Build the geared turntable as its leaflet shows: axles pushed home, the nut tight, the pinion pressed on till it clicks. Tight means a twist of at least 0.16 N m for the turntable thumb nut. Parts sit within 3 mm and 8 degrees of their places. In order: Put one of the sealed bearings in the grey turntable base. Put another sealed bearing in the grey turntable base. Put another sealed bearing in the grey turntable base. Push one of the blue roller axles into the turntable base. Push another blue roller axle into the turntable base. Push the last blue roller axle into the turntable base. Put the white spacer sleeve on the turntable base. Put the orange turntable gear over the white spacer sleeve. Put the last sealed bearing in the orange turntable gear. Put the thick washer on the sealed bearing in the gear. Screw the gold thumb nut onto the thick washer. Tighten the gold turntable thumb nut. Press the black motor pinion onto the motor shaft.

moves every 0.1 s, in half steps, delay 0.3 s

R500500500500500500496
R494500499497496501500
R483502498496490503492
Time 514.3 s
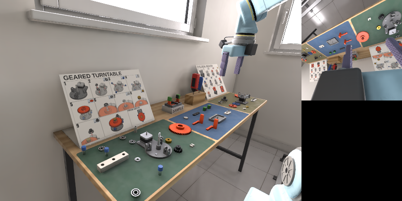C518 R580518403501600508416505446072e590459319

R463506494491478504500
R439510486485464508495
R420514480480450512500
R406514473477442517496
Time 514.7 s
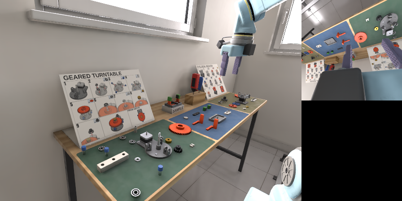C518 R578518403500600506419503441063e591459320

R402514466477440522500
R401514461478440525496
R402514455481442528500
R402514450483440532496
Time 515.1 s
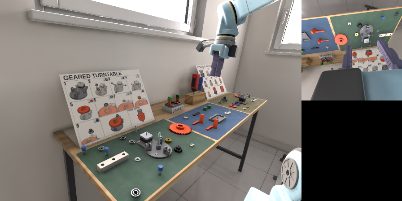C518 R560521398490599489448485416055e593459327

R404514442484442535500
R405514436485444537495
R409512432488446539500e499508540
R414512427489448542496e499508540
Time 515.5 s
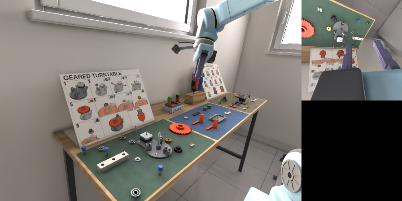C518 R539524388480593469494467406047e594460337

R420512424490450544500
R419510418491452547496
R425510415492456550500
R430510411493458551500
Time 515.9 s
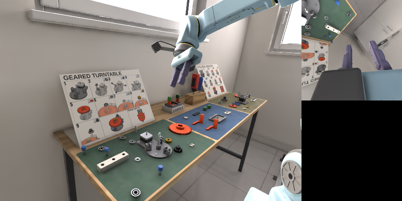C518 R520527373471582450541464416038e593461346

R438510413496462550500e489514542
R446510422496468546500e490516544
R463506442497478535500e492514536
R478504461498486521500e492510523
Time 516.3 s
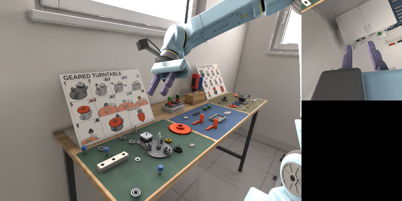C518 R504529354463566435576482438034e591463353

R490502481498492512500e496506512
R497502494e500502504
Re502500501
R500500500
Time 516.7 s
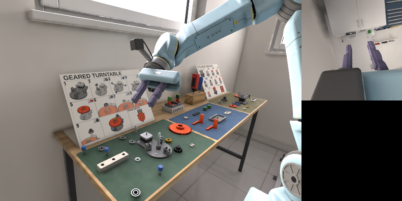C518 R497530342460556428587499451034e589466361

hold
R500502500
R500510500e500510500
R500520500e501522498
R500530500e501532498
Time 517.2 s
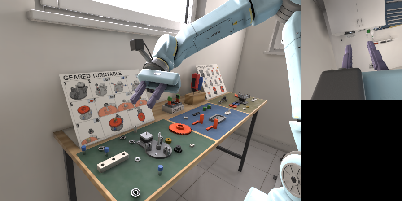C518 R496530342460556427587500451034e588467361

R500538500e501538498
R500548500e501544503
R500554500e499546506
R500552500e500544504
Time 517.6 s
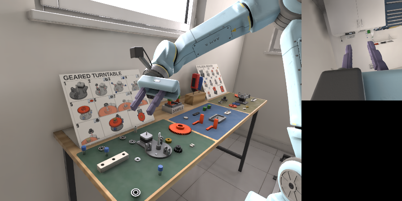C518 R496535342460556427587500451034e588471361

R499544502e500542500
R500540500e501540498
R500542500e500540500
R500540500e502540501
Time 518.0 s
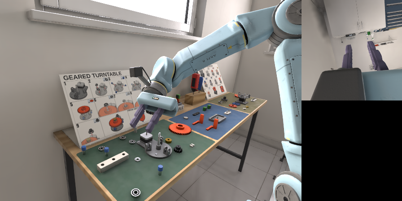C518 R496547342460555427587500451034e588481362

R500540500e502540501
R500540500e501540498
R500542500e501542498
R500542500e501542498
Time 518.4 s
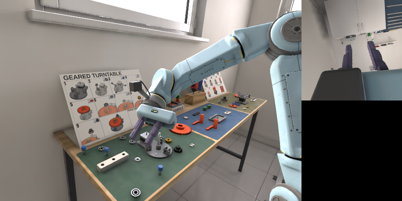C518 R496555342460556427587500451034e588490363

R499544502e500542500
R500540500e501542498
R500540500e503542499
R500542500e503542499
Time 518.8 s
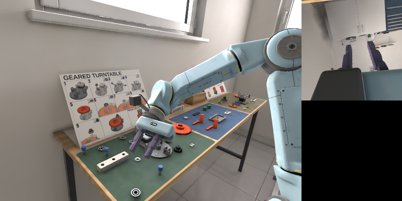C518 R496565342460556427587500451034e588499362

R500544500e500542500
R500542500e500540500
R500540500e501540498
R500540500e503540499
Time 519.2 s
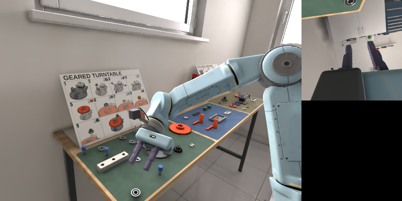C518 R496574342460556427587500451034e588508362

R500540500e503540499
R500536500e502540496
R500526500e504536493
R500516500e503522495
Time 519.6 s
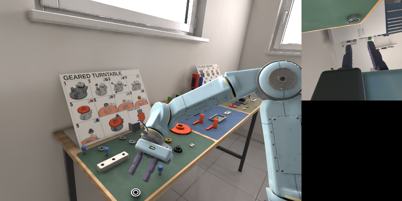C518 R496583342460556427587500451034e588517362

Re501508498
hold
hold
R500506500
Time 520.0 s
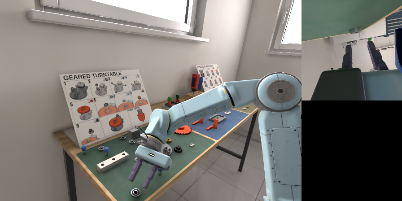C518 R496587342460556427587500451034e588524361

R498512499502500501500
R496520498
R496526498
R497526496
R497520494
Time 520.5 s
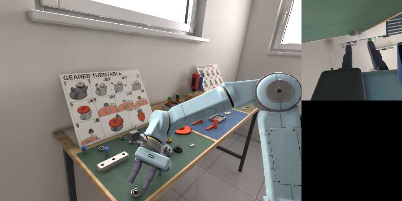C518 R496589342459556428587500451034e588524362

R497514494
R499508497500500500497
R501504498
hold
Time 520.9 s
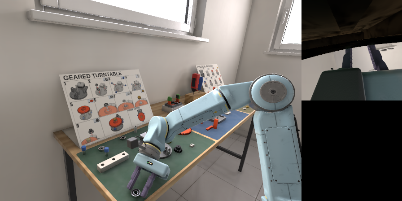C518 R495594341459556428587500451034e586526365

R503500499
R502500501501500498485
R500500500
hold
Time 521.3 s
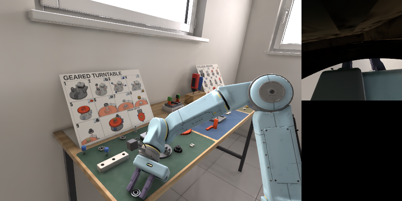C518 R495595340459556428587500451031e586526365

hold
hold
hold
R500494500
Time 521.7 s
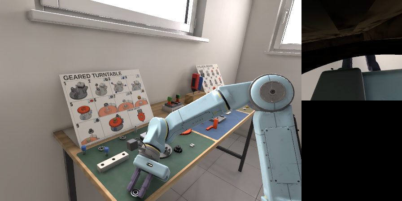C518 R496595340460557428587500451024e586526364

R502488501
R504478505507498504500
R506468510516496508500
R512464520527490512500
R519466533541486517500e526476439
R526470541551482520500
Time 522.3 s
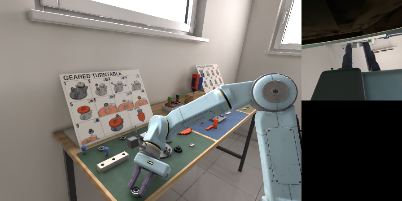C518 R496592341460557429588502452024e587525362

R528474545555478520500
R529476547557476517500
R529478547558474515500
R531478548559472513500e465496369
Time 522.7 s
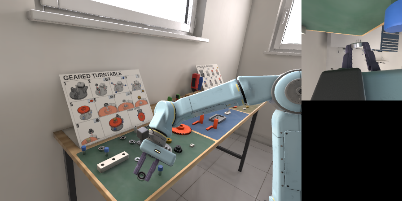C518 R500585347458571443590525464024e592519348

R532478551560472511500
R534478552559470509500
R535480553561468505500
R535480554561468501500
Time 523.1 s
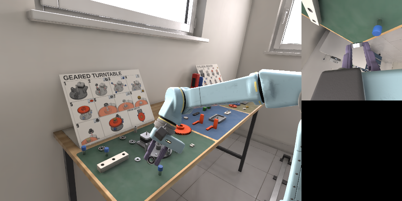C518 R506580358457585469590544497024e588517323

R535482554560470498500
R535488554561470496500
R534496552560470493500
R528508545552474491500
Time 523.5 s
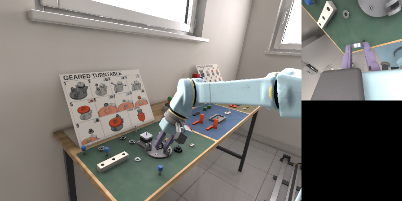C518 R514575369457590499584540538024e586518307

R523522537543478491500
R515534524531486494500
R507540513518492496500e497502494
R503536504
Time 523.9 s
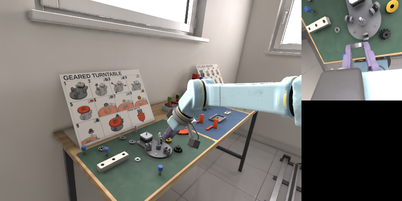C518 R520574380459587527573514567024e587520299

R502528501
R500516500
R500508500
R500504500502500501500
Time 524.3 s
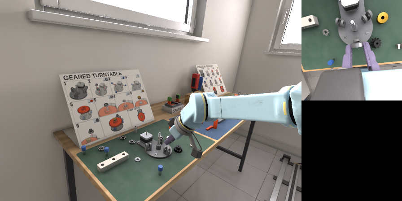C518 R523582384459583537568500573024e587520298

hold
R500500500500500500500
hold
hold
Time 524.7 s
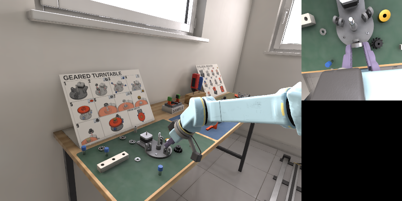C518 R523584384459583538568500573024e587520299

R498500499
R496502498500502500500
R496504498
R498506499
R500508500
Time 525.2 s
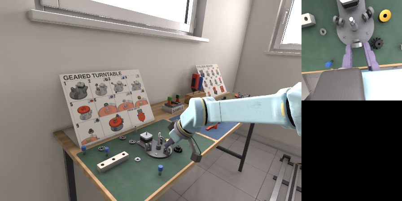C518 R522584383459583538568500573024e587520299

R500510500
R500510500
R500512500
R500512500
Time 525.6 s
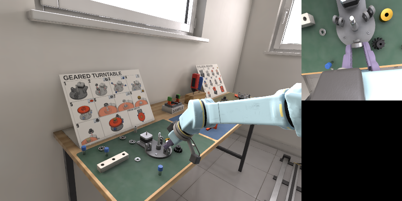C518 R522586383459583538569500573024e586520299

R500512500
R500510500
R500510500
R500512500
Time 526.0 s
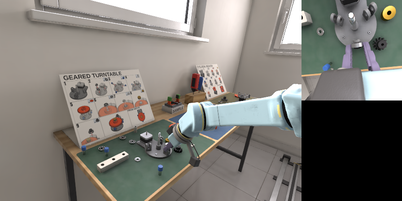C518 R522588383459583538569500573024e587519300

R501510498
R501506498
R500504500500500500510
R500502500500500500507
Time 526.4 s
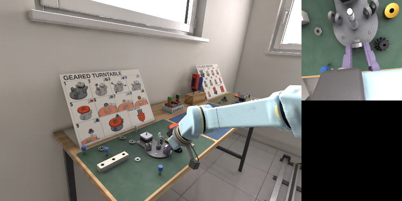C518 R522591383459583538569500573024e587519302

hold
hold
hold
R498500499
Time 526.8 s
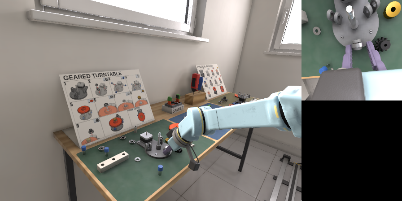C518 R522591383459583538569500573032e587519302

R497500496
hold
R498500499
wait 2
R503494499
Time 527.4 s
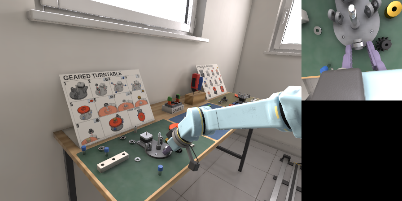C518 R522591383459583538569500573032e587519302

R504488497
R505476496
R505466496
R505458496
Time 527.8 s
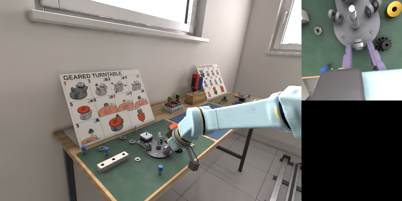C518 R522591383459583538569500573032e587519301

R501452498497498501500
R489446503494496503500
R474444511491494509503e502492526
R452450522487490511503e502486560
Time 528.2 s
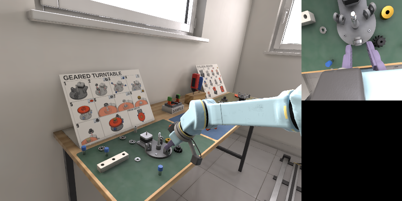C518 R523584382459583538569500573032e587520297

R434458531485488512500
R426476538485490510500
R423490538491490509500
R424502541495492504500
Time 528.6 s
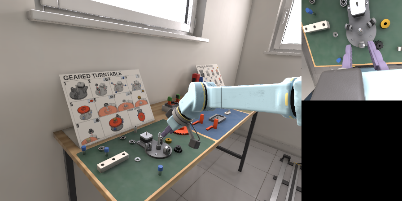C518 R517572384453583531565509576035e588519303

R422510540500494500500
R422518540504496497500
R426528538508498493500
R430538538511498488500
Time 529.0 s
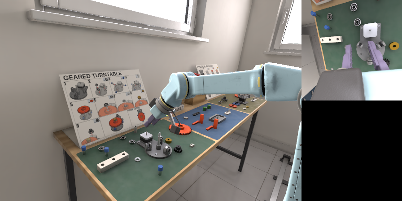C518 R501569392447582520558518579035e591517331

R438546535512500486500
R449554532514502487500
R463556523512502490500
R476550515508500493500
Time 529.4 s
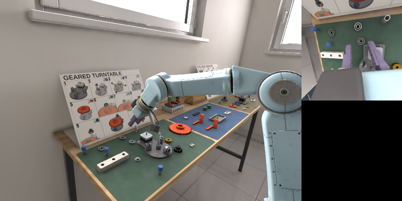C518 R485575401451584523557511581035e584523356

R489538508
R494526503
R499516502
R499508502
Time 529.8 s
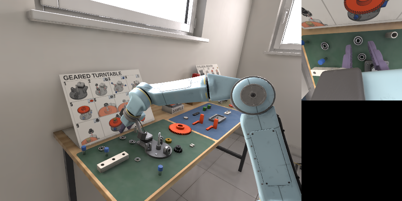C518 R476586406458586530558501581035e573528363

R500502500
hold
hold
hold
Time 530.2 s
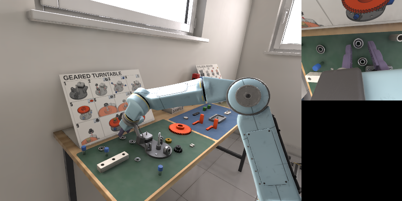C518 R476590407458586530558500581035e572529364

R500504500
R497508501
R496512503
R496516503
R498516504
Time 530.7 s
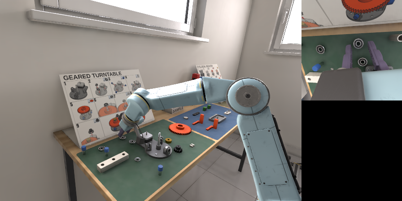C518 R476590407458586530558500581035e571529364

R498514504
R498510504
R499508502500500500496
hold
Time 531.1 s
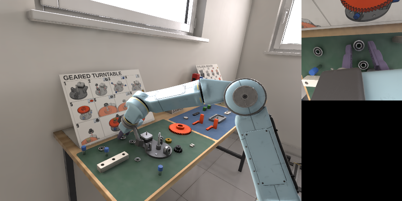C518 R475593407458586530558500581035e570530365

R501500503
R501500503500500500485
hold
hold
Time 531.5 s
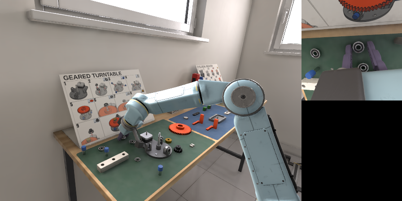C518 R475595408458586530558500581031e570530366

hold
hold
hold
R500494500
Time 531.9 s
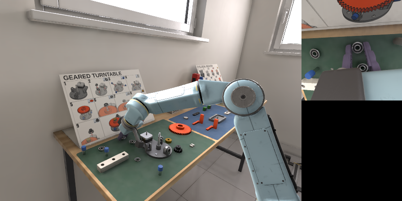C518 R475595408458586530558500581025e570530366

R500488500
R500476500
R501466498496502500500
R505460498487506500500
R512458499478510499500
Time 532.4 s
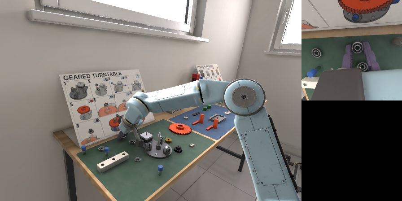C518 R475593408458586530558500581025e570530366

R522460498464516499500
R530464495453522500500
R539470496446526496500
R545474497442528494500
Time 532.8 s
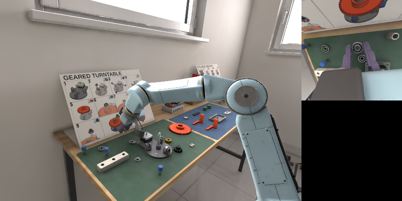C518 R477584408460589522563510577025e572529366

R549478497441528491500
R550480495443528488500
R550482495445526484500
R554484497444526482500
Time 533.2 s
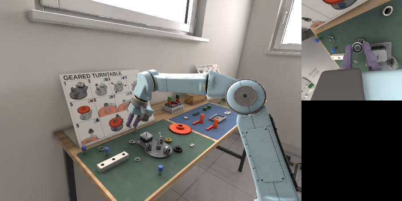C518 R485578407464593492577535554025e575531371

R554488497443526479500
R554490497444526477500
R554492497443524475500
R554494497445522471500
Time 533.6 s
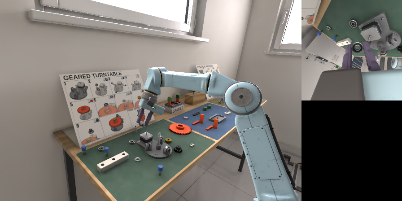C518 R496574406469587461589541521025e577534376

R549502497448518470500
R548512496449518468500e519526537
R538524497456514472500
R528532499467510478500
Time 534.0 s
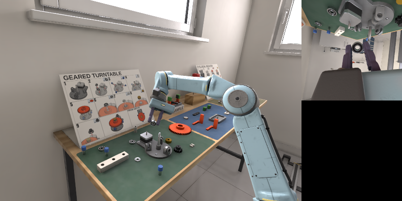C518 R508572405475571434596525491025e579538383

R516540499479504484500
R507540499490502493500
R501532498
R500524500
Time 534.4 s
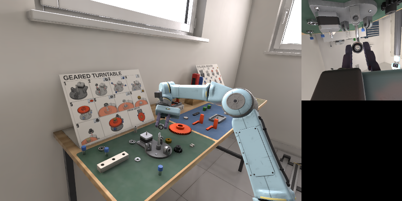C518 R515577405480553418597502478025e583542389

R499516502
R500506500
hold
hold
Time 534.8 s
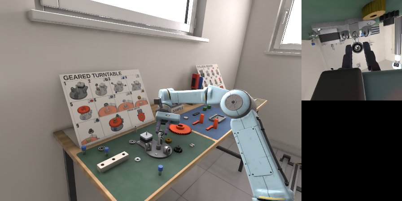C518 R515583404481551417597500477025e583544391

hold
R502502501
hold
R501504503498500499500
R502504501
R500508500
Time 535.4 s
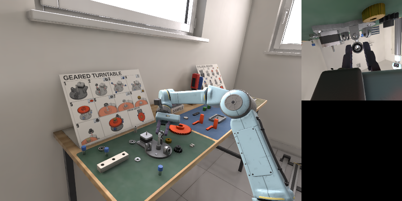C518 R516584405481552417597500477025e583544391

R500508500
R500512500
R500512500
R500510500
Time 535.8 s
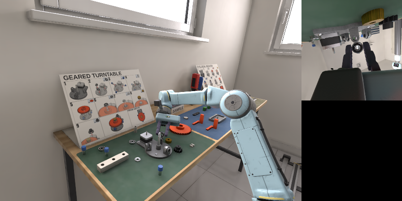C518 R516585405481551416597499477025e583544391

R500510500
R500512500
R500512500
R500510500
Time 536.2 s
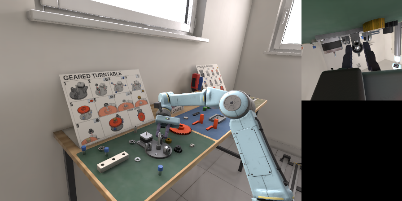C518 R516587405481551416597499477025e582545392

R500510500
hold
R500504500500500500510
R500502500500500500507
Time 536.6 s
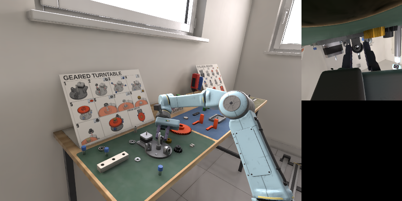C518 R516590405481551416597499477025e582545392

hold
hold
hold
R497498501
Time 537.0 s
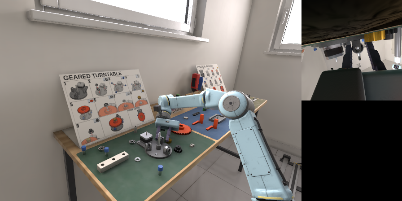C518 R516591405481551416597499477032e582546392

R495500502
hold
R500500500
hold
hold
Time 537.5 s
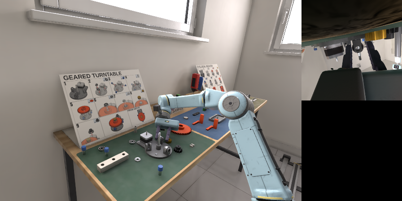C518 R515591405481551416597499477032e582546393

R501496503
R502488505
R502478510
R501468512
R494458511502504501500
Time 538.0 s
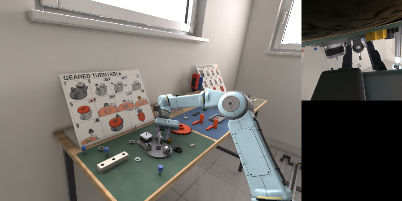C518 R515590405481551416597499477032e582546393

R482452504503508499500
R458456494506518497500
R434470483509526496503
R412484474509532496500
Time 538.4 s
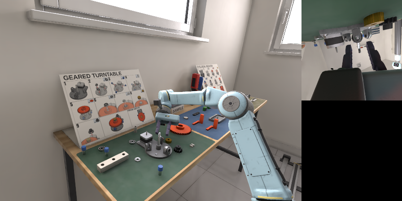C518 R515584407480551417597500476032e582546393

R397500473508538498500
R395514472505540498500
R395520472504540500500
R393528471504540502500e467488469
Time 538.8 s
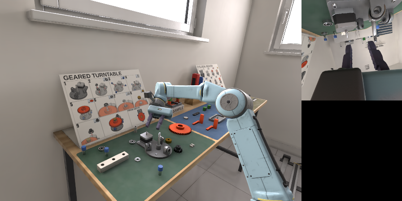C518 R502577404468557424591498460035e575541385

R398530471501540503500
R408534474498538504500
R422534477497532505500
R445528484500522504500
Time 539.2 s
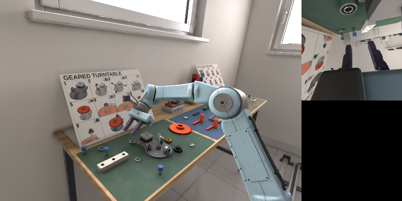C518 R479581398448559438576500435035e566538377

R465522488501514503500
R482516495
hold
R500504500
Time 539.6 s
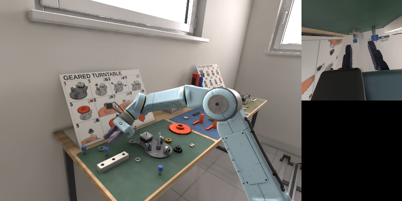C518 R462587393434557451560500420035e560538373

hold
R500500500
hold
hold
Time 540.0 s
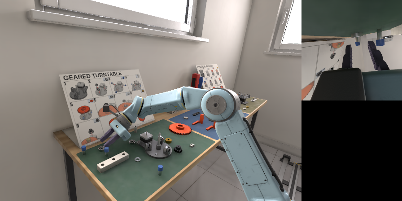C518 R460589392432556453558501418035e559538373

R498504499
R496508498497502501500
R495512497
R493514496
R494516494
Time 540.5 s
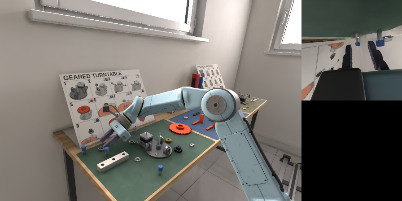C518 R460590392432556453558501418035e559538373

R494514494
R496510495
R497506496500500500496
R501502498
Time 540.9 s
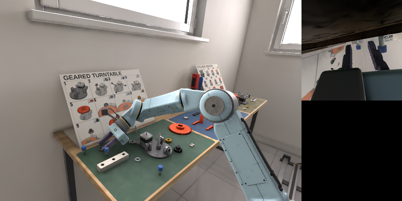C518 R458593391432555453557500418035e558539373

R501500498
R501500498
hold
hold
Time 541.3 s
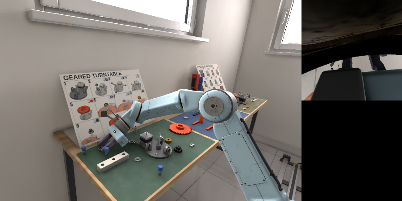C518 R458594391432555453557500418031e558539374

R500500500500500500485
hold
hold
hold
hold
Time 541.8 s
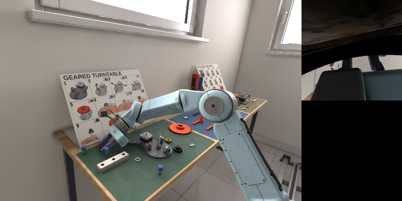C518 R458594390432555453557500418026e558539373

hold
R500494500
R500488500
R503476499502500496500
R506470501503500490500
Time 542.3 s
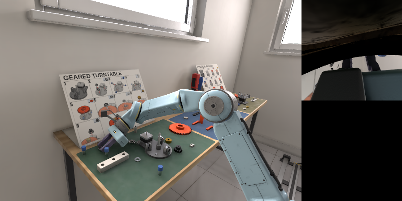C518 R458594390432555453557500418024e558539373

R518464500507502479500
R529468502512504468500
R542474502519504456500
R554484504520506445500
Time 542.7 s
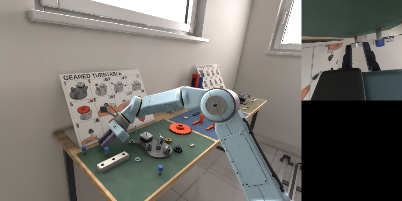C518 R459589390435560454557498418024e558538371

R562490503524508442500
R565492505525508441500
R566492503527508440500
R568494504528508438500
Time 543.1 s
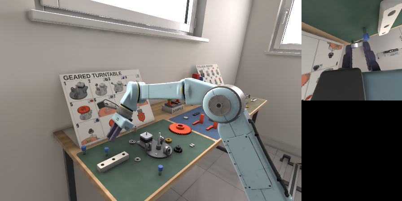C518 R469584391458584465552491415024e557534363

R569494503529508441500
R568496504531508442500
R568496504533508443500
R566498503533510443500
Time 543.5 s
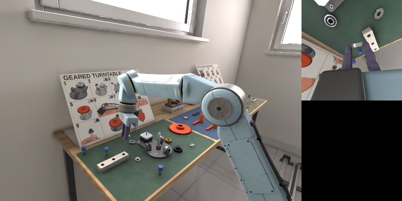C518 R484582392497599486541488410024e554532355

R559502504528508451500
R548506503524506459500
R533510502516504470500
R516512499509502482500
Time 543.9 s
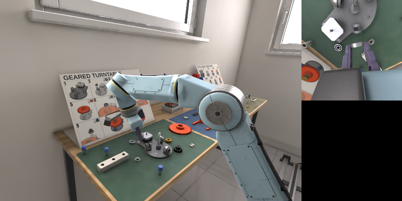C518 R498581393536593507531495405024e550532348

R509512500505500491500
hold
R500504500
hold
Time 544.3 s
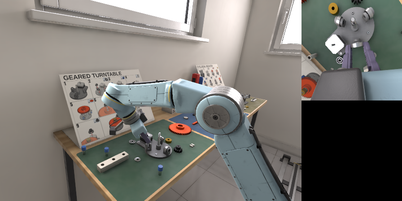C518 R504583393553583516528500404024e547532345

hold
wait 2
R498502499499500502500
R498504499
R500504500
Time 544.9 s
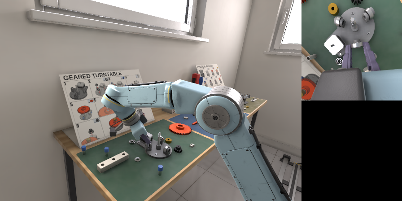C518 R504584393554583516529500404024e547533345

R500506500
R500510500
R500512500
R500512500
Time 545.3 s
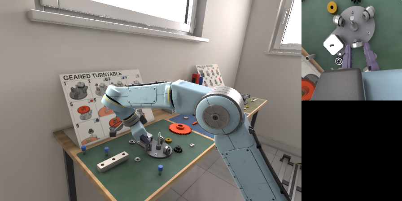C518 R504585393553583516529500404024e547533345

R500512500
R500512500
R500510500
R500510500
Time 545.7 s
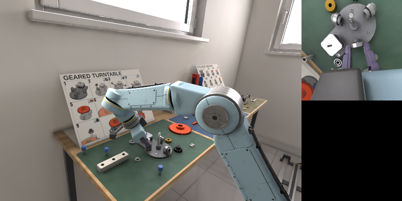C518 R504587393553583516529500404024e547533345

R500512500
R500512500
R500510500
hold
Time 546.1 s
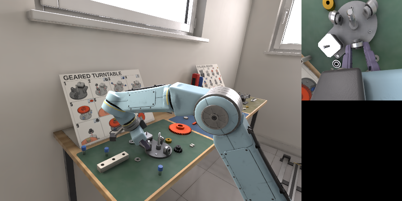C518 R504590393553583516529500404024e547533346

R500502500500500500510
R500500500500500500507
hold
hold
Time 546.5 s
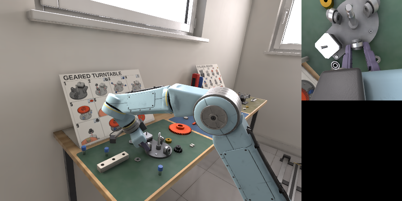C518 R504592393553583516529500404024e546533346

hold
R499500502
R498500504
hold
hold
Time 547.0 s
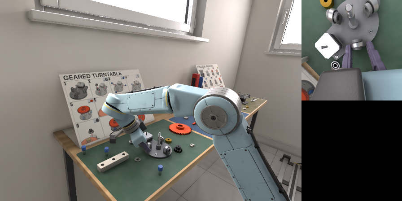C518 R504592393553583516529500404032e546533346

R500496500
R498490499
R494478499
R492468498499500502500e505500503
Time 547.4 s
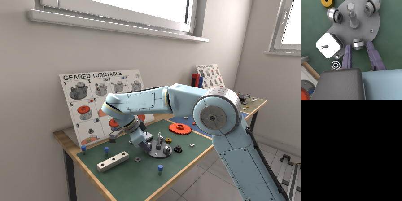C518 R504592394553583516529500404032e546533346

R494462494498500508500
R500460491495500518496
R507466483489500533500
R512474477487500545494
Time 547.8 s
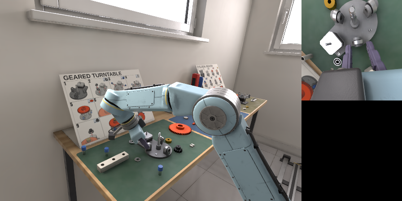C518 R503587393553584516529500404032e546533346

R520482467485500553500
R522490462483500559500
R526494459481500562500
R524498459482500560500
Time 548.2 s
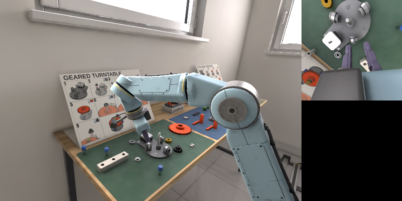C518 R504580390532594510529500404025e558527344

R526500459482500560500
R526500459482500560500
R526502459482500560500
R523502460483500559500
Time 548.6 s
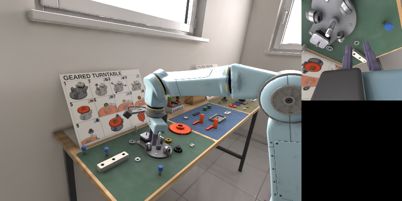C518 R509579381489599497529501404025e580519336

R523504460483500559500
R522506462483500559500
R519510465483500554500
R513510471486500544500
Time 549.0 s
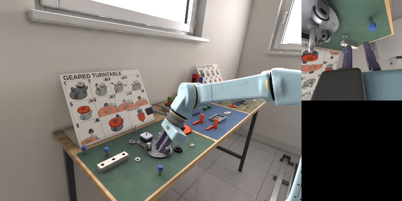C518 R514579372447584485528501404025e597516325

R505512478490500531500
R500510487494500520500
R497508494497500510500
R498506499
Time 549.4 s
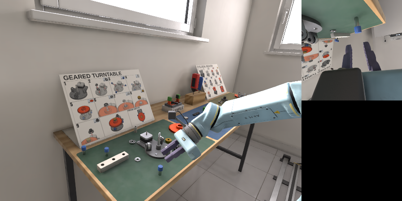C518 R518581365420555477528500404025e605516320

R498504499
hold
hold
hold
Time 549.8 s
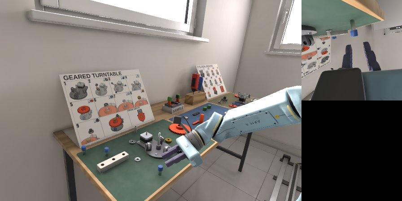C518 R518583363415547476527500404025e604516321

R498504499
R494508499
R490516497
R488520496
R488520496
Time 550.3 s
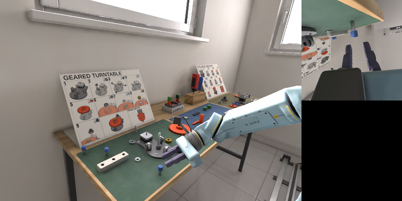C518 R518583363415547476527500404025e604516321

R488518496500498500500
R493514496
R496508498500500500496
R499502497
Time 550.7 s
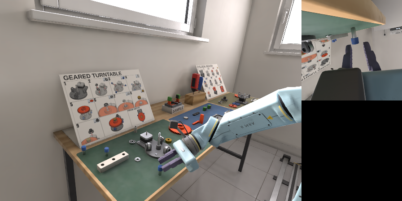C518 R515587362415547476527500404025e601516323

hold
R501500498
R500500500500500500486
hold
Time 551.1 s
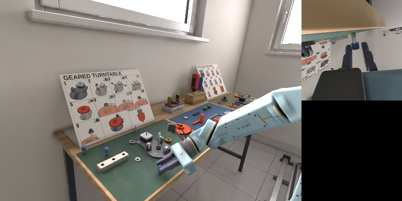C518 R514589362415547475528500404021e599516324

R500500500
hold
hold
hold
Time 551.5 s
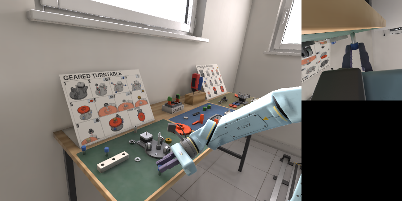C518 R514589362415547475528500404015e599516324

R500494500
R500488500
R502480501507498499500
R504476502515494497500
R507478504527488496500
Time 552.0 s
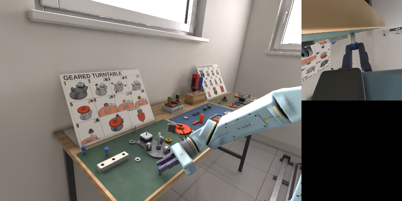C518 R514588362415547475528500404014e600516324

R512484507541484495500
R516492508551480493500
R519498510557474491500
R521502511559470491500
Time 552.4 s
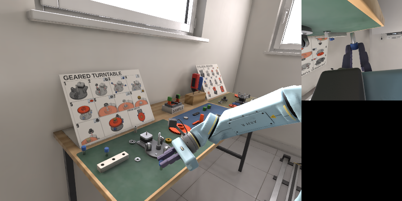C518 R515584362417551477533511406014e603516321

R521504511558470490500
R519508510557470487500
R519508510555468486500
R521506511554466483500
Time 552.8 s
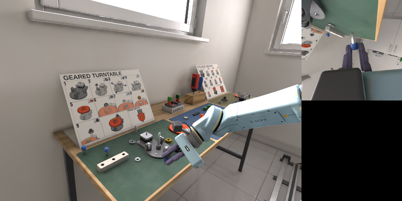C518 R519583364424563486550544425014e608517317

R521508511552464482500
R521508511551462482500
R520508513550462479500
R518508514548462478500
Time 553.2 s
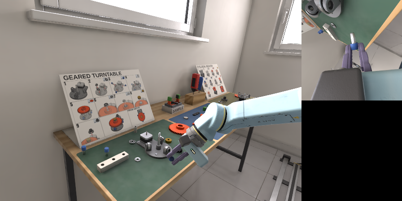C518 R524585366433574497569562463014e611518314

R518510514546462477500
R519510512545460474500
R518510514544458473500
R515512515542458472500
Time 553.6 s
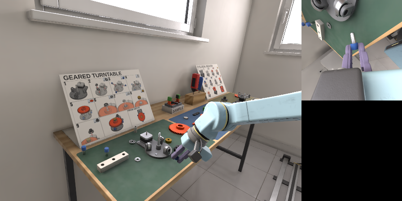C518 R528587369444582509583556508014e613518312

R512514515540460471500
R505512516535464473500
R501510516528468477500
R497508514518478483500
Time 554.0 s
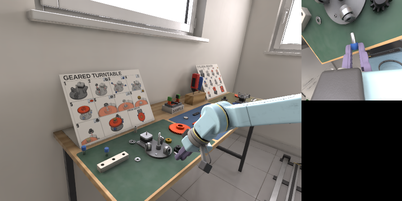C518 R532589372455587522582530549014e613518311

R494504511510488490500
R494502506506494494500
R496500503
hold
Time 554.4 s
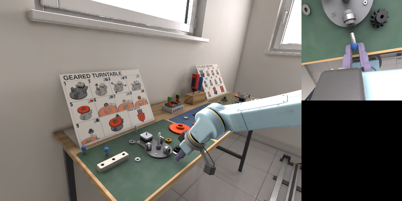C518 R532591375464588531570503571014e610517313

hold
R500500500
hold
hold
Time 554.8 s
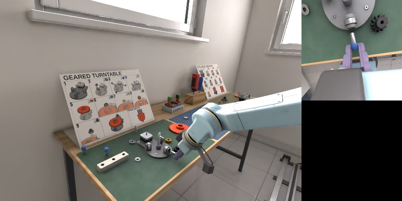C518 R531591376466588532569500573014e609517313

R499500502
R499502502501502503500
R496502503
R495500504
R494500506
R492500507
R491500509
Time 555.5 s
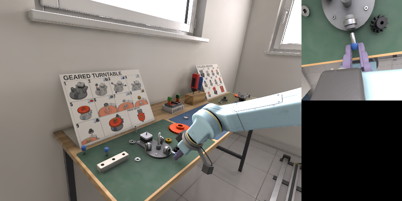C518 R531592377465588533569500572014e609517314

R491500509
R492500507
R492500507
R494500508
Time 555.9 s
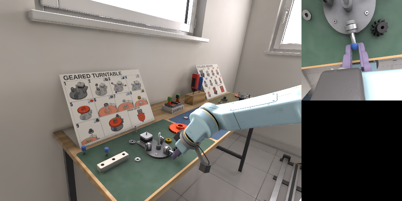C518 R529592378465588533569500572014e607517315

R491500509
R491500509
R491500509
R494500508
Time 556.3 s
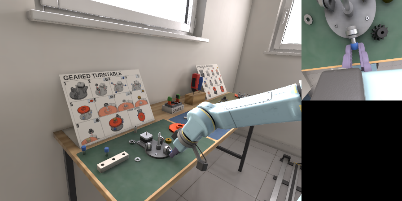C518 R528592380465588533569500572014e605517317

R494500506
R494500506
hold
hold
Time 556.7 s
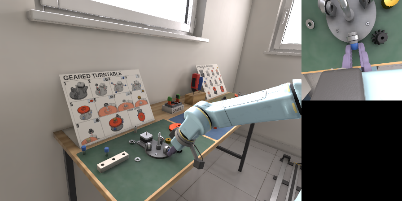C518 R526592382465588533569500572014e603516318

R495500504502500501505
R495500504502500501510
R496500503500500500506
R500502500
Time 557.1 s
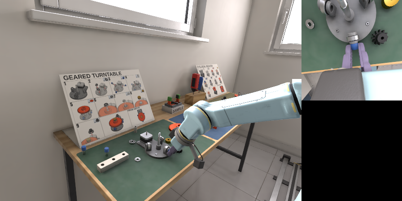C518 R526592382466588532569500572014e603516319

hold
R500500500
R501492498
R500484496
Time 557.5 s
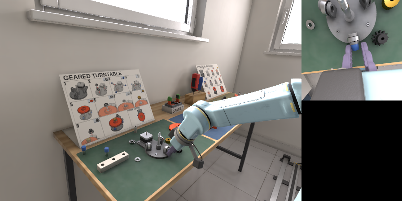C518 R526592382466588532569500572020e602516319

R500474496
R500464496
R493454496499494502500
R479450498499486502503
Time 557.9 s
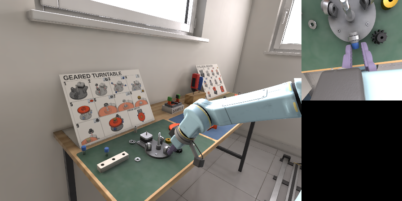C518 R526589381466588533569500572020e603516318

R454454498498474504500
R432462496497464505500
R412478494499458506500
R399490494500456509500
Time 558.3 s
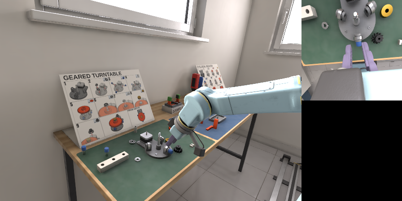C518 R522579380463588530564501577023e605517317

R395502494502454510500
R392508495502454513500
R392514495503454515500
R395520494504456518500
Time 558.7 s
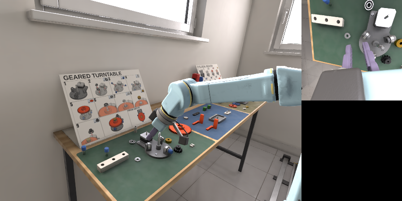C518 R503575379451586515536505593023e596516325

R408524494507462517500
R426524495506468514500
R447522497503478511500
R469518499502488508500
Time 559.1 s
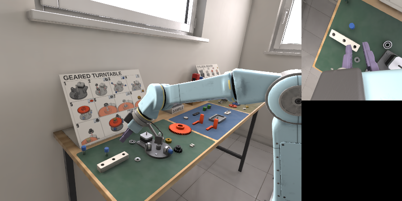C518 R480578378440580499503504600023e579519335

R485512499
R494508499
hold
hold
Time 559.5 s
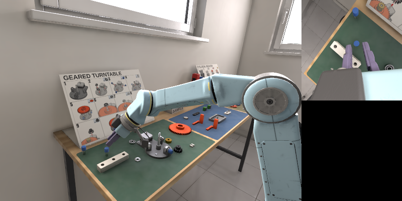C518 R470582377435576492488500599023e571522341

hold
R500506500
R499510502
R496516500
R494520499
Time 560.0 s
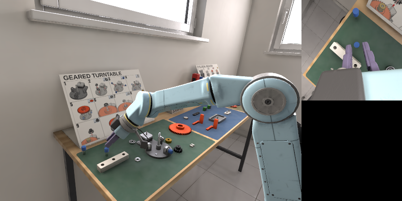C518 R470583377435575492488500599023e570522341

R494520499
R495518502
R496514500
R496508500500500500497
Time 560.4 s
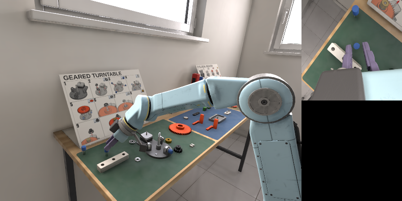C518 R469587377435575492488500599023e569522342

R499502502
hold
hold
R500500500500500500487
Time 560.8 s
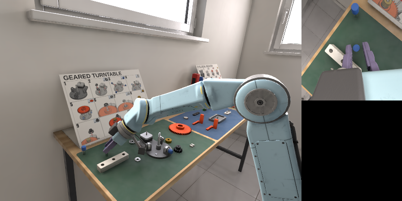C518 R468589377435575492488500599021e567523343

hold
hold
hold
hold
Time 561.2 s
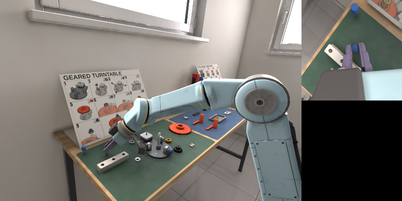C518 R468589377435575492488500599015e567523343

hold
R500494500
R500488500
R504478502502498492500
R508472502505498482500
R516472504511498467500e481502481
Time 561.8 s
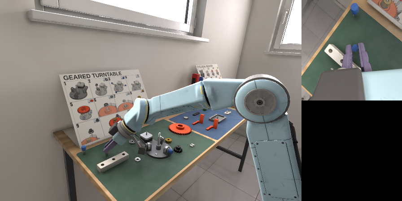C518 R468589377435575492488500599014e567523343

R527476510514496453500e469506481
R536484512515496442500e456514488
R546492515516496436500e448520495
R549504515517496430500
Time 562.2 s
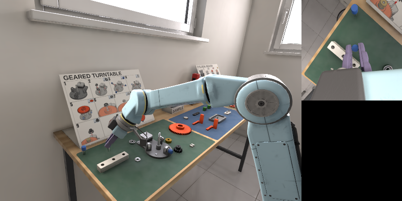C518 R470584378445583494487498599014e566523341

R548510516517496430500
R544516514514494431500
R544520512512494430500
R538526509512494430500
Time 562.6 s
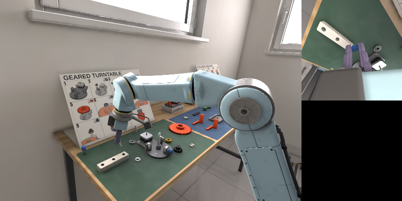C518 R479582381488599504482494598014e556527339

R534528509512494430500
R528526508509496437500
R524524506507498445500
R520516504505498460500
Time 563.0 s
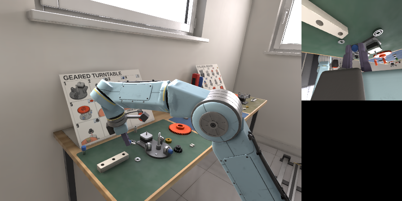C518 R488586384537592515475494597014e542535339

R516510504503498477500
R512504504501498489500
R506504501
hold
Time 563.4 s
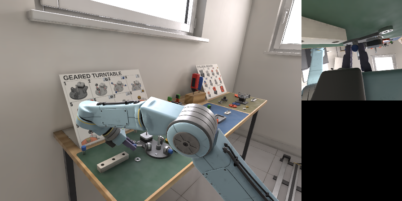C518 R494590385569569521472499596014e530544337

hold
hold
hold
R502500501500502500500
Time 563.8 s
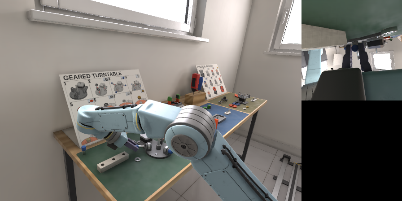C518 R495591385572566522471500596014e529544337

R504502502
R506502501
R506500501
R508498502
R510500503
R512500502
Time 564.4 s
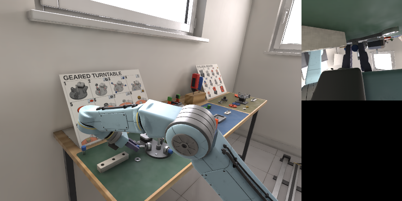C518 R496591386572566521472500596014e530544337

R512500504
R513502505
R512502504
R512500504
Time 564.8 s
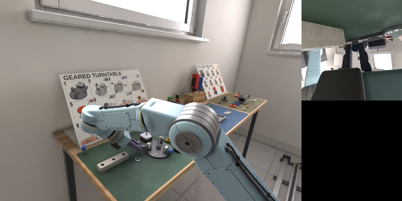C518 R498591386572566522471500596014e531542337

R512500504
R512500504
R512500504
R512502504
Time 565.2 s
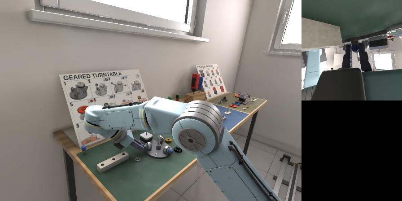C518 R501591387572566521472500596014e533541337

R512502504
R510502503
hold
hold
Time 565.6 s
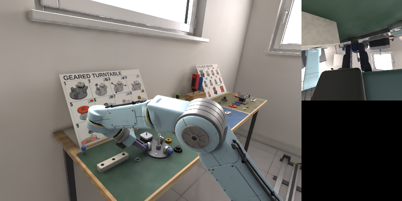C518 R502591387572566522471500596014e535540337

R508502502498502499504
R505502503500502500510
R504500502501500498505
hold
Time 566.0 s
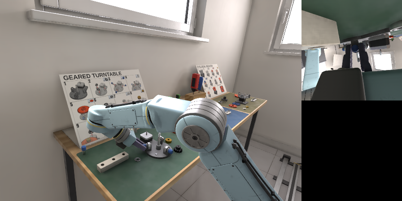C518 R502591387572566522471500596014e535539337

R500500500500500500497
R500498500
R498494499
R497486496
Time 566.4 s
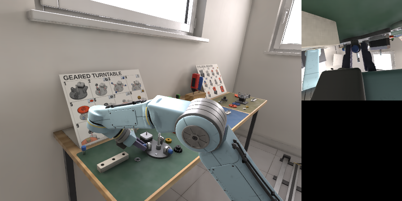C518 R503591387572566522471500596020e535539337

R496476495
R491466495503500504500
R482462495507504513500
R474460493510508523500
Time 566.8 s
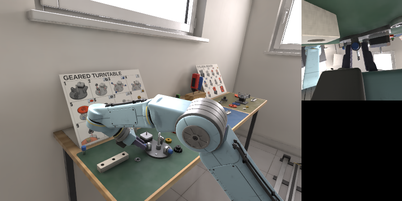C518 R502589387572566522471500596021e535539337

R463468494517512536500
R448476491522516548503
R439488488524518553500
R432494487524520558500
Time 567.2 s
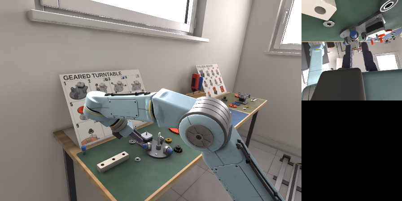C518 R498581386564573523476490597021e536538336

R429498485520522560500
R429500485517524561500
R426502486513524561500
R426502486510524562500
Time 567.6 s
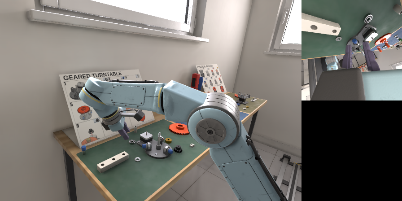C518 R484578383535589530498468595024e541535335

R429504485508524561500
R427506484507524563500
R428508487502524564500
R430510488499522563500
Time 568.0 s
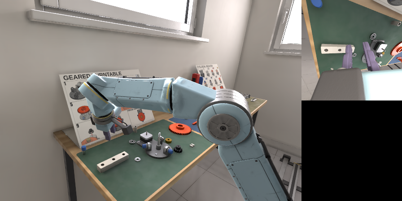C518 R469578380499593536531466589024e545532333

R438510490499518558500
R447514493497514548500
R465516497498510533500
R479516498499506520500
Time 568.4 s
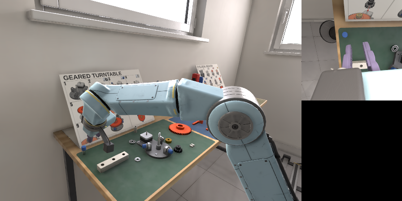C518 R454580377465584540558486581024e548530331

R489510499
R496508503
hold
hold
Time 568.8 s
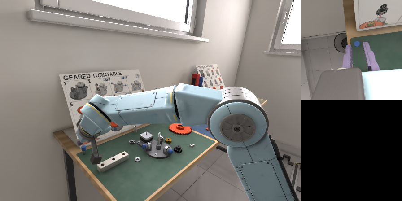C518 R447582377450576542565500576024e548530329

hold
R499504502
R500510504
R499516506502500501500
R497520505
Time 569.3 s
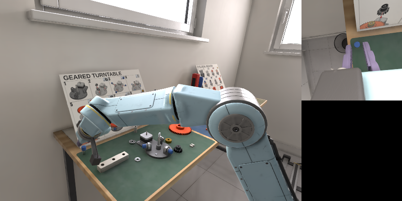C518 R446583377450576542564500576024e548530329

R495520504
R495518504
R498514504
R498510504500500500497
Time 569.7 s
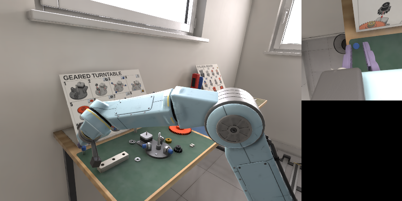C518 R446586378450575543564500576024e546530329

hold
R501500503
R502500501500500500487
hold
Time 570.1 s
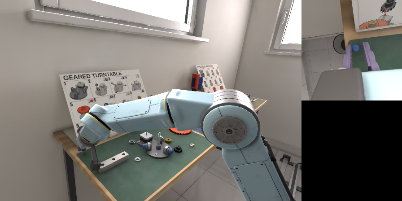C518 R445589379450575543565500576024e545531330

hold
hold
hold
hold
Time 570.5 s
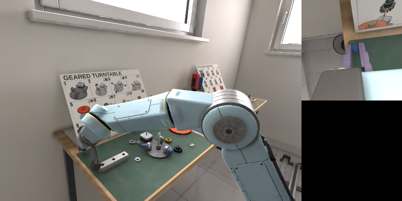C518 R446589379450575543565500576015e545531330

R500494500
R502488501
R509476505493502501500
R517468511487504500500
R535462523476508499500
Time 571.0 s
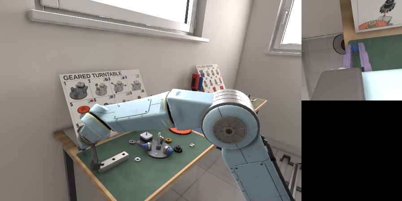C518 R446589379450575543564500576014e545531330

R554462531464514499500
R571464542455518499500
R579470544449518498500
R586476548446520494500
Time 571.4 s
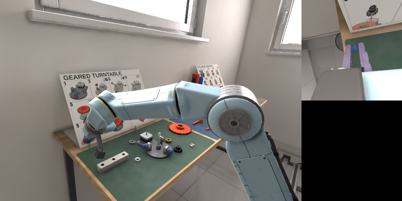C518 R451582382452581534568510573014e549529333

R587476549447520493500
R587480549448522491500
R587484549449522489500
R589490550448522486500
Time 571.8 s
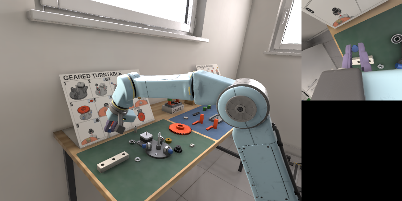C518 R468575392457590509578532554014e558526343

R588494551448522484500
R589498550449522482500
R590506548450522478500
R588516544453520477500
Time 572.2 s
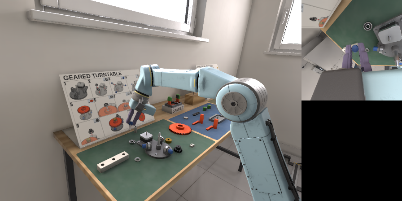C518 R487572402464591481588540526014e562527352

R583528544452520475500
R578546537451520474500
R563560527453518473500
R547566514459516474500
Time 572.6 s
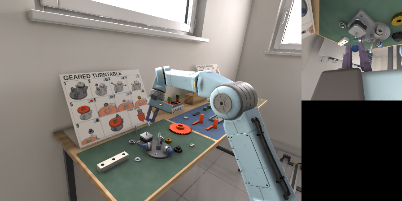C518 R506574412472585454595530499014e564532365

R530562503467512478500
R516546495477508483500
R506528494486504488500
R502512492e489504499
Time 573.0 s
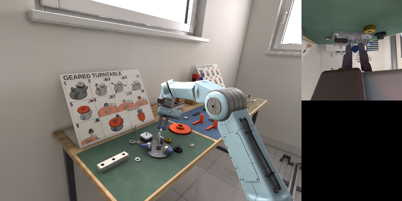C518 R518586417480571432598509480014e565539379

R500504496
R497500496
hold
hold
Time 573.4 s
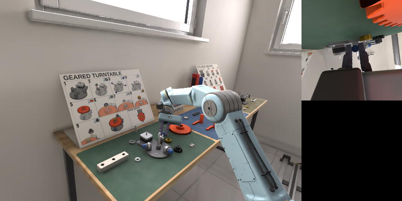C518 R519591416482566427597500477014e564542382

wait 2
R500498500
R499498497
R498498495
R498500492
R498500490
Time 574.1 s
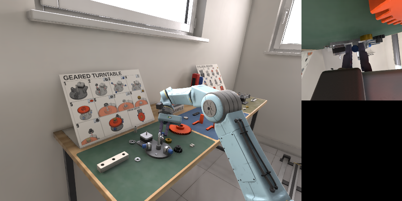C518 R519591415482566427597500477014e563542381

R498500487
R497500489
R497500489
R498500487
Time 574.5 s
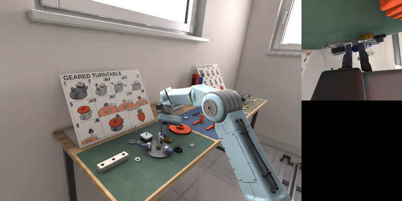C518 R519591413482566427597500477014e563541380

R498500487
R497500489
R497500489
R498500487
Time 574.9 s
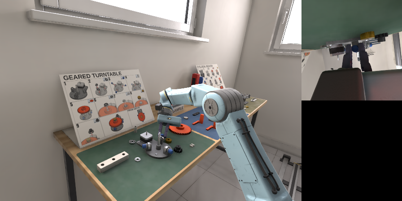C518 R518591411482566427597500477014e563540378

R498500490
R498500492
R498500492497500501500
hold
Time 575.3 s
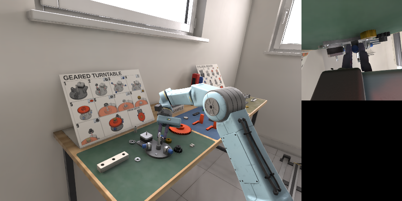C518 R518591408482566427597500477014e562539376

hold
R499500493500500500504
R498500495500500500510
R498500495497500501506
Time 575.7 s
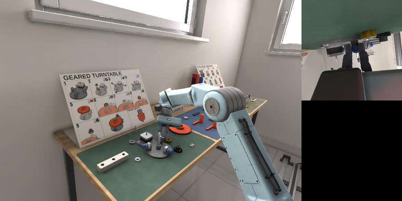C518 R518591408482566427597500476014e563538375

R501500498
R500500500500500500497
hold
R499494502
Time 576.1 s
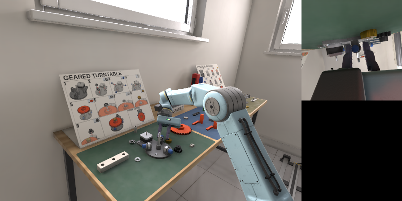C518 R517591408482565426597501476021e563538375

R497484505
R498472508502498501500
R498464508505498503500
R493458510518494505500
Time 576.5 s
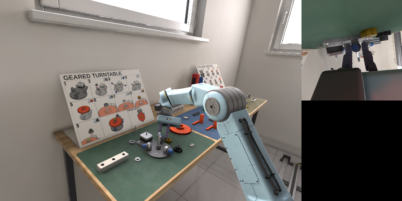C518 R517590408482565427597500476021e563538375

R483462511529490509500
R469470515544486512500
R459482521553482515500
R451490524561476514500
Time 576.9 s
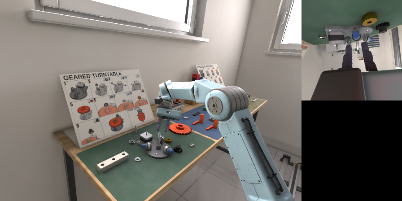C518 R516582410482572433598505480021e564537375

R447498527564474511500
R445504527565474510500
R445506527564474507500
R447510528563474501500
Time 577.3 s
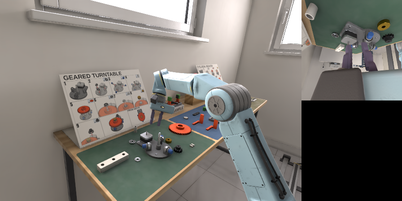C518 R507578415482591463598519500021e561534367

R447512527564474498500
R453514525558476497500
R464518522548480496500
R475520516534486495500
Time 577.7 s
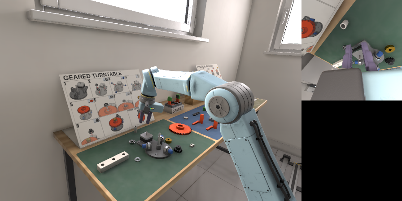C518 R495580421482598504595516529021e558531358

R485516510522492498500
R494512506510496498500
R499506502
R500504500
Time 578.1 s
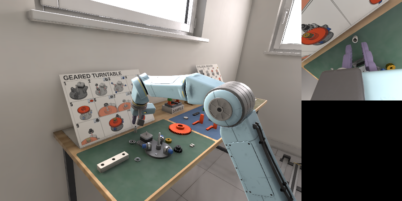C518 R488584425483593532590502544021e555531352

R500502500
hold
hold
R499504502502500501500
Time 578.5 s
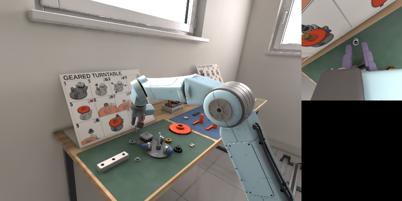C518 R488585425483592534589500545021e554531351

R499510502
R498518504
R497522505
R497522505
R498520504
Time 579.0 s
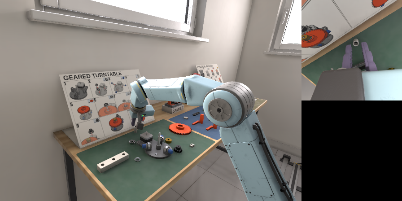C518 R488586426482592535590500545021e554531351

R501516503
R501510503500500500497
R502504501
R502502501
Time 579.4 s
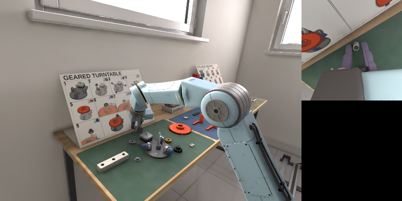C518 R487591427482592535590500545021e553532352

hold
R500500500500500500489
hold
R500500500
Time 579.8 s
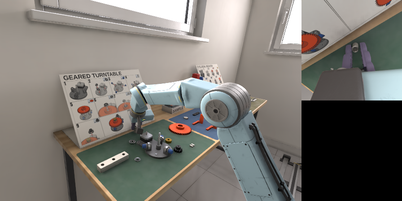C518 R487592427482592535590500545018e553532353

hold
hold
hold
R500494500
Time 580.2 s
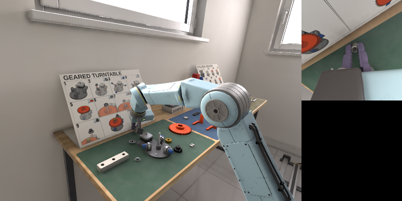C518 R487592427482592535590500545013e553532353

R501486498
R506472492500498500500
R514462482500494500500
R528454465500486500500
R541448449500480500500
R551450434498478499500
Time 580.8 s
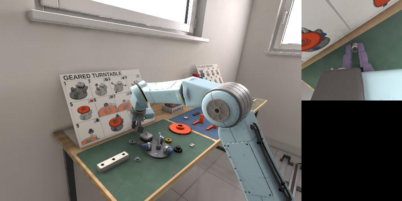C518 R488589426482592535589500545013e554531352

R557456426499476497500
R560458421499474497500
R563462420500474500500
R556474428500476500500
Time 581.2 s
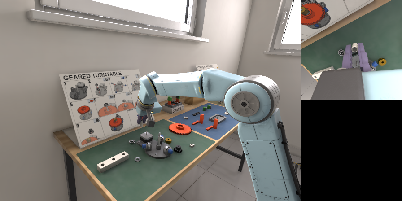C518 R496578416478592532583500556013e567524344

R550484436500478500500
R532496456498486499500
R520502475498492499500
R508508489
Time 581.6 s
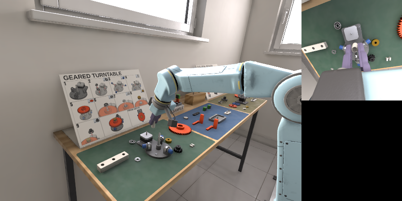C518 R509571399472592528571499571013e585518333

hold
R500504500500500500500
hold
hold
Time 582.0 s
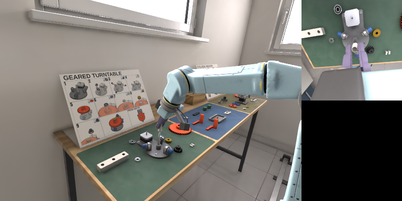C518 R514570393470592526565500576013e592517328

hold
R500500500499500502500
hold
R500502500498500504500
R498506499
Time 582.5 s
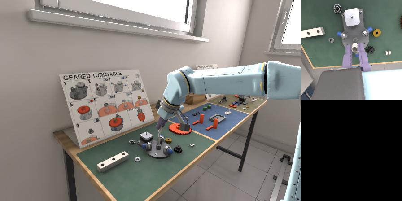C518 R514571393470592526565500576013e592517328

R500508500
R500510500
R500510500
R500512500
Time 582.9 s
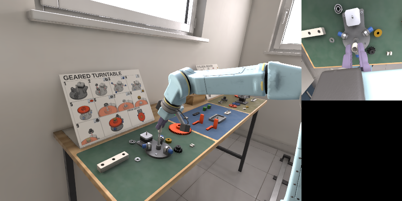C518 R514572393469592525565502576013e592517328

R500512500
R500512500
R500512500
R500512500
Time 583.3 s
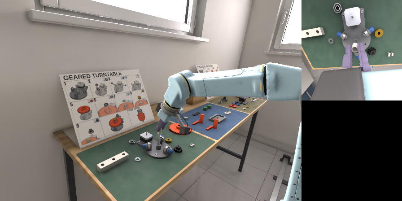C518 R514574393469592525565502576013e592517328

R500510500
R500510500
R500512500
R500512500
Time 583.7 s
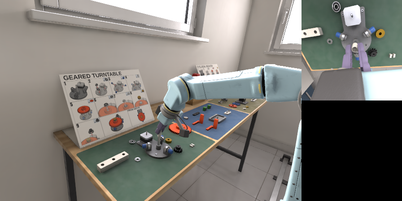C518 R514576393469592525565502576013e592517328

R500512500
R500512500
R500510500
R500510500
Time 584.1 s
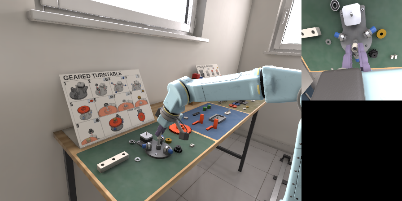C518 R514579393469592525565502576013e591517329

R500512500
R500512500
R500512500
R500510500
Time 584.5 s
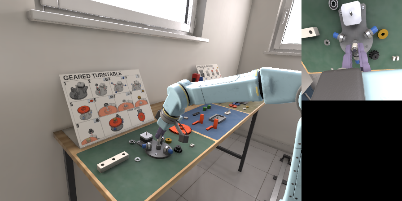C518 R514581393469592525565502576013e591517329

R500510500
R500510500
R500508500
R500504500500500500510
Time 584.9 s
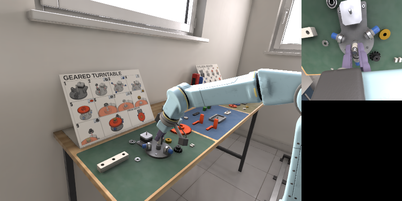C518 R514584393469592525565502576013e590517329

R500502500500500500506
hold
hold
R498500499
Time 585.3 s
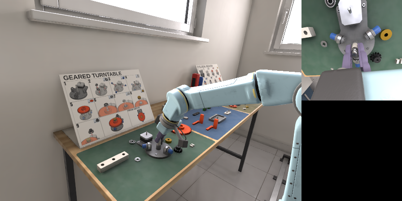C518 R514585393469592525565502576014e590517329

hold
R497500496
hold
R498500499
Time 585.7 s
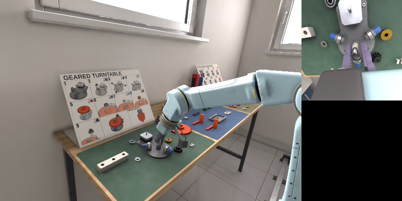C518 R514586393469592525565502576019e590517329

hold
hold
R501494498
R503488499
R504476497
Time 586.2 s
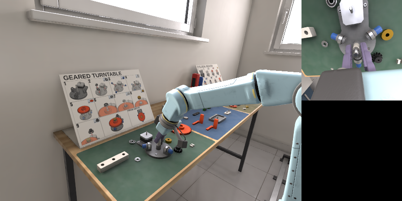C518 R514586392469592525565502576019e590517329

R505466496
R506458494
R506454497
R504452500
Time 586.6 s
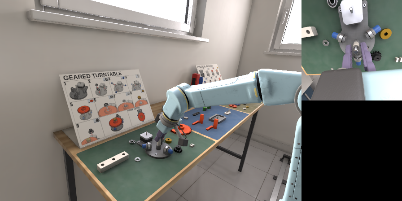C518 R514583392469592525565502576019e591517329

R505452503500502500513
R509452516499506497500
R517458532499510497527
R528474553498514499500
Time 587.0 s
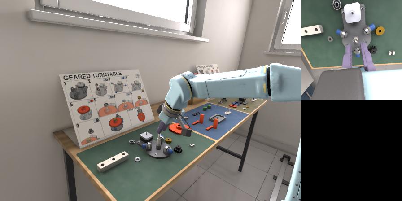C518 R515573391469592525565502576019e594516327

R538490570498518499511
R541512581499522497500
R545528585499522497500
R545538585501520498500
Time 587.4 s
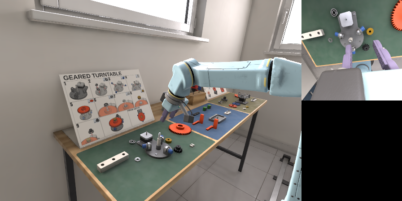C518 R519564398471592526570501571046e593517328

R543542582501520498500
R542548579501522498500
R540552578500522500500
R533548565500518500500
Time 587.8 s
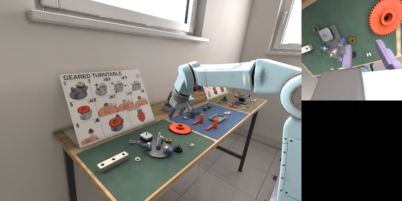C518 R529569416477593530580501560050e588517335

R529546556501516498500
R517536536503510499500
R508526520502506501500
R504514509
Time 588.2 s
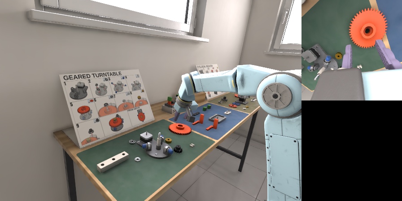C518 R537580432482593532588500547050e582520343

R501508503
hold
hold
hold
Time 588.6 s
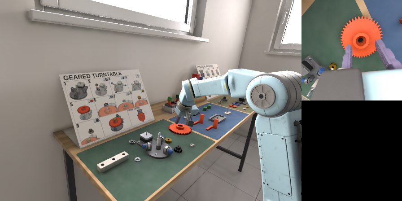C518 R539586438484593534591500542050e579521347

R499504502
R499510502
R498516504
R498520504
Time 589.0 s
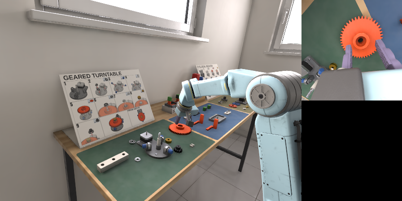C518 R539586437484593534591500542050e579521347

R497522505
R498520504
R499516502
R499510502500500500497
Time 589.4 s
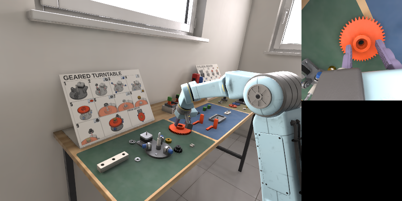C518 R539590438484593534591500542050e578522348

hold
R502500501
R502498501500500500485
hold
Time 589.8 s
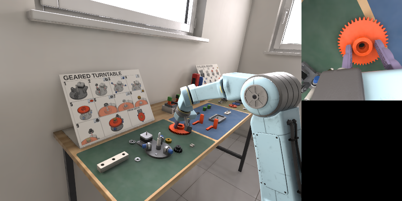C518 R539593439484593534591500542047e577522350

hold
hold
hold
hold
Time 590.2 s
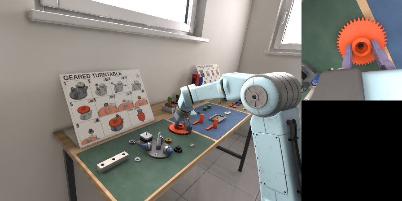C518 R539593439484593534591500542041e577522350

R500496500
R501488498
R498474492501498498500
R491462482501494498500
R480454465500490500500
R469450447498486499500
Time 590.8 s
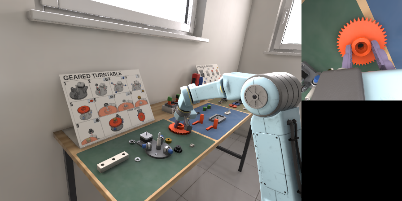C518 R539592439484593534591500542041e577522350

R460450431498482499500
R455452422500480500500
R455458418500478500500
R454460417498478499500
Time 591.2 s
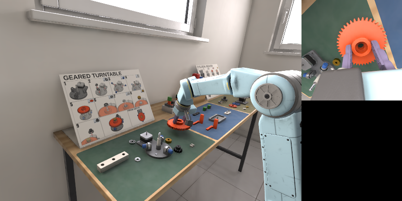C518 R535582432483593533588499548041e580520344

R451462413499478502500
R452466416499478502500
R454474419500480500500
R455484422500480500500
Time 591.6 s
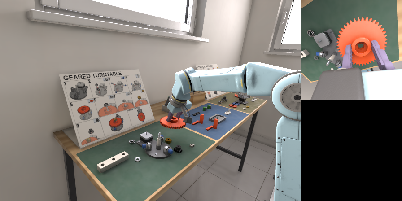C518 R525573414478593529579499561041e586518335

R465500438500484500500
R476514456500488500500
R487520477
R496518491
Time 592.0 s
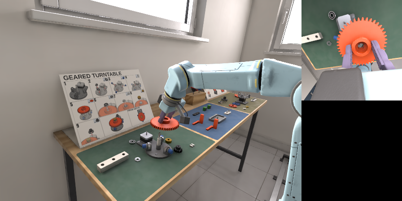C518 R515567396473593526569499573041e590517330

R498514499
R500506500
hold
hold
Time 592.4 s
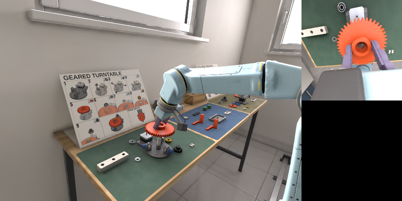C518 R512571390472593525565499576041e591517328

hold
R502500501
R503502499501500503500
R501504498
R500506500
R500510500
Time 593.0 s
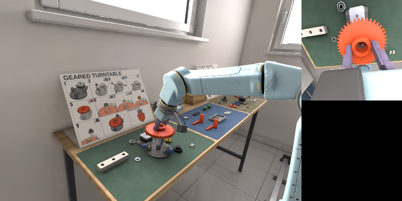C518 R512572390472593524565499576041e591517328

R500510500
R500510500
R500512500
R500512500
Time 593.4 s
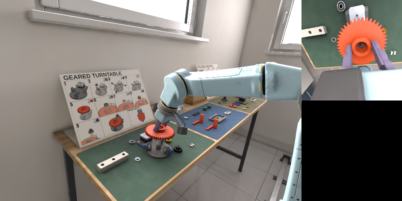C518 R512573390471592525565500576041e591517328

R500510500
R500510500
R500512500
R500512500
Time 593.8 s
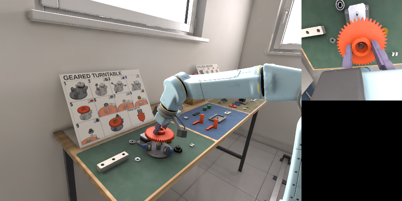C518 R512576390471592525565500576041e591517328

R500510500
R501510498
R500510500
R500510500
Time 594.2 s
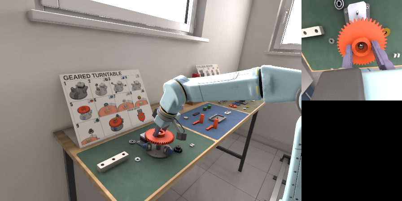C518 R512578390471592525565500576041e590517329

R500512500
R501512498
R500510500
R500506500
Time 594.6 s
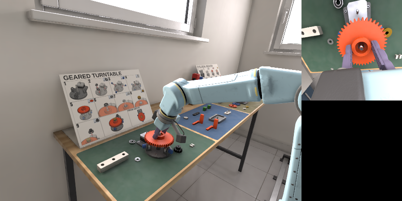C518 R512580390471592525565500576041e590517329

R500504500500500500510
R500502500500500500506
hold
hold
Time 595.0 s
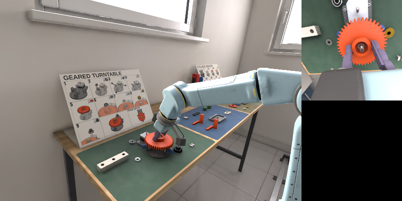C518 R512583390471592525565500576041e590517329

hold
R499500497
R497500496
hold
hold
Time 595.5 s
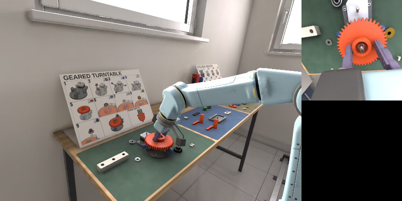C518 R512583390471592525565500576047e590517329

hold
R500496500
R501488498
R504478497
R504466497500498500496
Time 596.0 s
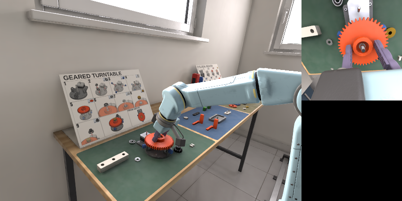C518 R512583389471592525565500576047e590517329

R501458498498498499500
R493454501497498496489
R475460509497494494500
R456470520496488491500
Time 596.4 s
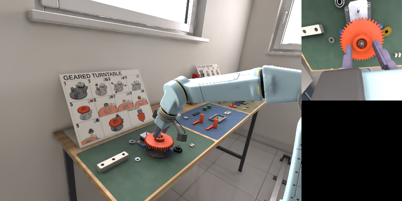C518 R512577389471592524564500577043e591517328

R438490528493484487500
R426510533491482486500
R426532533491482486500e403530551
R434548531490482488500
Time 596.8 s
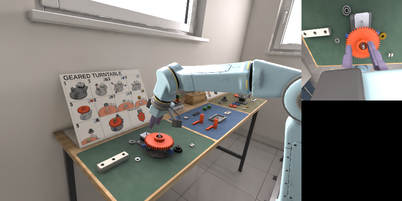C518 R506569392474595520559499580033e586517331

R448558522492484489500
R467558516495488493500
R480552508497492496500
R491544504498498499500
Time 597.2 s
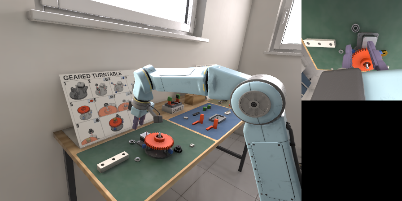C518 R491577398482598510548499588033e566523342

R496532503
R499522502
R500512500
R500506500
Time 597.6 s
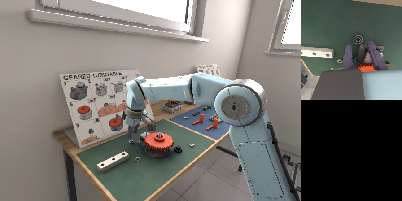C518 R487588400485599507544500590033e559527347

R500502500
hold
hold
hold
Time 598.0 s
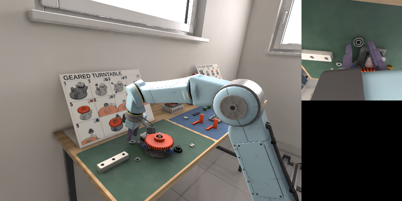C518 R487590400485599507544500590033e558528347

R500502500
R500508500
R499512502
R501516503
R501516503
R499516502
R500512500
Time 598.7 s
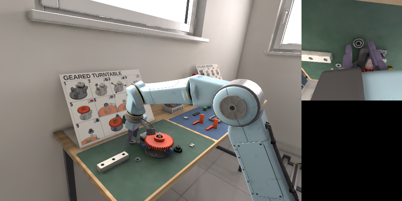C518 R486591400485599508544500590033e558528348

R500506500500500500497
R499502502
R501502503500500500483
hold
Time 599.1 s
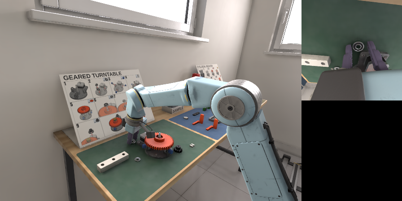C518 R487595401485599507544500590033e557528348

hold
hold
hold
hold
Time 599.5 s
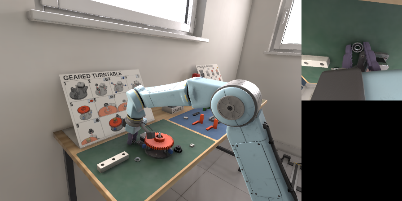C518 R487595401484599507544500590025e557528348

R500494500
R500488500
R500476500
R502466501
R509452496500504500500
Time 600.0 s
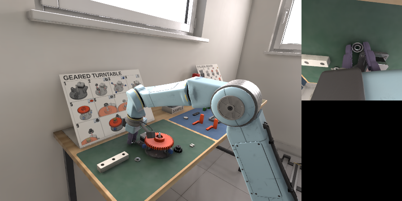C518 R487594401484599507544500590025e557528348

R520444492500508500500
R539440487500512500500
R557444483500516500500
R572450475500518500500
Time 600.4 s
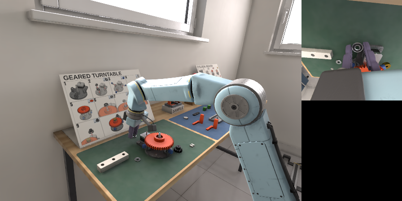C518 R488586400485598508546500589025e559527347

R579464471501520498500
R573478473501518498500
R562490476500514500500
R541502486500510500500
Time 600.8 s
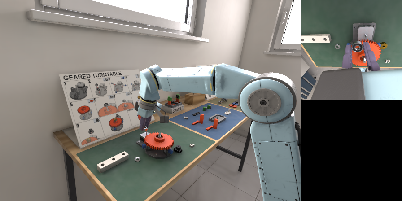C518 R501575396485598510556500583025e570522341

R524508493
R509510496
R503506499
hold
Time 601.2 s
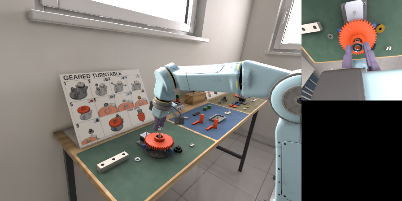C518 R513573392486598512564500577025e582518334

hold
hold
R500500500498500499500
hold
R500504500498502499500
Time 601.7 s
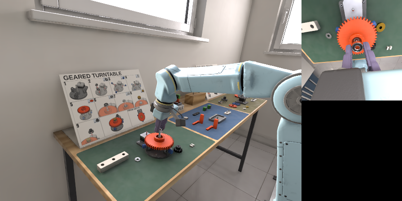C518 R514574392487598512564500577025e583518334

R500506500
R500508500
R500510500
R500510500
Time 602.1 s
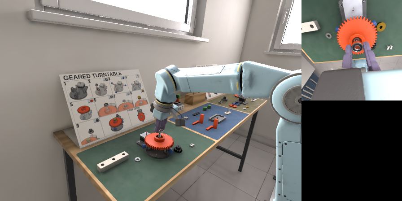C518 R514575391487599511565500576025e582518334

R500510500
R501510498
R500512500
R498512499
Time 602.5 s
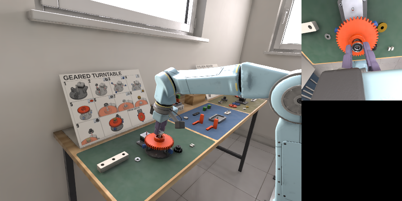C518 R514577392487599511565500576025e582518334

R498512499
R500510500
hold
R500504500500500500510
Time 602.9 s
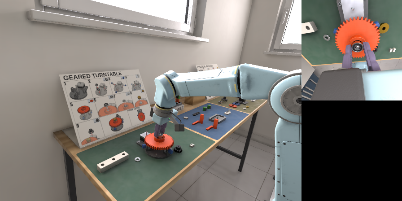C518 R513579391487599510565500576025e582518334

R500500500500500500507
R500500500
hold
R499500497
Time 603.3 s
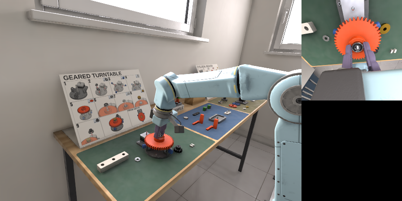C518 R513580391487599511565500576027e581518334

R497500496
hold
hold
hold
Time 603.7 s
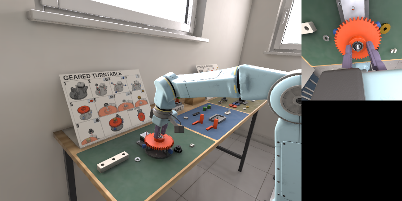C518 R513580391487599511565500576032e581518334

R500494500
R499486497
R498472495
R492462489503504504497
R476456476506512506497
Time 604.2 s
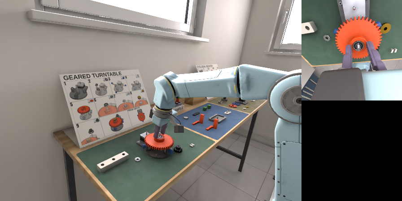C518 R513580391487599510565500576032e581518334

R462458460508516506500
R447478447511522508500
R439500440514526512500
R442528447512524511500
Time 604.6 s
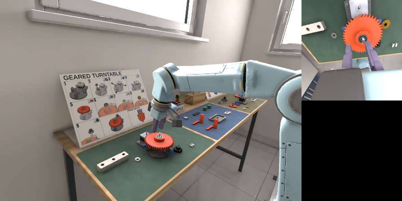C518 R510571387485598514569500572029e583518333

R455548460510520510500
R468562479507516508500
R483562493504510505500
R492556502
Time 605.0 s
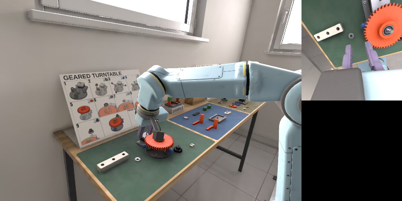C518 R498573376482595526581499559029e582518330

R494548506
R498536508
R499526506
R499514502
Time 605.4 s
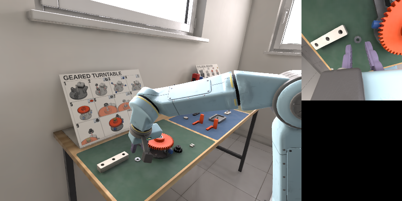C518 R494586374481594530584500554029e578519330

hold
R500502500
hold
hold
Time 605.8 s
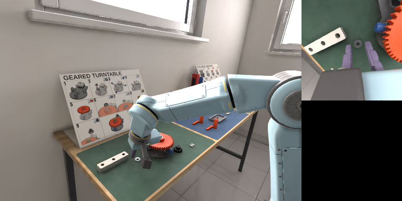C518 R494591375481594530584500554029e575519331

hold
R500504500502500501500
R499510502
R501516503
R503520504
R501516503
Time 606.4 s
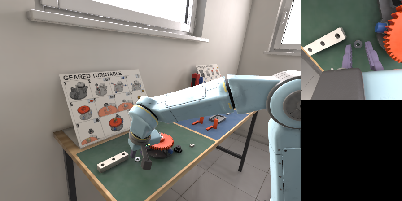C518 R494592375480593530584500554029e575519331

R499510502500500500497
R501504503
hold
R502500501
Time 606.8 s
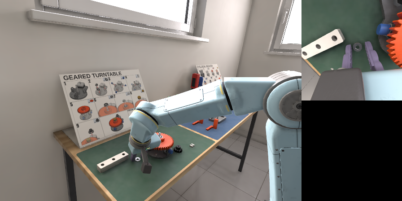C518 R494595376481593531584500554029e574519331

R502500501500502500486
hold
hold
hold
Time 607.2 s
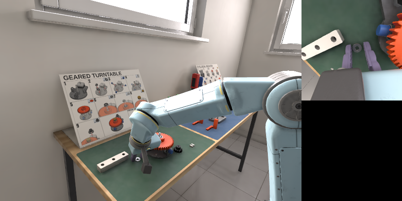C518 R494596376481593531584500554024e574519331

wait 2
R498494499
R500488500
R501476498
R500466500500498500500
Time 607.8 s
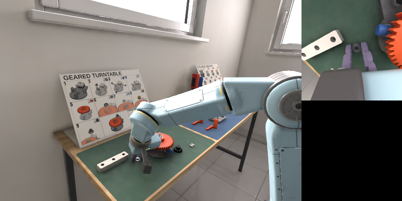C518 R494596376481593531585500553020e574519331

R503454504500496500500
R509446509500494500500
R520438517500488500500
R532440528498482499500
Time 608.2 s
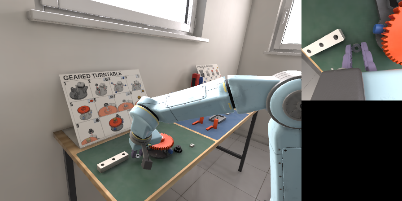C518 R494591376480593531584500554020e576519331

R550448542498476499500
R560458550500474500500
R560478550500476500500
R552494543500480500500
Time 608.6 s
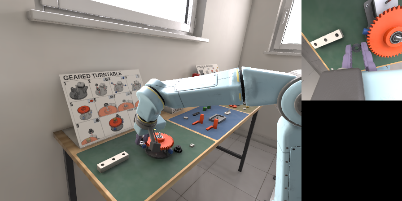C518 R498578380478593528579500561020e582518330

R536506530500486500500
R521510516500492500500
R510510507
R503506504
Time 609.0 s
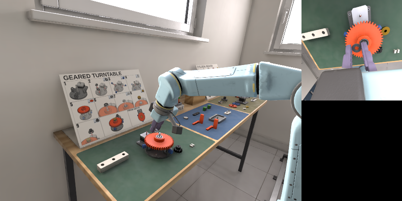C518 R510573390473593524567500574020e589517329

R500504500
hold
hold
hold
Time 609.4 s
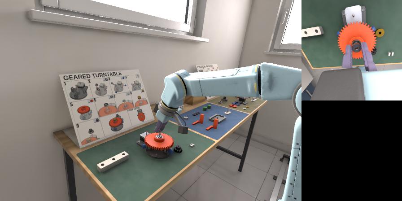C518 R513574392472593523564500577020e590517329

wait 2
R500502500
R500506500
R500508500
R500510500
R500512500
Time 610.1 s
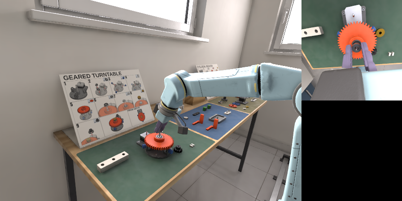C518 R513575392472593523564500576020e590517329

R500512500
R500512500
R500512500
R500510500
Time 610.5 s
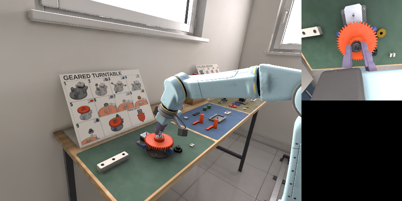C518 R513577392472593523565500576020e590517330

R500506500
R500504500501500498510
R500502500501500498507
hold
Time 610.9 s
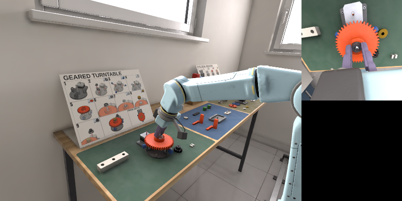C518 R513579392472593523565500576020e589517330

hold
hold
hold
hold
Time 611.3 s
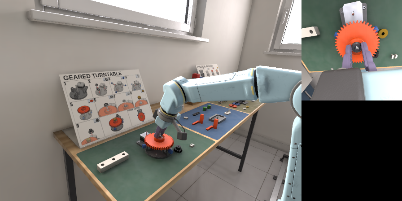C518 R513580392473593523564500576020e589517330

hold
hold
R499500497
R497500496
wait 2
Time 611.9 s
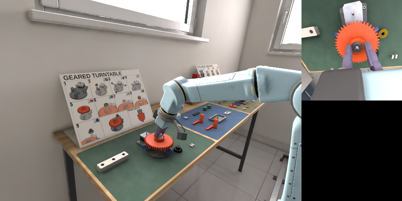C518 R513580392473593523564499576027e589517330

R500494500
R503486499500498500500
R505476498501494498500
R508466502500488496505
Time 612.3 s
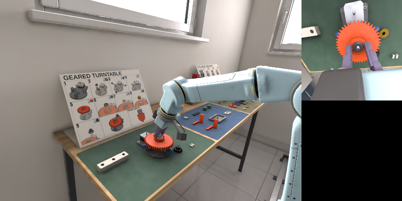C518 R513580392473593523565499576027e589517330

R511460508501476489500
R518462517500462482507
R527470526501450478500
R532478533499442477500
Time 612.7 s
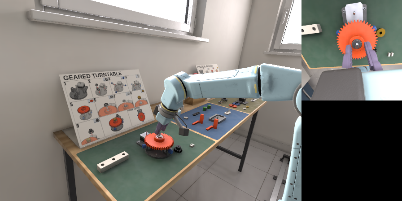C518 R514575392474594522561498579028e590517329

R535488537499438477500
R536500539496436478500
R536512535493434478500
R533524531492436480500
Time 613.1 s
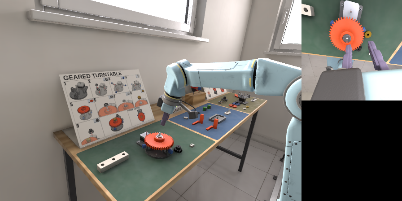C518 R519568397481597515529491595035e587517332

R525538525493440483500
R517548516494448486500
R510552507494462490500
R505552503496478495500
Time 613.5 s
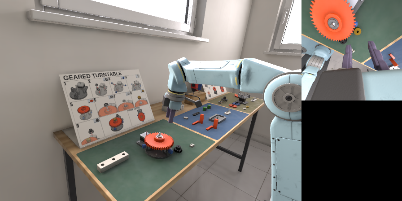C518 R527570404492600505480494598035e582519339

R502550501499490497500
R500546500
R501536498
R500526500
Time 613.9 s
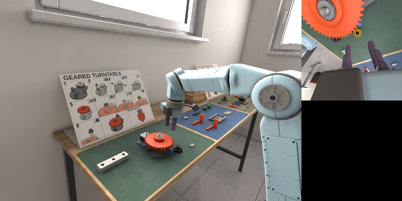C518 R530581407499600499452500588035e578520343

R500516500
R500508500
R500502500
hold
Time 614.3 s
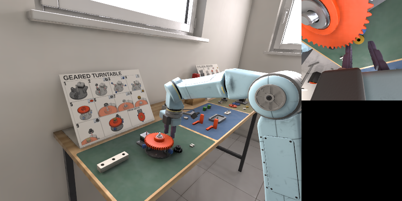C518 R530589407500600500451500587035e577521344

hold
R500504500
R499508502
R499514502
R499518502
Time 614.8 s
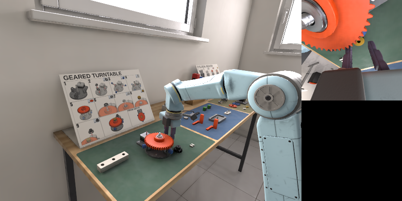C518 R530590407500600500451500587035e577521344

R499518502
R500516500
R500512500e492500498
R500508500500500500497
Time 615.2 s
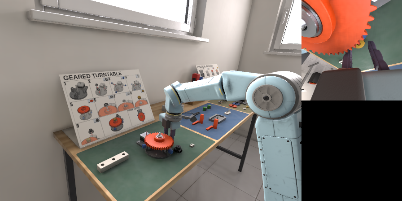C518 R529593407500600500451500587035e576521344

R499504502
hold
R499500502
R500498500500500500485
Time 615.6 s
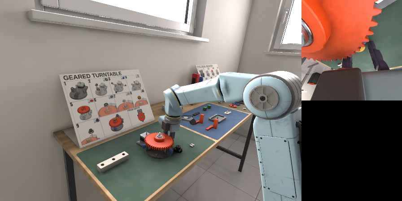C518 R529596407500600500451500587034e575521344

hold
R500500500
hold
hold
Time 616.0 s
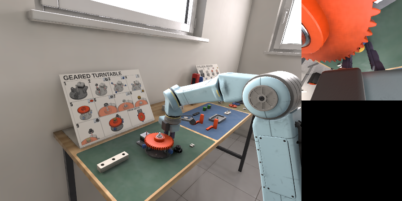C518 R529596407500600500451500587027e575521345

hold
R500494500
R500488500
R500476500
R500466500
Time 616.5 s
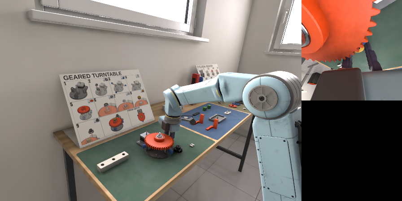C518 R529596407500600500451500587027e575521345

R500456500500498500500
R498450499500496500500
R496442495500488500500
R493432492500478500500
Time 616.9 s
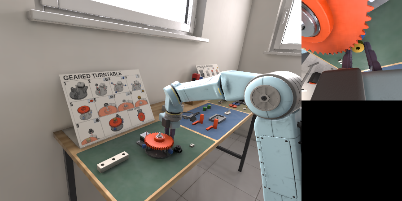C518 R529591407500600500451500587027e576521344

R487424482500466500500
R479422471500456500500
R472438455500452500500
R465458447498450499500
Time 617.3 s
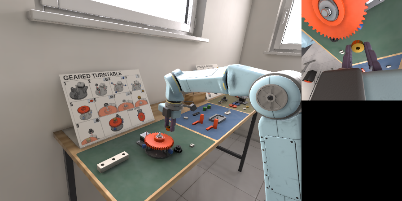C518 R528578406500600500443500582027e578520342

R467490451498456499500
R473518461500466500500
R485534476500480500500
R494540490499490502500
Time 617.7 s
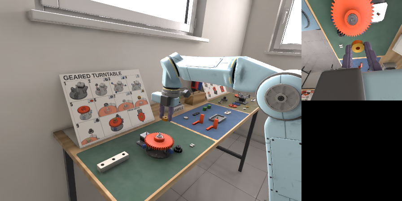C518 R523565398500600500419500558027e579519339

R498536499
R500522500
R500512500
R500506500
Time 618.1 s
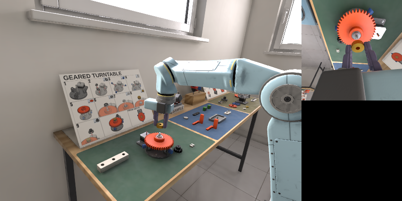C518 R519571392500600500409500542027e579519338

hold
hold
hold
R502502501
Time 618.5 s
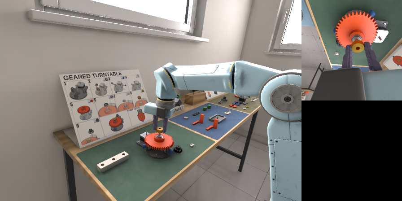C518 R519574392499600500409500543027e579519338

hold
R502502501
R500504500
R500508500
R500510500
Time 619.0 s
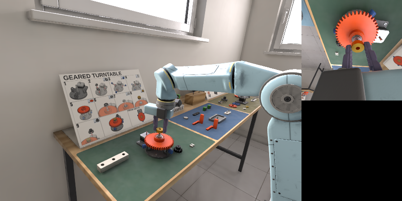C518 R519575392500600500409500543027e579519338

R500510500
R500510500
R500510500
hold
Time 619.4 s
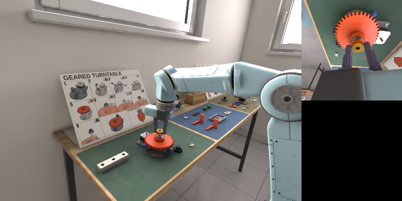C518 R519577392500600500409500542027e579519338

R500504500498500499500
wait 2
R499504497501524498500
R497504496501550498500
R494504494500572500500
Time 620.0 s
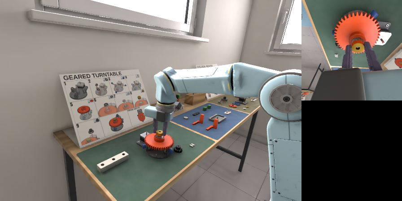C518 R519578392500600499409500543027e579519338

R492504494500588500500
R489504494501596498500
R488504496500598500500
R488504498500600500500
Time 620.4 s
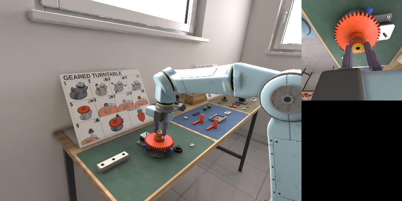C518 R519578391500600500428500569026e579519337

R488504501500602500500
R487504502500600500500
R488504505500602500500
R489504508500602500500
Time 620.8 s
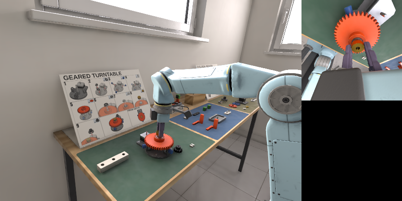C518 R516578390500600500492500600027e578519337

R491504509500606500500
R492504511500606500500
R493504512500606500500
R495504513500604500500
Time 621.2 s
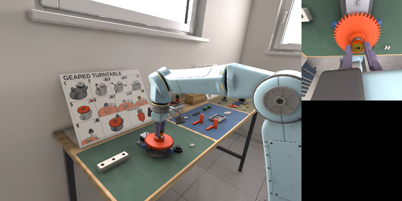C518 R514578391500600499562501578027e575520338

R500504513500604500500e485504494
R502502513500604500500
R504502514500606500500
R505502512500604500500
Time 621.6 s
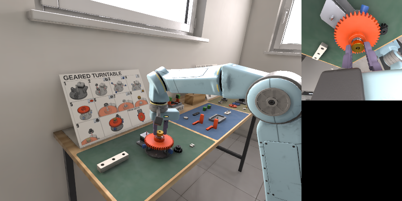C518 R513578393499600499599501511027e572521338

R508502511500606500500
R510502507502604501500
R512502507500606500500
R512502504500606500500
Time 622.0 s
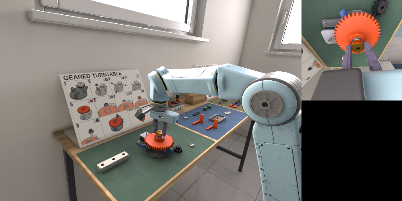C518 R513578395499600499578500438027e570521337

R512502502500604500500
R512502499500604500500
R513502498500602500500
R512502495500596500500
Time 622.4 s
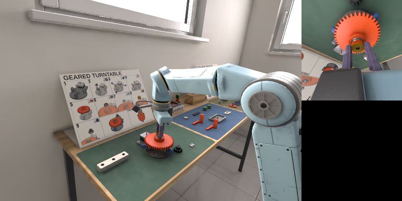C518 R515578397499600500511500401027e569521336

R507502495501578498500
R505502496500552500500
R504502497500524500500
hold
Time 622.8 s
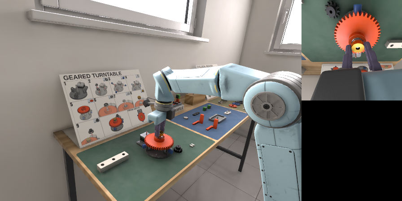C518 R518578396499600500440499420027e570521334

hold
R500500500500500500500
hold
hold
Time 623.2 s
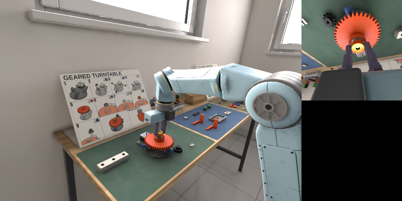C518 R518578396499600500423499437027e570521333

hold
R500500500500500500510
R502502501500500500508
R504502502
R504502505500496500500
R502500505500476500500
R497500505500452500500
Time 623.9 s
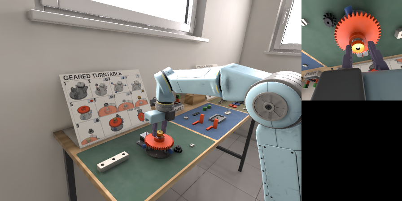C518 R519578396499600500423500437035e570521333

R493500505500428500500
R487500507500410500500
R484500505500402500500
R485500503500398500500
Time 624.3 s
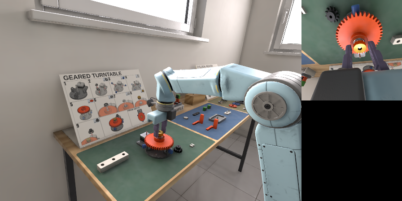C518 R519578397499600500441500419035e570521334

R485500499501396498500
R484502496501398498500
R485502494500396500500
R489500492498396499500
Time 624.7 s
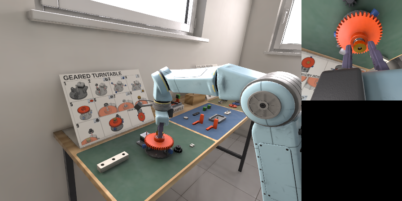C518 R516578398499600500511500401035e569521336

R490498488500394500500
R491500486500394500500
R494500486500394500500
R497500485500394500500
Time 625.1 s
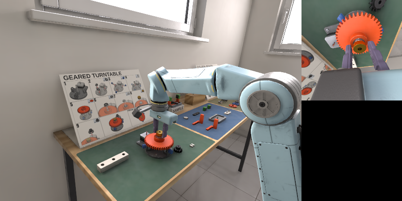C518 R513578396499600500578500437035e569521338

R501500485500396500500
R504500484501394498500
R507500486501396498500
R509500487500396500500
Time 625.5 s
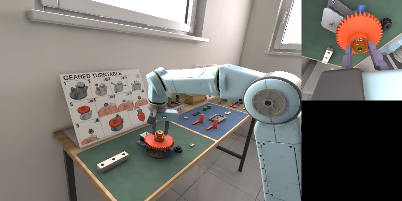C518 R512578393499600500599501512035e571521338

R512500490498398499500
R514500491500398500500
R514500494500400500500
R514500499500402500500
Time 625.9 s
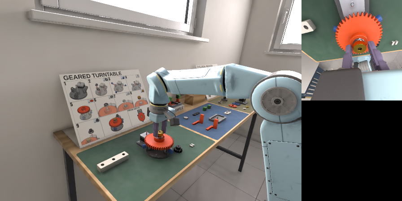C518 R513578390500600500562501579035e575520338

R515500501500402500500
R514500503500404500500
R513500505500406500500
R511500508500406500500
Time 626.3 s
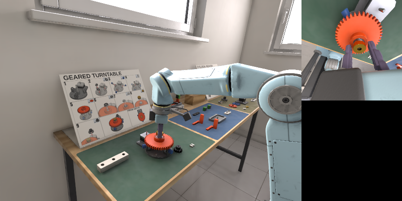C518 R516579389500600500491500600035e578519337

R510498510500404500500
R506500510500408500500
R502500510500426500500
R497500510500446500481
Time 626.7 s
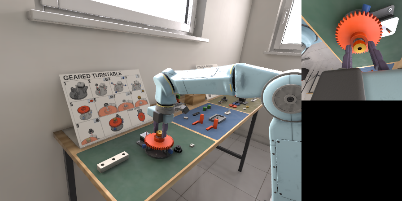C518 R519578390500600500428500569035e580519337

R499500506500472500500
R499500502
hold
hold
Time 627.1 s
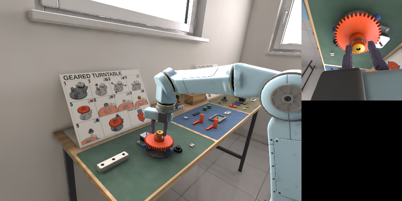C518 R519578392500600500404500527033e580519338

hold
R500500500500508500500
R499500497500528500500
R498500495500552500500
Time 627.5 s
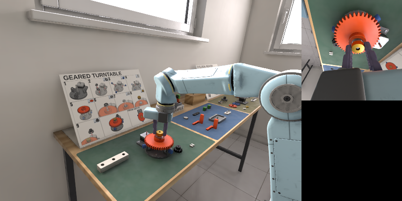C518 R519578393500600500403500526027e580519339

R495500493500574500500
R493500492500588500500
R490500493500596500500
R489500494500596500500
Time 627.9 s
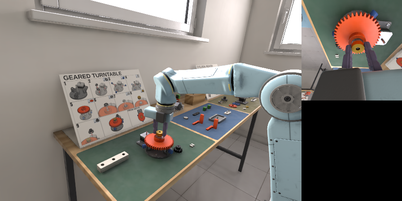C518 R519578392500600500414500551027e580519338

R488500496500598500500
R488500498500598500500
R488500501502600501500
R487500502502600501500e484502496
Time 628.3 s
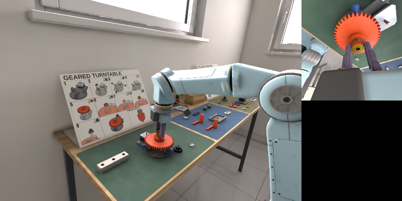C518 R517578390500600500469500595027e579519338

R488500505500600500500
R489500508500600500500
R491500509500600500500
R492500511500604500500
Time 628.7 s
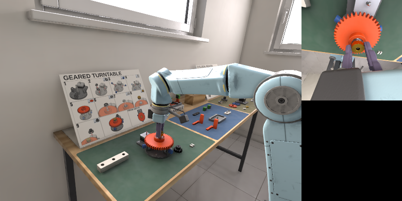C518 R515578390500600499542501591027e576520337

R493500512502604501500
R498500512502604501500
R500500513500606500500
R502500513500604500500
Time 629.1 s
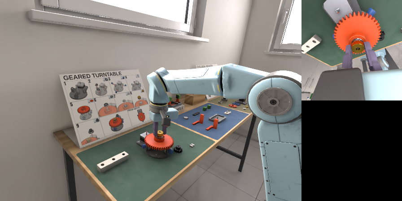C518 R513578392499600499593501536027e573520338

R505500512500606500500
R508500511500606500500
R509500509500606500500
R510500507500604500500
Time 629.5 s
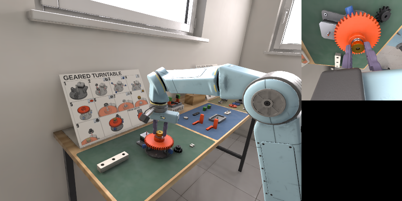C518 R513579395499600500591501459027e571521338

R512500507500606500500
R512500502500604500500
R513500500502602501500
R513500498502600501500
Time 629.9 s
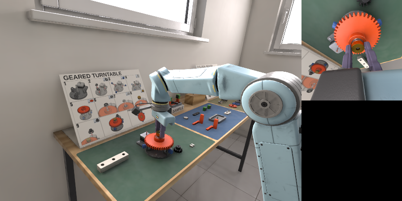C518 R515579397499600500535500406027e570521337

R512500495500600500500
R510500494500596500500e497500485
R508500493500580500500
R506500494500558500500
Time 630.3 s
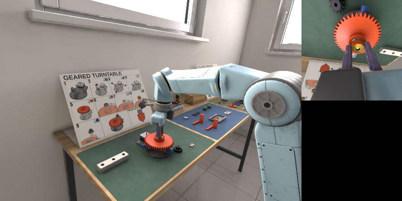C518 R517579397499600500460500408027e571521335

R504500497500530500500
hold
hold
R501500498501500498510
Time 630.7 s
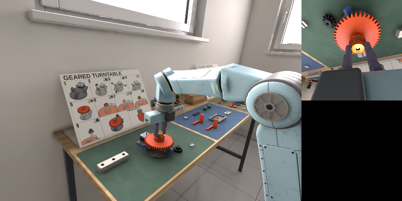C518 R519579395499600500419499441027e570521333

R503498499499500497508
R504498500
R504500505500496500500
R502500505500476500500
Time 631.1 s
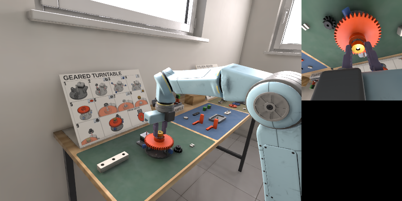C518 R519579395500600501418500443032e570521332

R496500507500452500500
R492500507500428500500
R489500508500410500500
R486502506498400499500
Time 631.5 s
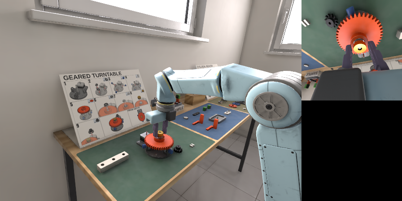C518 R519579396500600500426500433035e570521333

R484502505498396499500
R484500501500394500500
R486500497500394500500
R485500494500396500500
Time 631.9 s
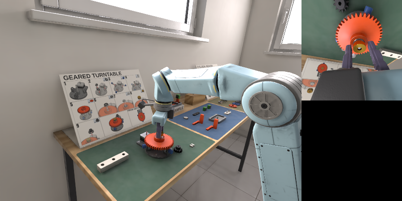C518 R517579398500600500485500401035e569521335

R486500493500396500500
R488500489500394500500
R491500486500392500500
R494500486501394498500
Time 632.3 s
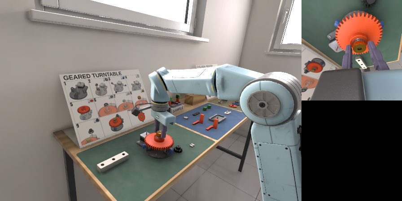C518 R514579397499600500559501420035e569521337

R497500485501394498500
R499500484498394499500
R504500484498394499500
R507500486500396500500
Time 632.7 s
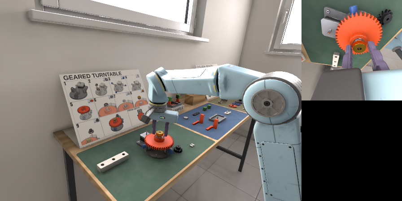C518 R512579394499600501599501486035e571521338

R508500489500398500500
R510500490500398500500
R512500490500398500500
R514498494500400500500
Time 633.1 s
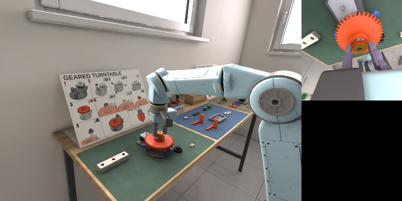C518 R513579391499600500580501560035e574520338

R514500499500400500500
R514500499500402500500
R515500501500402500500
R513500505500402500500
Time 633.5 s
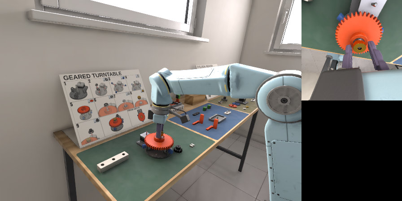C518 R515578389499600499516501599035e577519337

R511500508500404500500
R511500508500406500500
R510500510500406500500
R505500512500420500500
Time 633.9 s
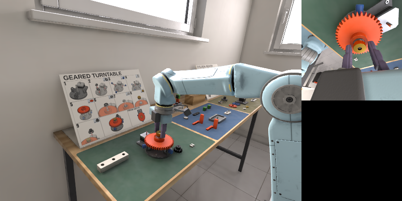C518 R518579390500600500446500584035e579519337

R497500510500438500481
R496500507500464500500
hold
R500500500500498500500
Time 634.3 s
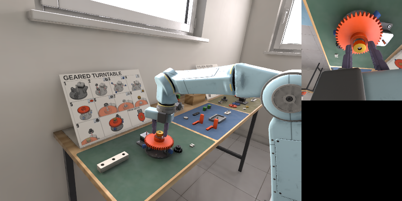C518 R520579392500600500406500535035e580519338

hold
hold
R503500499500504500500
R501500498500522500500
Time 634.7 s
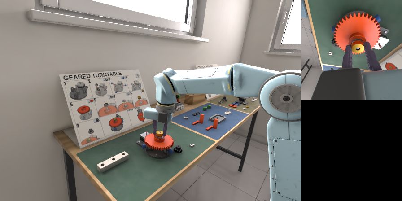C518 R519579393500600500403500525026e580519339

R498500495500546500500
R498500492500570500500
R496500491500586500500
R493500492500594500500
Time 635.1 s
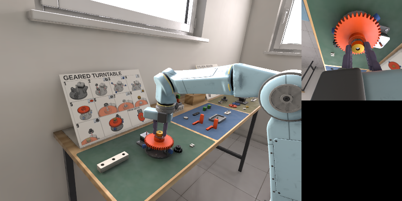C518 R519579392500600500406500535026e580519339

R492500494500598500500
R491500495500596500500
R490500497500598500500
R489500499500596500500
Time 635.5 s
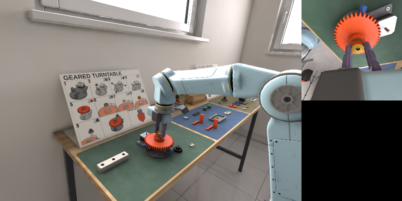C518 R518579391500600500446500584026e579519338

R488500501502598501500
R489500503502600501500e485502494
R490500506500600500500
R492500507500600500500
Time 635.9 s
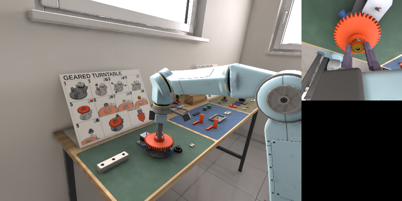C518 R516579390500600499516501599026e577519338

R493500510500604500500
R494500511500604500500
R496500512500604500500
R498500512500606500500
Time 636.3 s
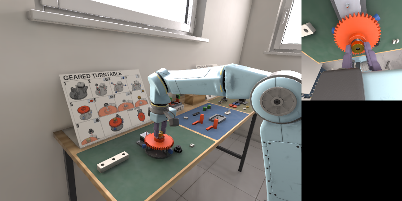C518 R513579391499600500580501561026e574520337

R502500513500608500500
R505500512500606500500
R506500510500606500500
R509500509500606500500
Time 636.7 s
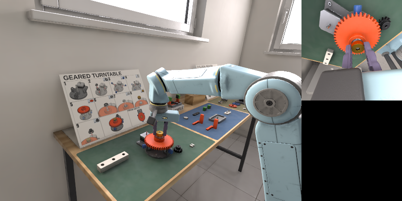C518 R513579394499600500599501487026e572521338

R510500507500604500500
R511500506500604500500
R513500505500606500500
R513500500501604498500
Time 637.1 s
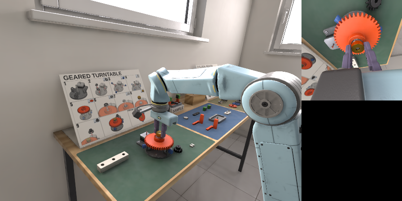C518 R514579396499600500560500420026e570521337

R514500499501604498500
R514500496502602501500
R512500495502600501500
R510500494500584500500
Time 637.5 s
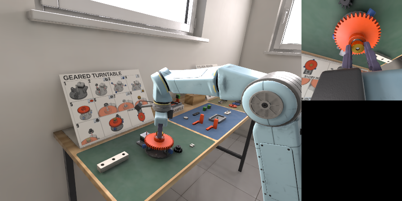C518 R516579397500600500485500401026e570521336

R507500495500566500500
R505500496501538498500
R504500497501514498500
R503500499500502500500
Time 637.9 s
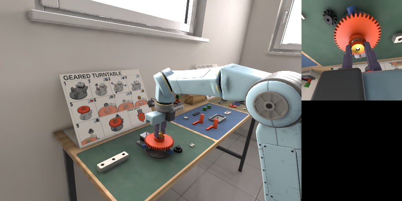C518 R518579396499600500426500433026e571521334

hold
R500500500500500500500
hold
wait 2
R500500500500500500510
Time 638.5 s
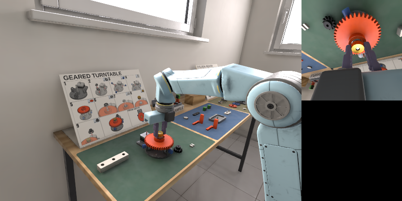C518 R519579395500600500418500443026e571520333

R500500500500498500509
R502500501
R504500502
R507500504500496500500
R502500505500478500500
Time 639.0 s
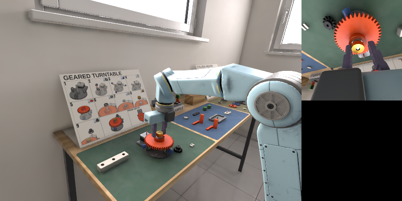C518 R519579395500600500419500442035e571520333

R496500507500454500500
R490500506499426497500
R489500508501408498500
R486500506500400500500
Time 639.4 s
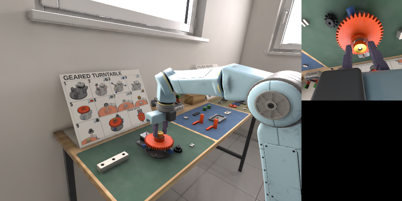C518 R519579396499600500426500433035e571520334

R486500504498400499500
R484500501498398499500
R484500496500396500500
R485500494500396500500
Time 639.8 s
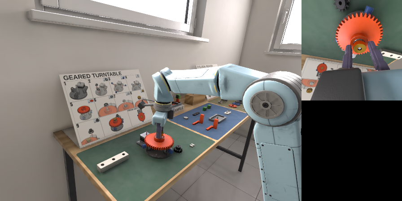C518 R517579398500600501485501401035e570521336

R486500493500394500500
R490500490500394500500
R493500487500396500500
R494500486498394499500
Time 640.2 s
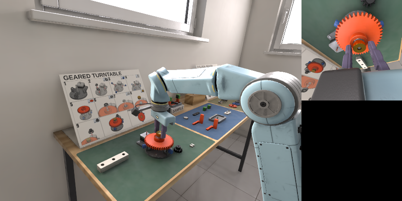C518 R514579397499600500559501419035e570521338

R497500485500396500500
R499500484500394500500
R502500483501394498500
R505500487501394498500
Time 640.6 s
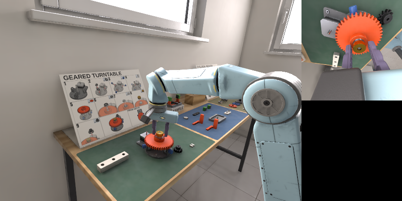C518 R512579394499600500599501486035e571521339

R508500489500398500500
R512500490500398500500
R512500490500398500500
R513500493500400500500
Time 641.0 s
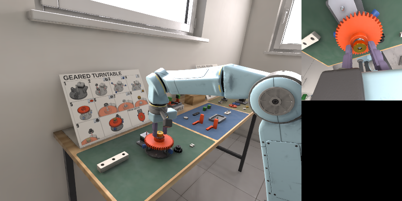C518 R513579391499600500580501560035e574520338

R515500497500400500500
R516498499500402500500
R515500501500404500500
R513500505500404500500
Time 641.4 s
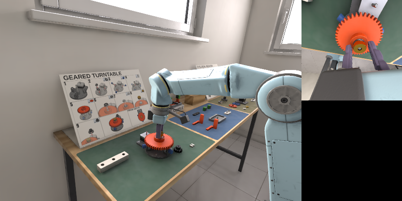C518 R515579389499600500516500599035e577519338

R512500507500404500500
R510500510500404500500
R510500512500404500500
R505500512500416500500
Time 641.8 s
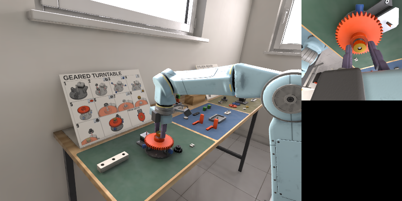C518 R518579390499600500446500584035e580519337

R498500508500436500481
R496500507500462500500
hold
R500500500500498500500
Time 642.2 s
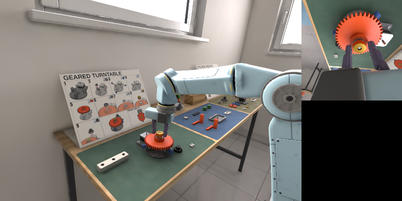C518 R520579392500600500406500534035e581519338

R500500500500502500500
R501500498500520500500
R498500495500542500500
R497500494500566500500
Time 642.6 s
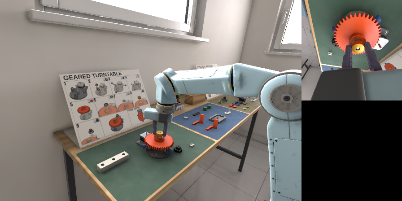C518 R519579393500600500403500523027e580519339

R496500491500586500500
R493500492500596500500
R492500494500596500500
R491500495500598500500
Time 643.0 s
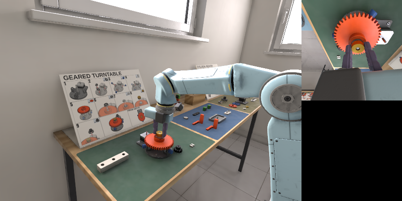C518 R519579391500600500418500557026e580519339

R490500497500596500500
R489500499500596500500
R488500501500598500500
R489500503500600500500
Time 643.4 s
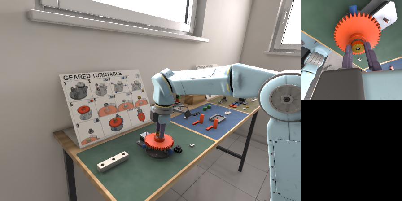C518 R517579390500600500476500597026e579519338

R490500506500600500500
R492500507500600500500e484504496
R493500510500602500500
R494500511500604500500
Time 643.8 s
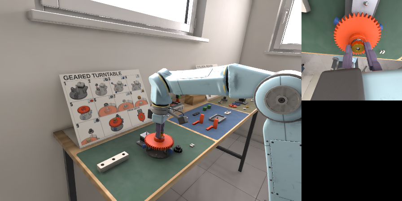C518 R514579390499600499548501588026e577520338

R496500512502604501500
R498500512502604501500
R501500512500604500500
R505500512500606500500
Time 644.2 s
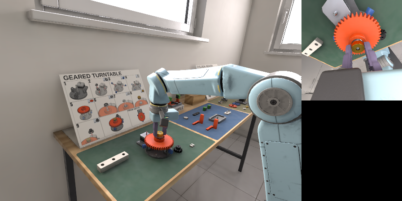C518 R513579392499600500596501529026e573521338

R506500510500606500500
R509500509500606500500
R510500507500606500500
R512500507500606500500
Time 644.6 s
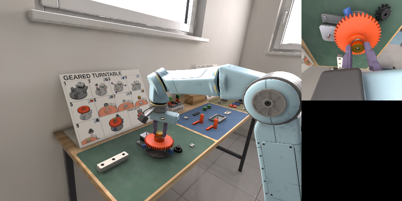C518 R513579395499600500588501453026e571521338

R513500505500606500500
R513500500500602500500
R513500498502600501500
R514500496502602501500
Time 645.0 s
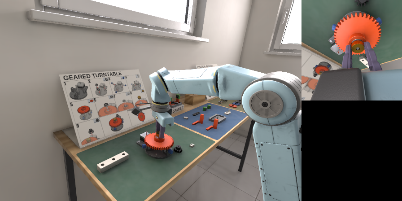C518 R515579397500600500527500404026e570521337

R512500495500600500500
R510500494500588500500
R508500493500570500500
R505500496500544500500
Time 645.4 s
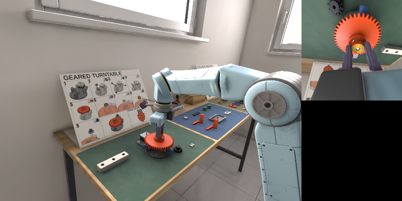C518 R518579396500600500454500411026e571521335

R504500497500518500500
R501500498500504500500
hold
R501500498500498500510
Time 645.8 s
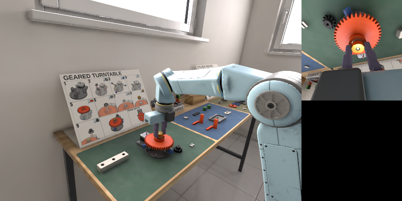C518 R519579395500600500420500440026e571520334

R501500498500498500508
hold
R502500501
R504500505
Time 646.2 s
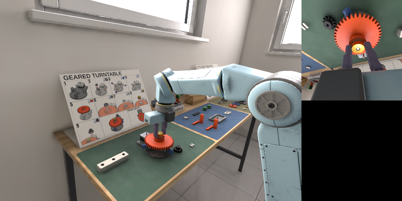C518 R519579395500600500419500441032e572520334

R503500506500486500500
R499500506500466500500
R493500505500438500500
R489500508500414500500
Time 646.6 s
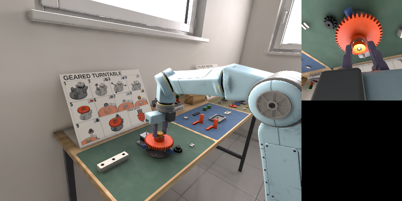C518 R520579396500600500420500440035e572520334

R487500507501402498500
R486500504501400498500
R484500501498398499500
R484500501498396499500
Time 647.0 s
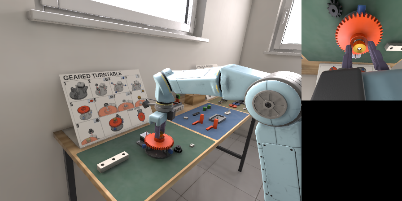C518 R518579397499600500461500408035e571521335

R484502496500396500500
R486500493500394500500
R488500489500392500500
R490500488500392500500
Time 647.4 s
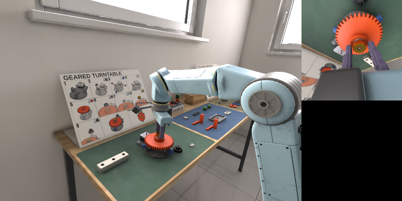C518 R515579397500600500536501407035e570521338

R494500486500396500500
R497500485501394498500
R499500484501394498500
R501500485498392499500
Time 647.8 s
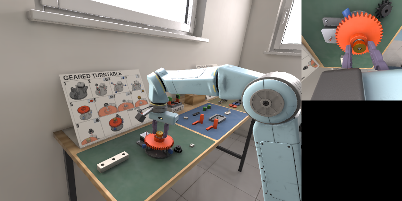C518 R512579395499600500592501462035e571521339

R503500486498394499500
R507500488500396500500
R511500488500398500500
R514500491500398500500
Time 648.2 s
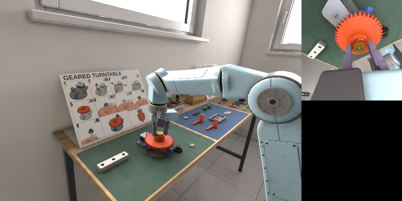C518 R512579392499600500592501539035e573521339

R513500493500404500500
R512500499500424500500
R509500505500446500481
R504500505500472500500
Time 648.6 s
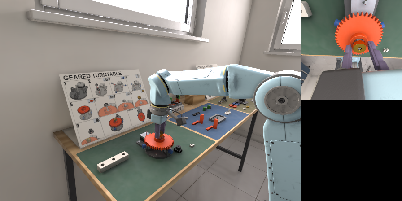C518 R514579389499600500539501592035e576520338

hold
hold
hold
hold
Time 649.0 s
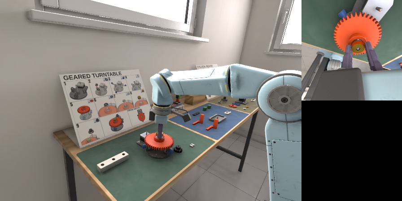C518 R516579390499600499506501600027e578520338

R498500499500508500500
R496500500500528500500
R495500502500552500500
R492500502500576500500
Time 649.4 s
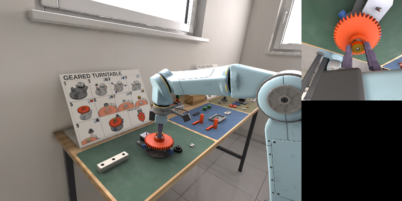C518 R516579390499600499507501600026e578520338

R491500504500592500500
R492500507500600500500
R493500510500602500500e482502495
R494500511500604500500e482502495
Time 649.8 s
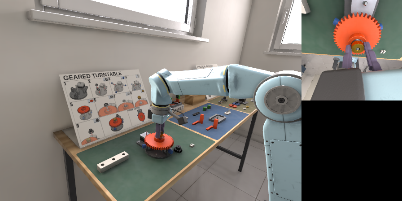C518 R514579390499600499550501587026e577520338

R496500512502606501500
R498500512500604500500
R501500512500604500500
R503500511500604500500
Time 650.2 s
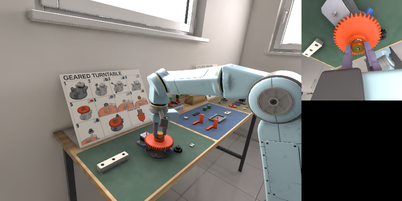C518 R513579392499600500596501527026e573520338

R505500512500602500500
R508500511500604500500
R510500507500606500500
R511500506500592500500
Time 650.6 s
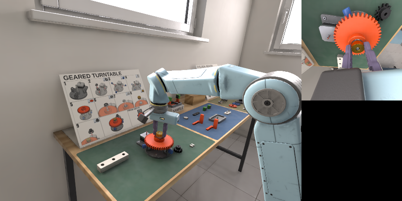C518 R513579395499600500588501452026e571521338

R509500505500574500500
R508500502500554500500
R506498501500540500500
R504498500501534498500
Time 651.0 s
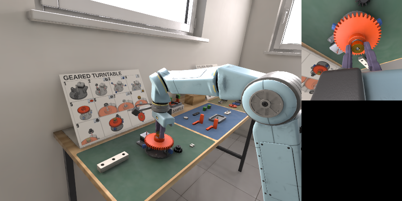C518 R515579396499600500534500406026e570521337

R504498500500532500500
R504500500500530500500
R504498500500530500500
R504498500500526500500
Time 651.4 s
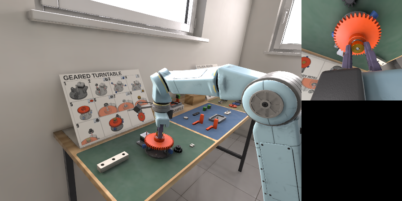C518 R516579397500600500504500400026e570521337

R504498500500518500500
R503498499500514500500
R503498499500514500500
R503498499500514500500
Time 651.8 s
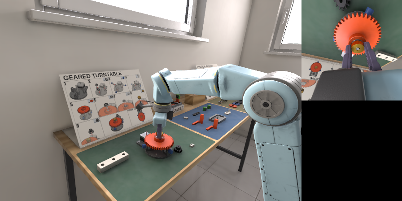C518 R516579397500600500483500401026e570521336

R503498499500514500500
R503498499500514500500
R503498499500514500500
R503498499500514500500
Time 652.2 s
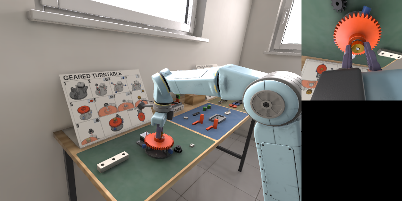C518 R517579397500600500473500404026e570521336

R503498499500514500500
R503498499500514500500
R503498499500514500500
R503498499500514500500
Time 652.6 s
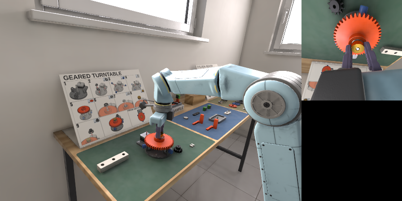C518 R517579396500600500463500407026e571521336

R503498499500510500500
R503498499500506500500
R503498499500506500500
R503498499500506500500
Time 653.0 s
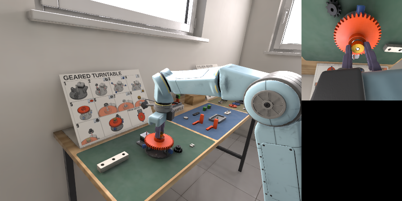C518 R517579396500600500455500411026e571521335

R503498499500506500500
hold
R503498499500506500500
R503498499500506500500
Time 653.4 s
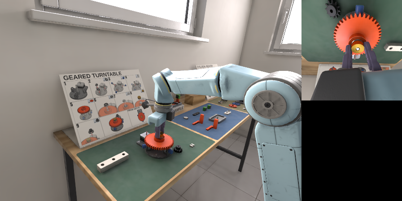C518 R518579396500600500452500412026e571521335

R503498499500506500500
R503498499500506500500
R503498499500506500500
hold
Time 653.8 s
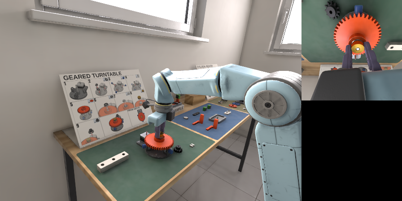C518 R518579396500600500449500414026e571521335

hold
R500500500500500500500
hold
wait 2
R500500500500500500509
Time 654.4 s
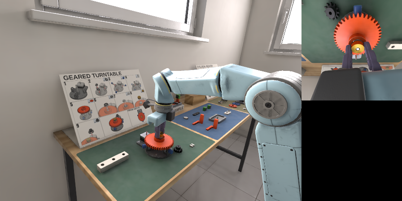C518 R518579396500600500447500415026e571521335

R502500501500500500510
R502500501500500500506
hold
R500498500
R500494500
R502482501
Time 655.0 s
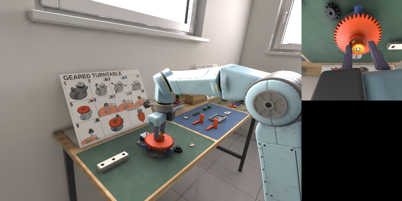C518 R518579396500600500447500415035e571521335

R505470503500498500496
R517458502500494500500
R532452503500490500500
R553460503500484500500
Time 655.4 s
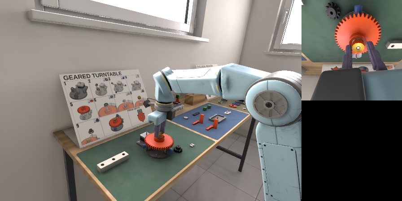C518 R518578396500600500447500415032e571520335

R566480503501480498500
R566510503499478497500
R553538503498480499500
R533556502500488500500
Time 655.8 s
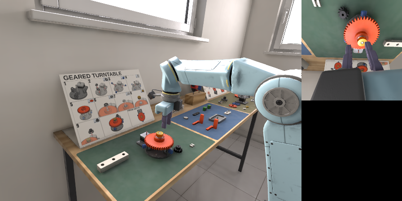C518 R525569397499600500453500412028e577519334

R516560499500494500500
R504556500
R500548500500498500500
R500534500
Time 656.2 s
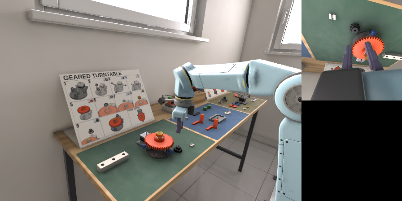C518 R537575398500600500466500406028e585517333

R500524500
R500514500
R500508500
hold
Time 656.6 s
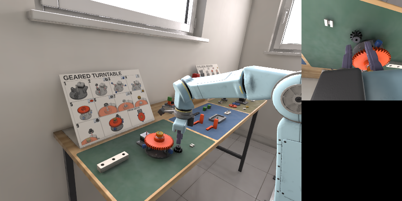C518 R537585398500600500467500405028e584518333

hold
R500504500
R498508499
R497514501
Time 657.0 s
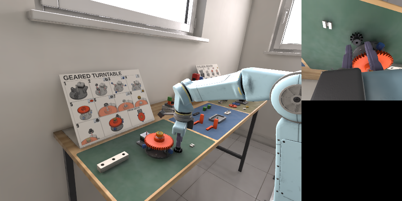C518 R537588398500600500467500405028e583518333

R497520501
R500520500
R501518498
R500514500
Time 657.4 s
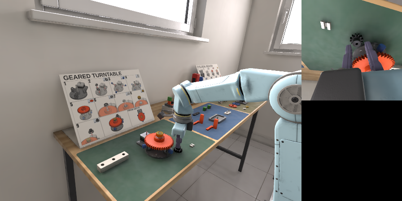C518 R537590398500600500467500405028e583518334

R498510499500500500497
hold
R499500497
R499500497500500500485
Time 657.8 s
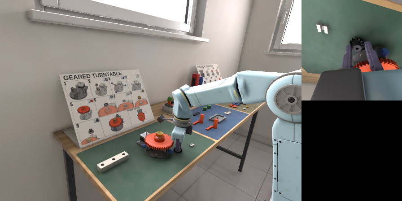C518 R537593398500600500467500405028e581518334

hold
hold
hold
hold
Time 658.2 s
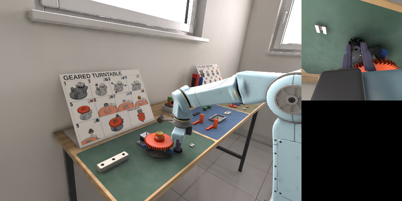C518 R536594397500600500467500405019e581518334

hold
R500494500
R503488499
R504476497
R504466497
R503458495
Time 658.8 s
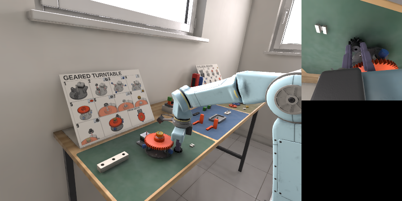C518 R536593397500600500467500406018e582518334

R502454496
R501452498498498499500
R500450500498494499500
R489446503500482500500
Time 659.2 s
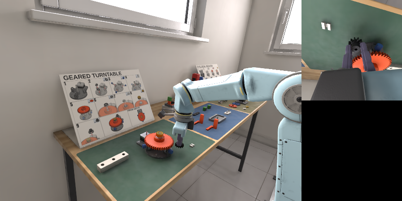C518 R537586397500600500467500405018e585517333

R478444507500468500500
R461452513500454500500
R445460518500444500500
R431474520498438499500
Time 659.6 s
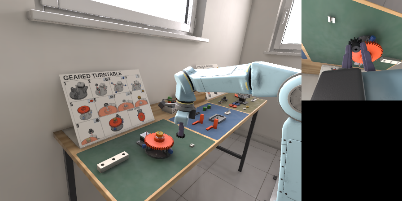C518 R537575396500600500474500403018e586517332

R423488522498436499500
R419502525500436500500
R420512523500438500500
R428524521500440500500
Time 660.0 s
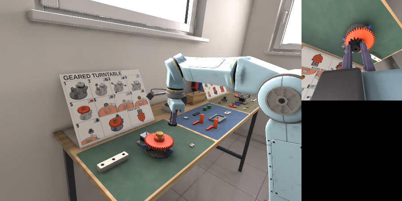C518 R526566400500600500513500401018e576519336

R437534521500444500500
R454538514500458500500
R470540509500470500500
R485532503502484501500
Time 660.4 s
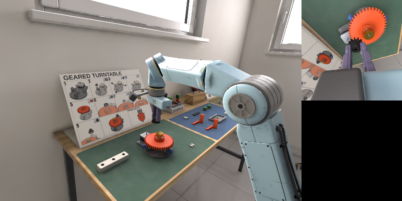C518 R509568405501600499557499418018e562525344

R495522502500494500500
R500512500
R500506500
hold
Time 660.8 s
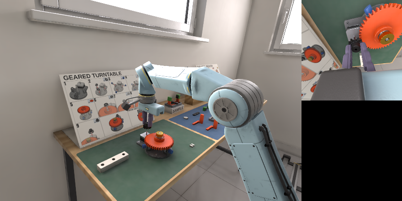C518 R502576407501600500575499433018e556528347

R500500500
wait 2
R500500500501494503500
R501502498501484503500
R499502497501476503500
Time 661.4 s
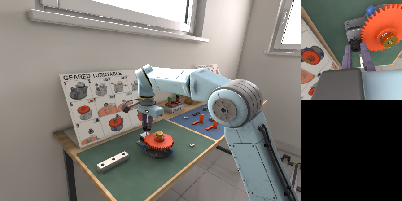C518 R501578407501600500575499434018e556529347

R498502499499474502500
R500502500499480502500
R500504500
R499506497
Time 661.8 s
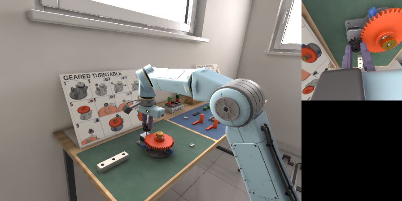C518 R501578407499600500582501442018e557528347

R500510500
R500512500
R500512500
R500512500
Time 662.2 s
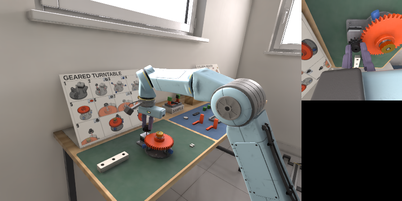C518 R501579407498600500586501450018e558528347

R500512500
R500512500
R500512500
R500512500
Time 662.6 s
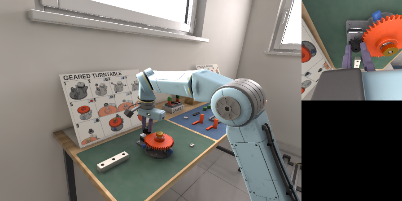C518 R501581407498600500586501450018e558528347

R500510500
R500514500
R500518500
R500520500
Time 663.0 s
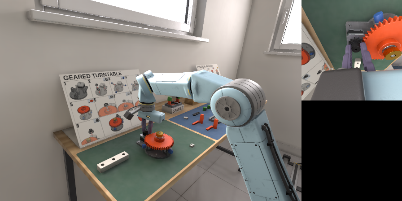C518 R501583407498600500586502450018e557528347

R500520500
hold
hold
R500512500
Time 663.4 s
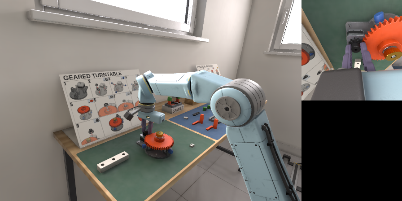C518 R501584407498600500586501450018e557528347

R500504500
R500500500
R502496501
hold
hold
R500500500500500500500
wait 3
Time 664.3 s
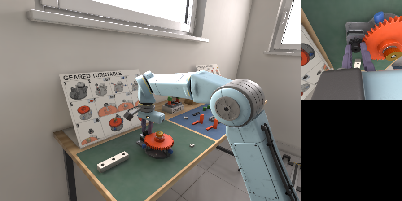C518 R501584407499600500586501450018e557528347

R500498500500500500506
R502498501500500500510
R500498500499500502507
hold
R500500500500500500500
hold
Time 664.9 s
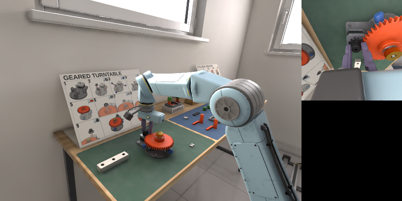C518 R501584407499600500586501450025e557528348

R499492502
R499484502500500500513
R500472500502500501500
R502462496504500505530
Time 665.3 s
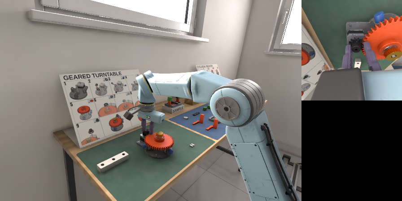C518 R501584407498600500586501450026e557528348

R509452491510500512500
R516448486514500516526
R522442480518500521500
R525444479522500523500
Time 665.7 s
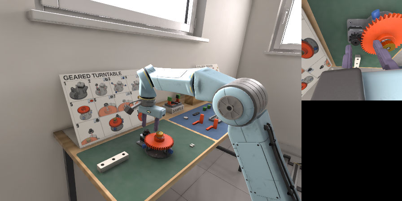C518 R501577406496600502586505450053e559527347

R525448479522500523500
R520456483517500518500
R515466488513500514500
R508480493509500509500
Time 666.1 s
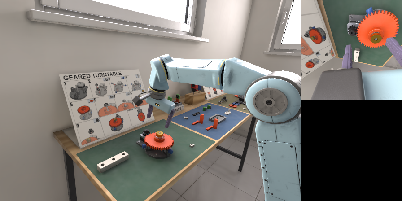C518 R506565402480597516584525452072e572521338

R505492496
R501498498
hold
hold
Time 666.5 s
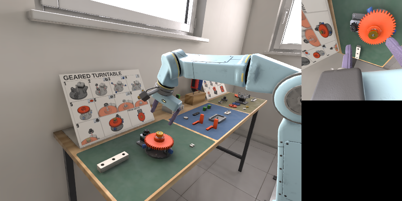C518 R509559400471592525581537455072e583518333

hold
hold
hold
hold
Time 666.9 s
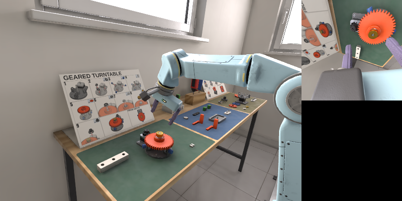C518 R509559400471593525581537455072e583518332

hold
hold
hold
hold
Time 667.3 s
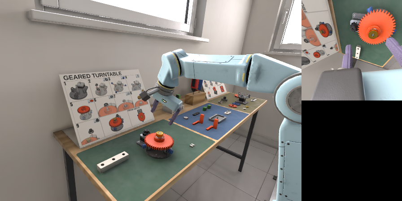C518 R509559400471593525581537455072e583518332

hold
hold
hold
hold
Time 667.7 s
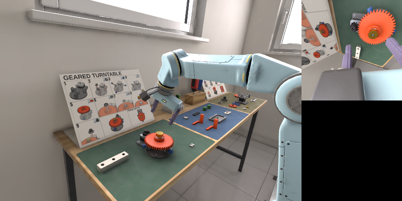C518 R509559400471593525581537455072e583518332

done
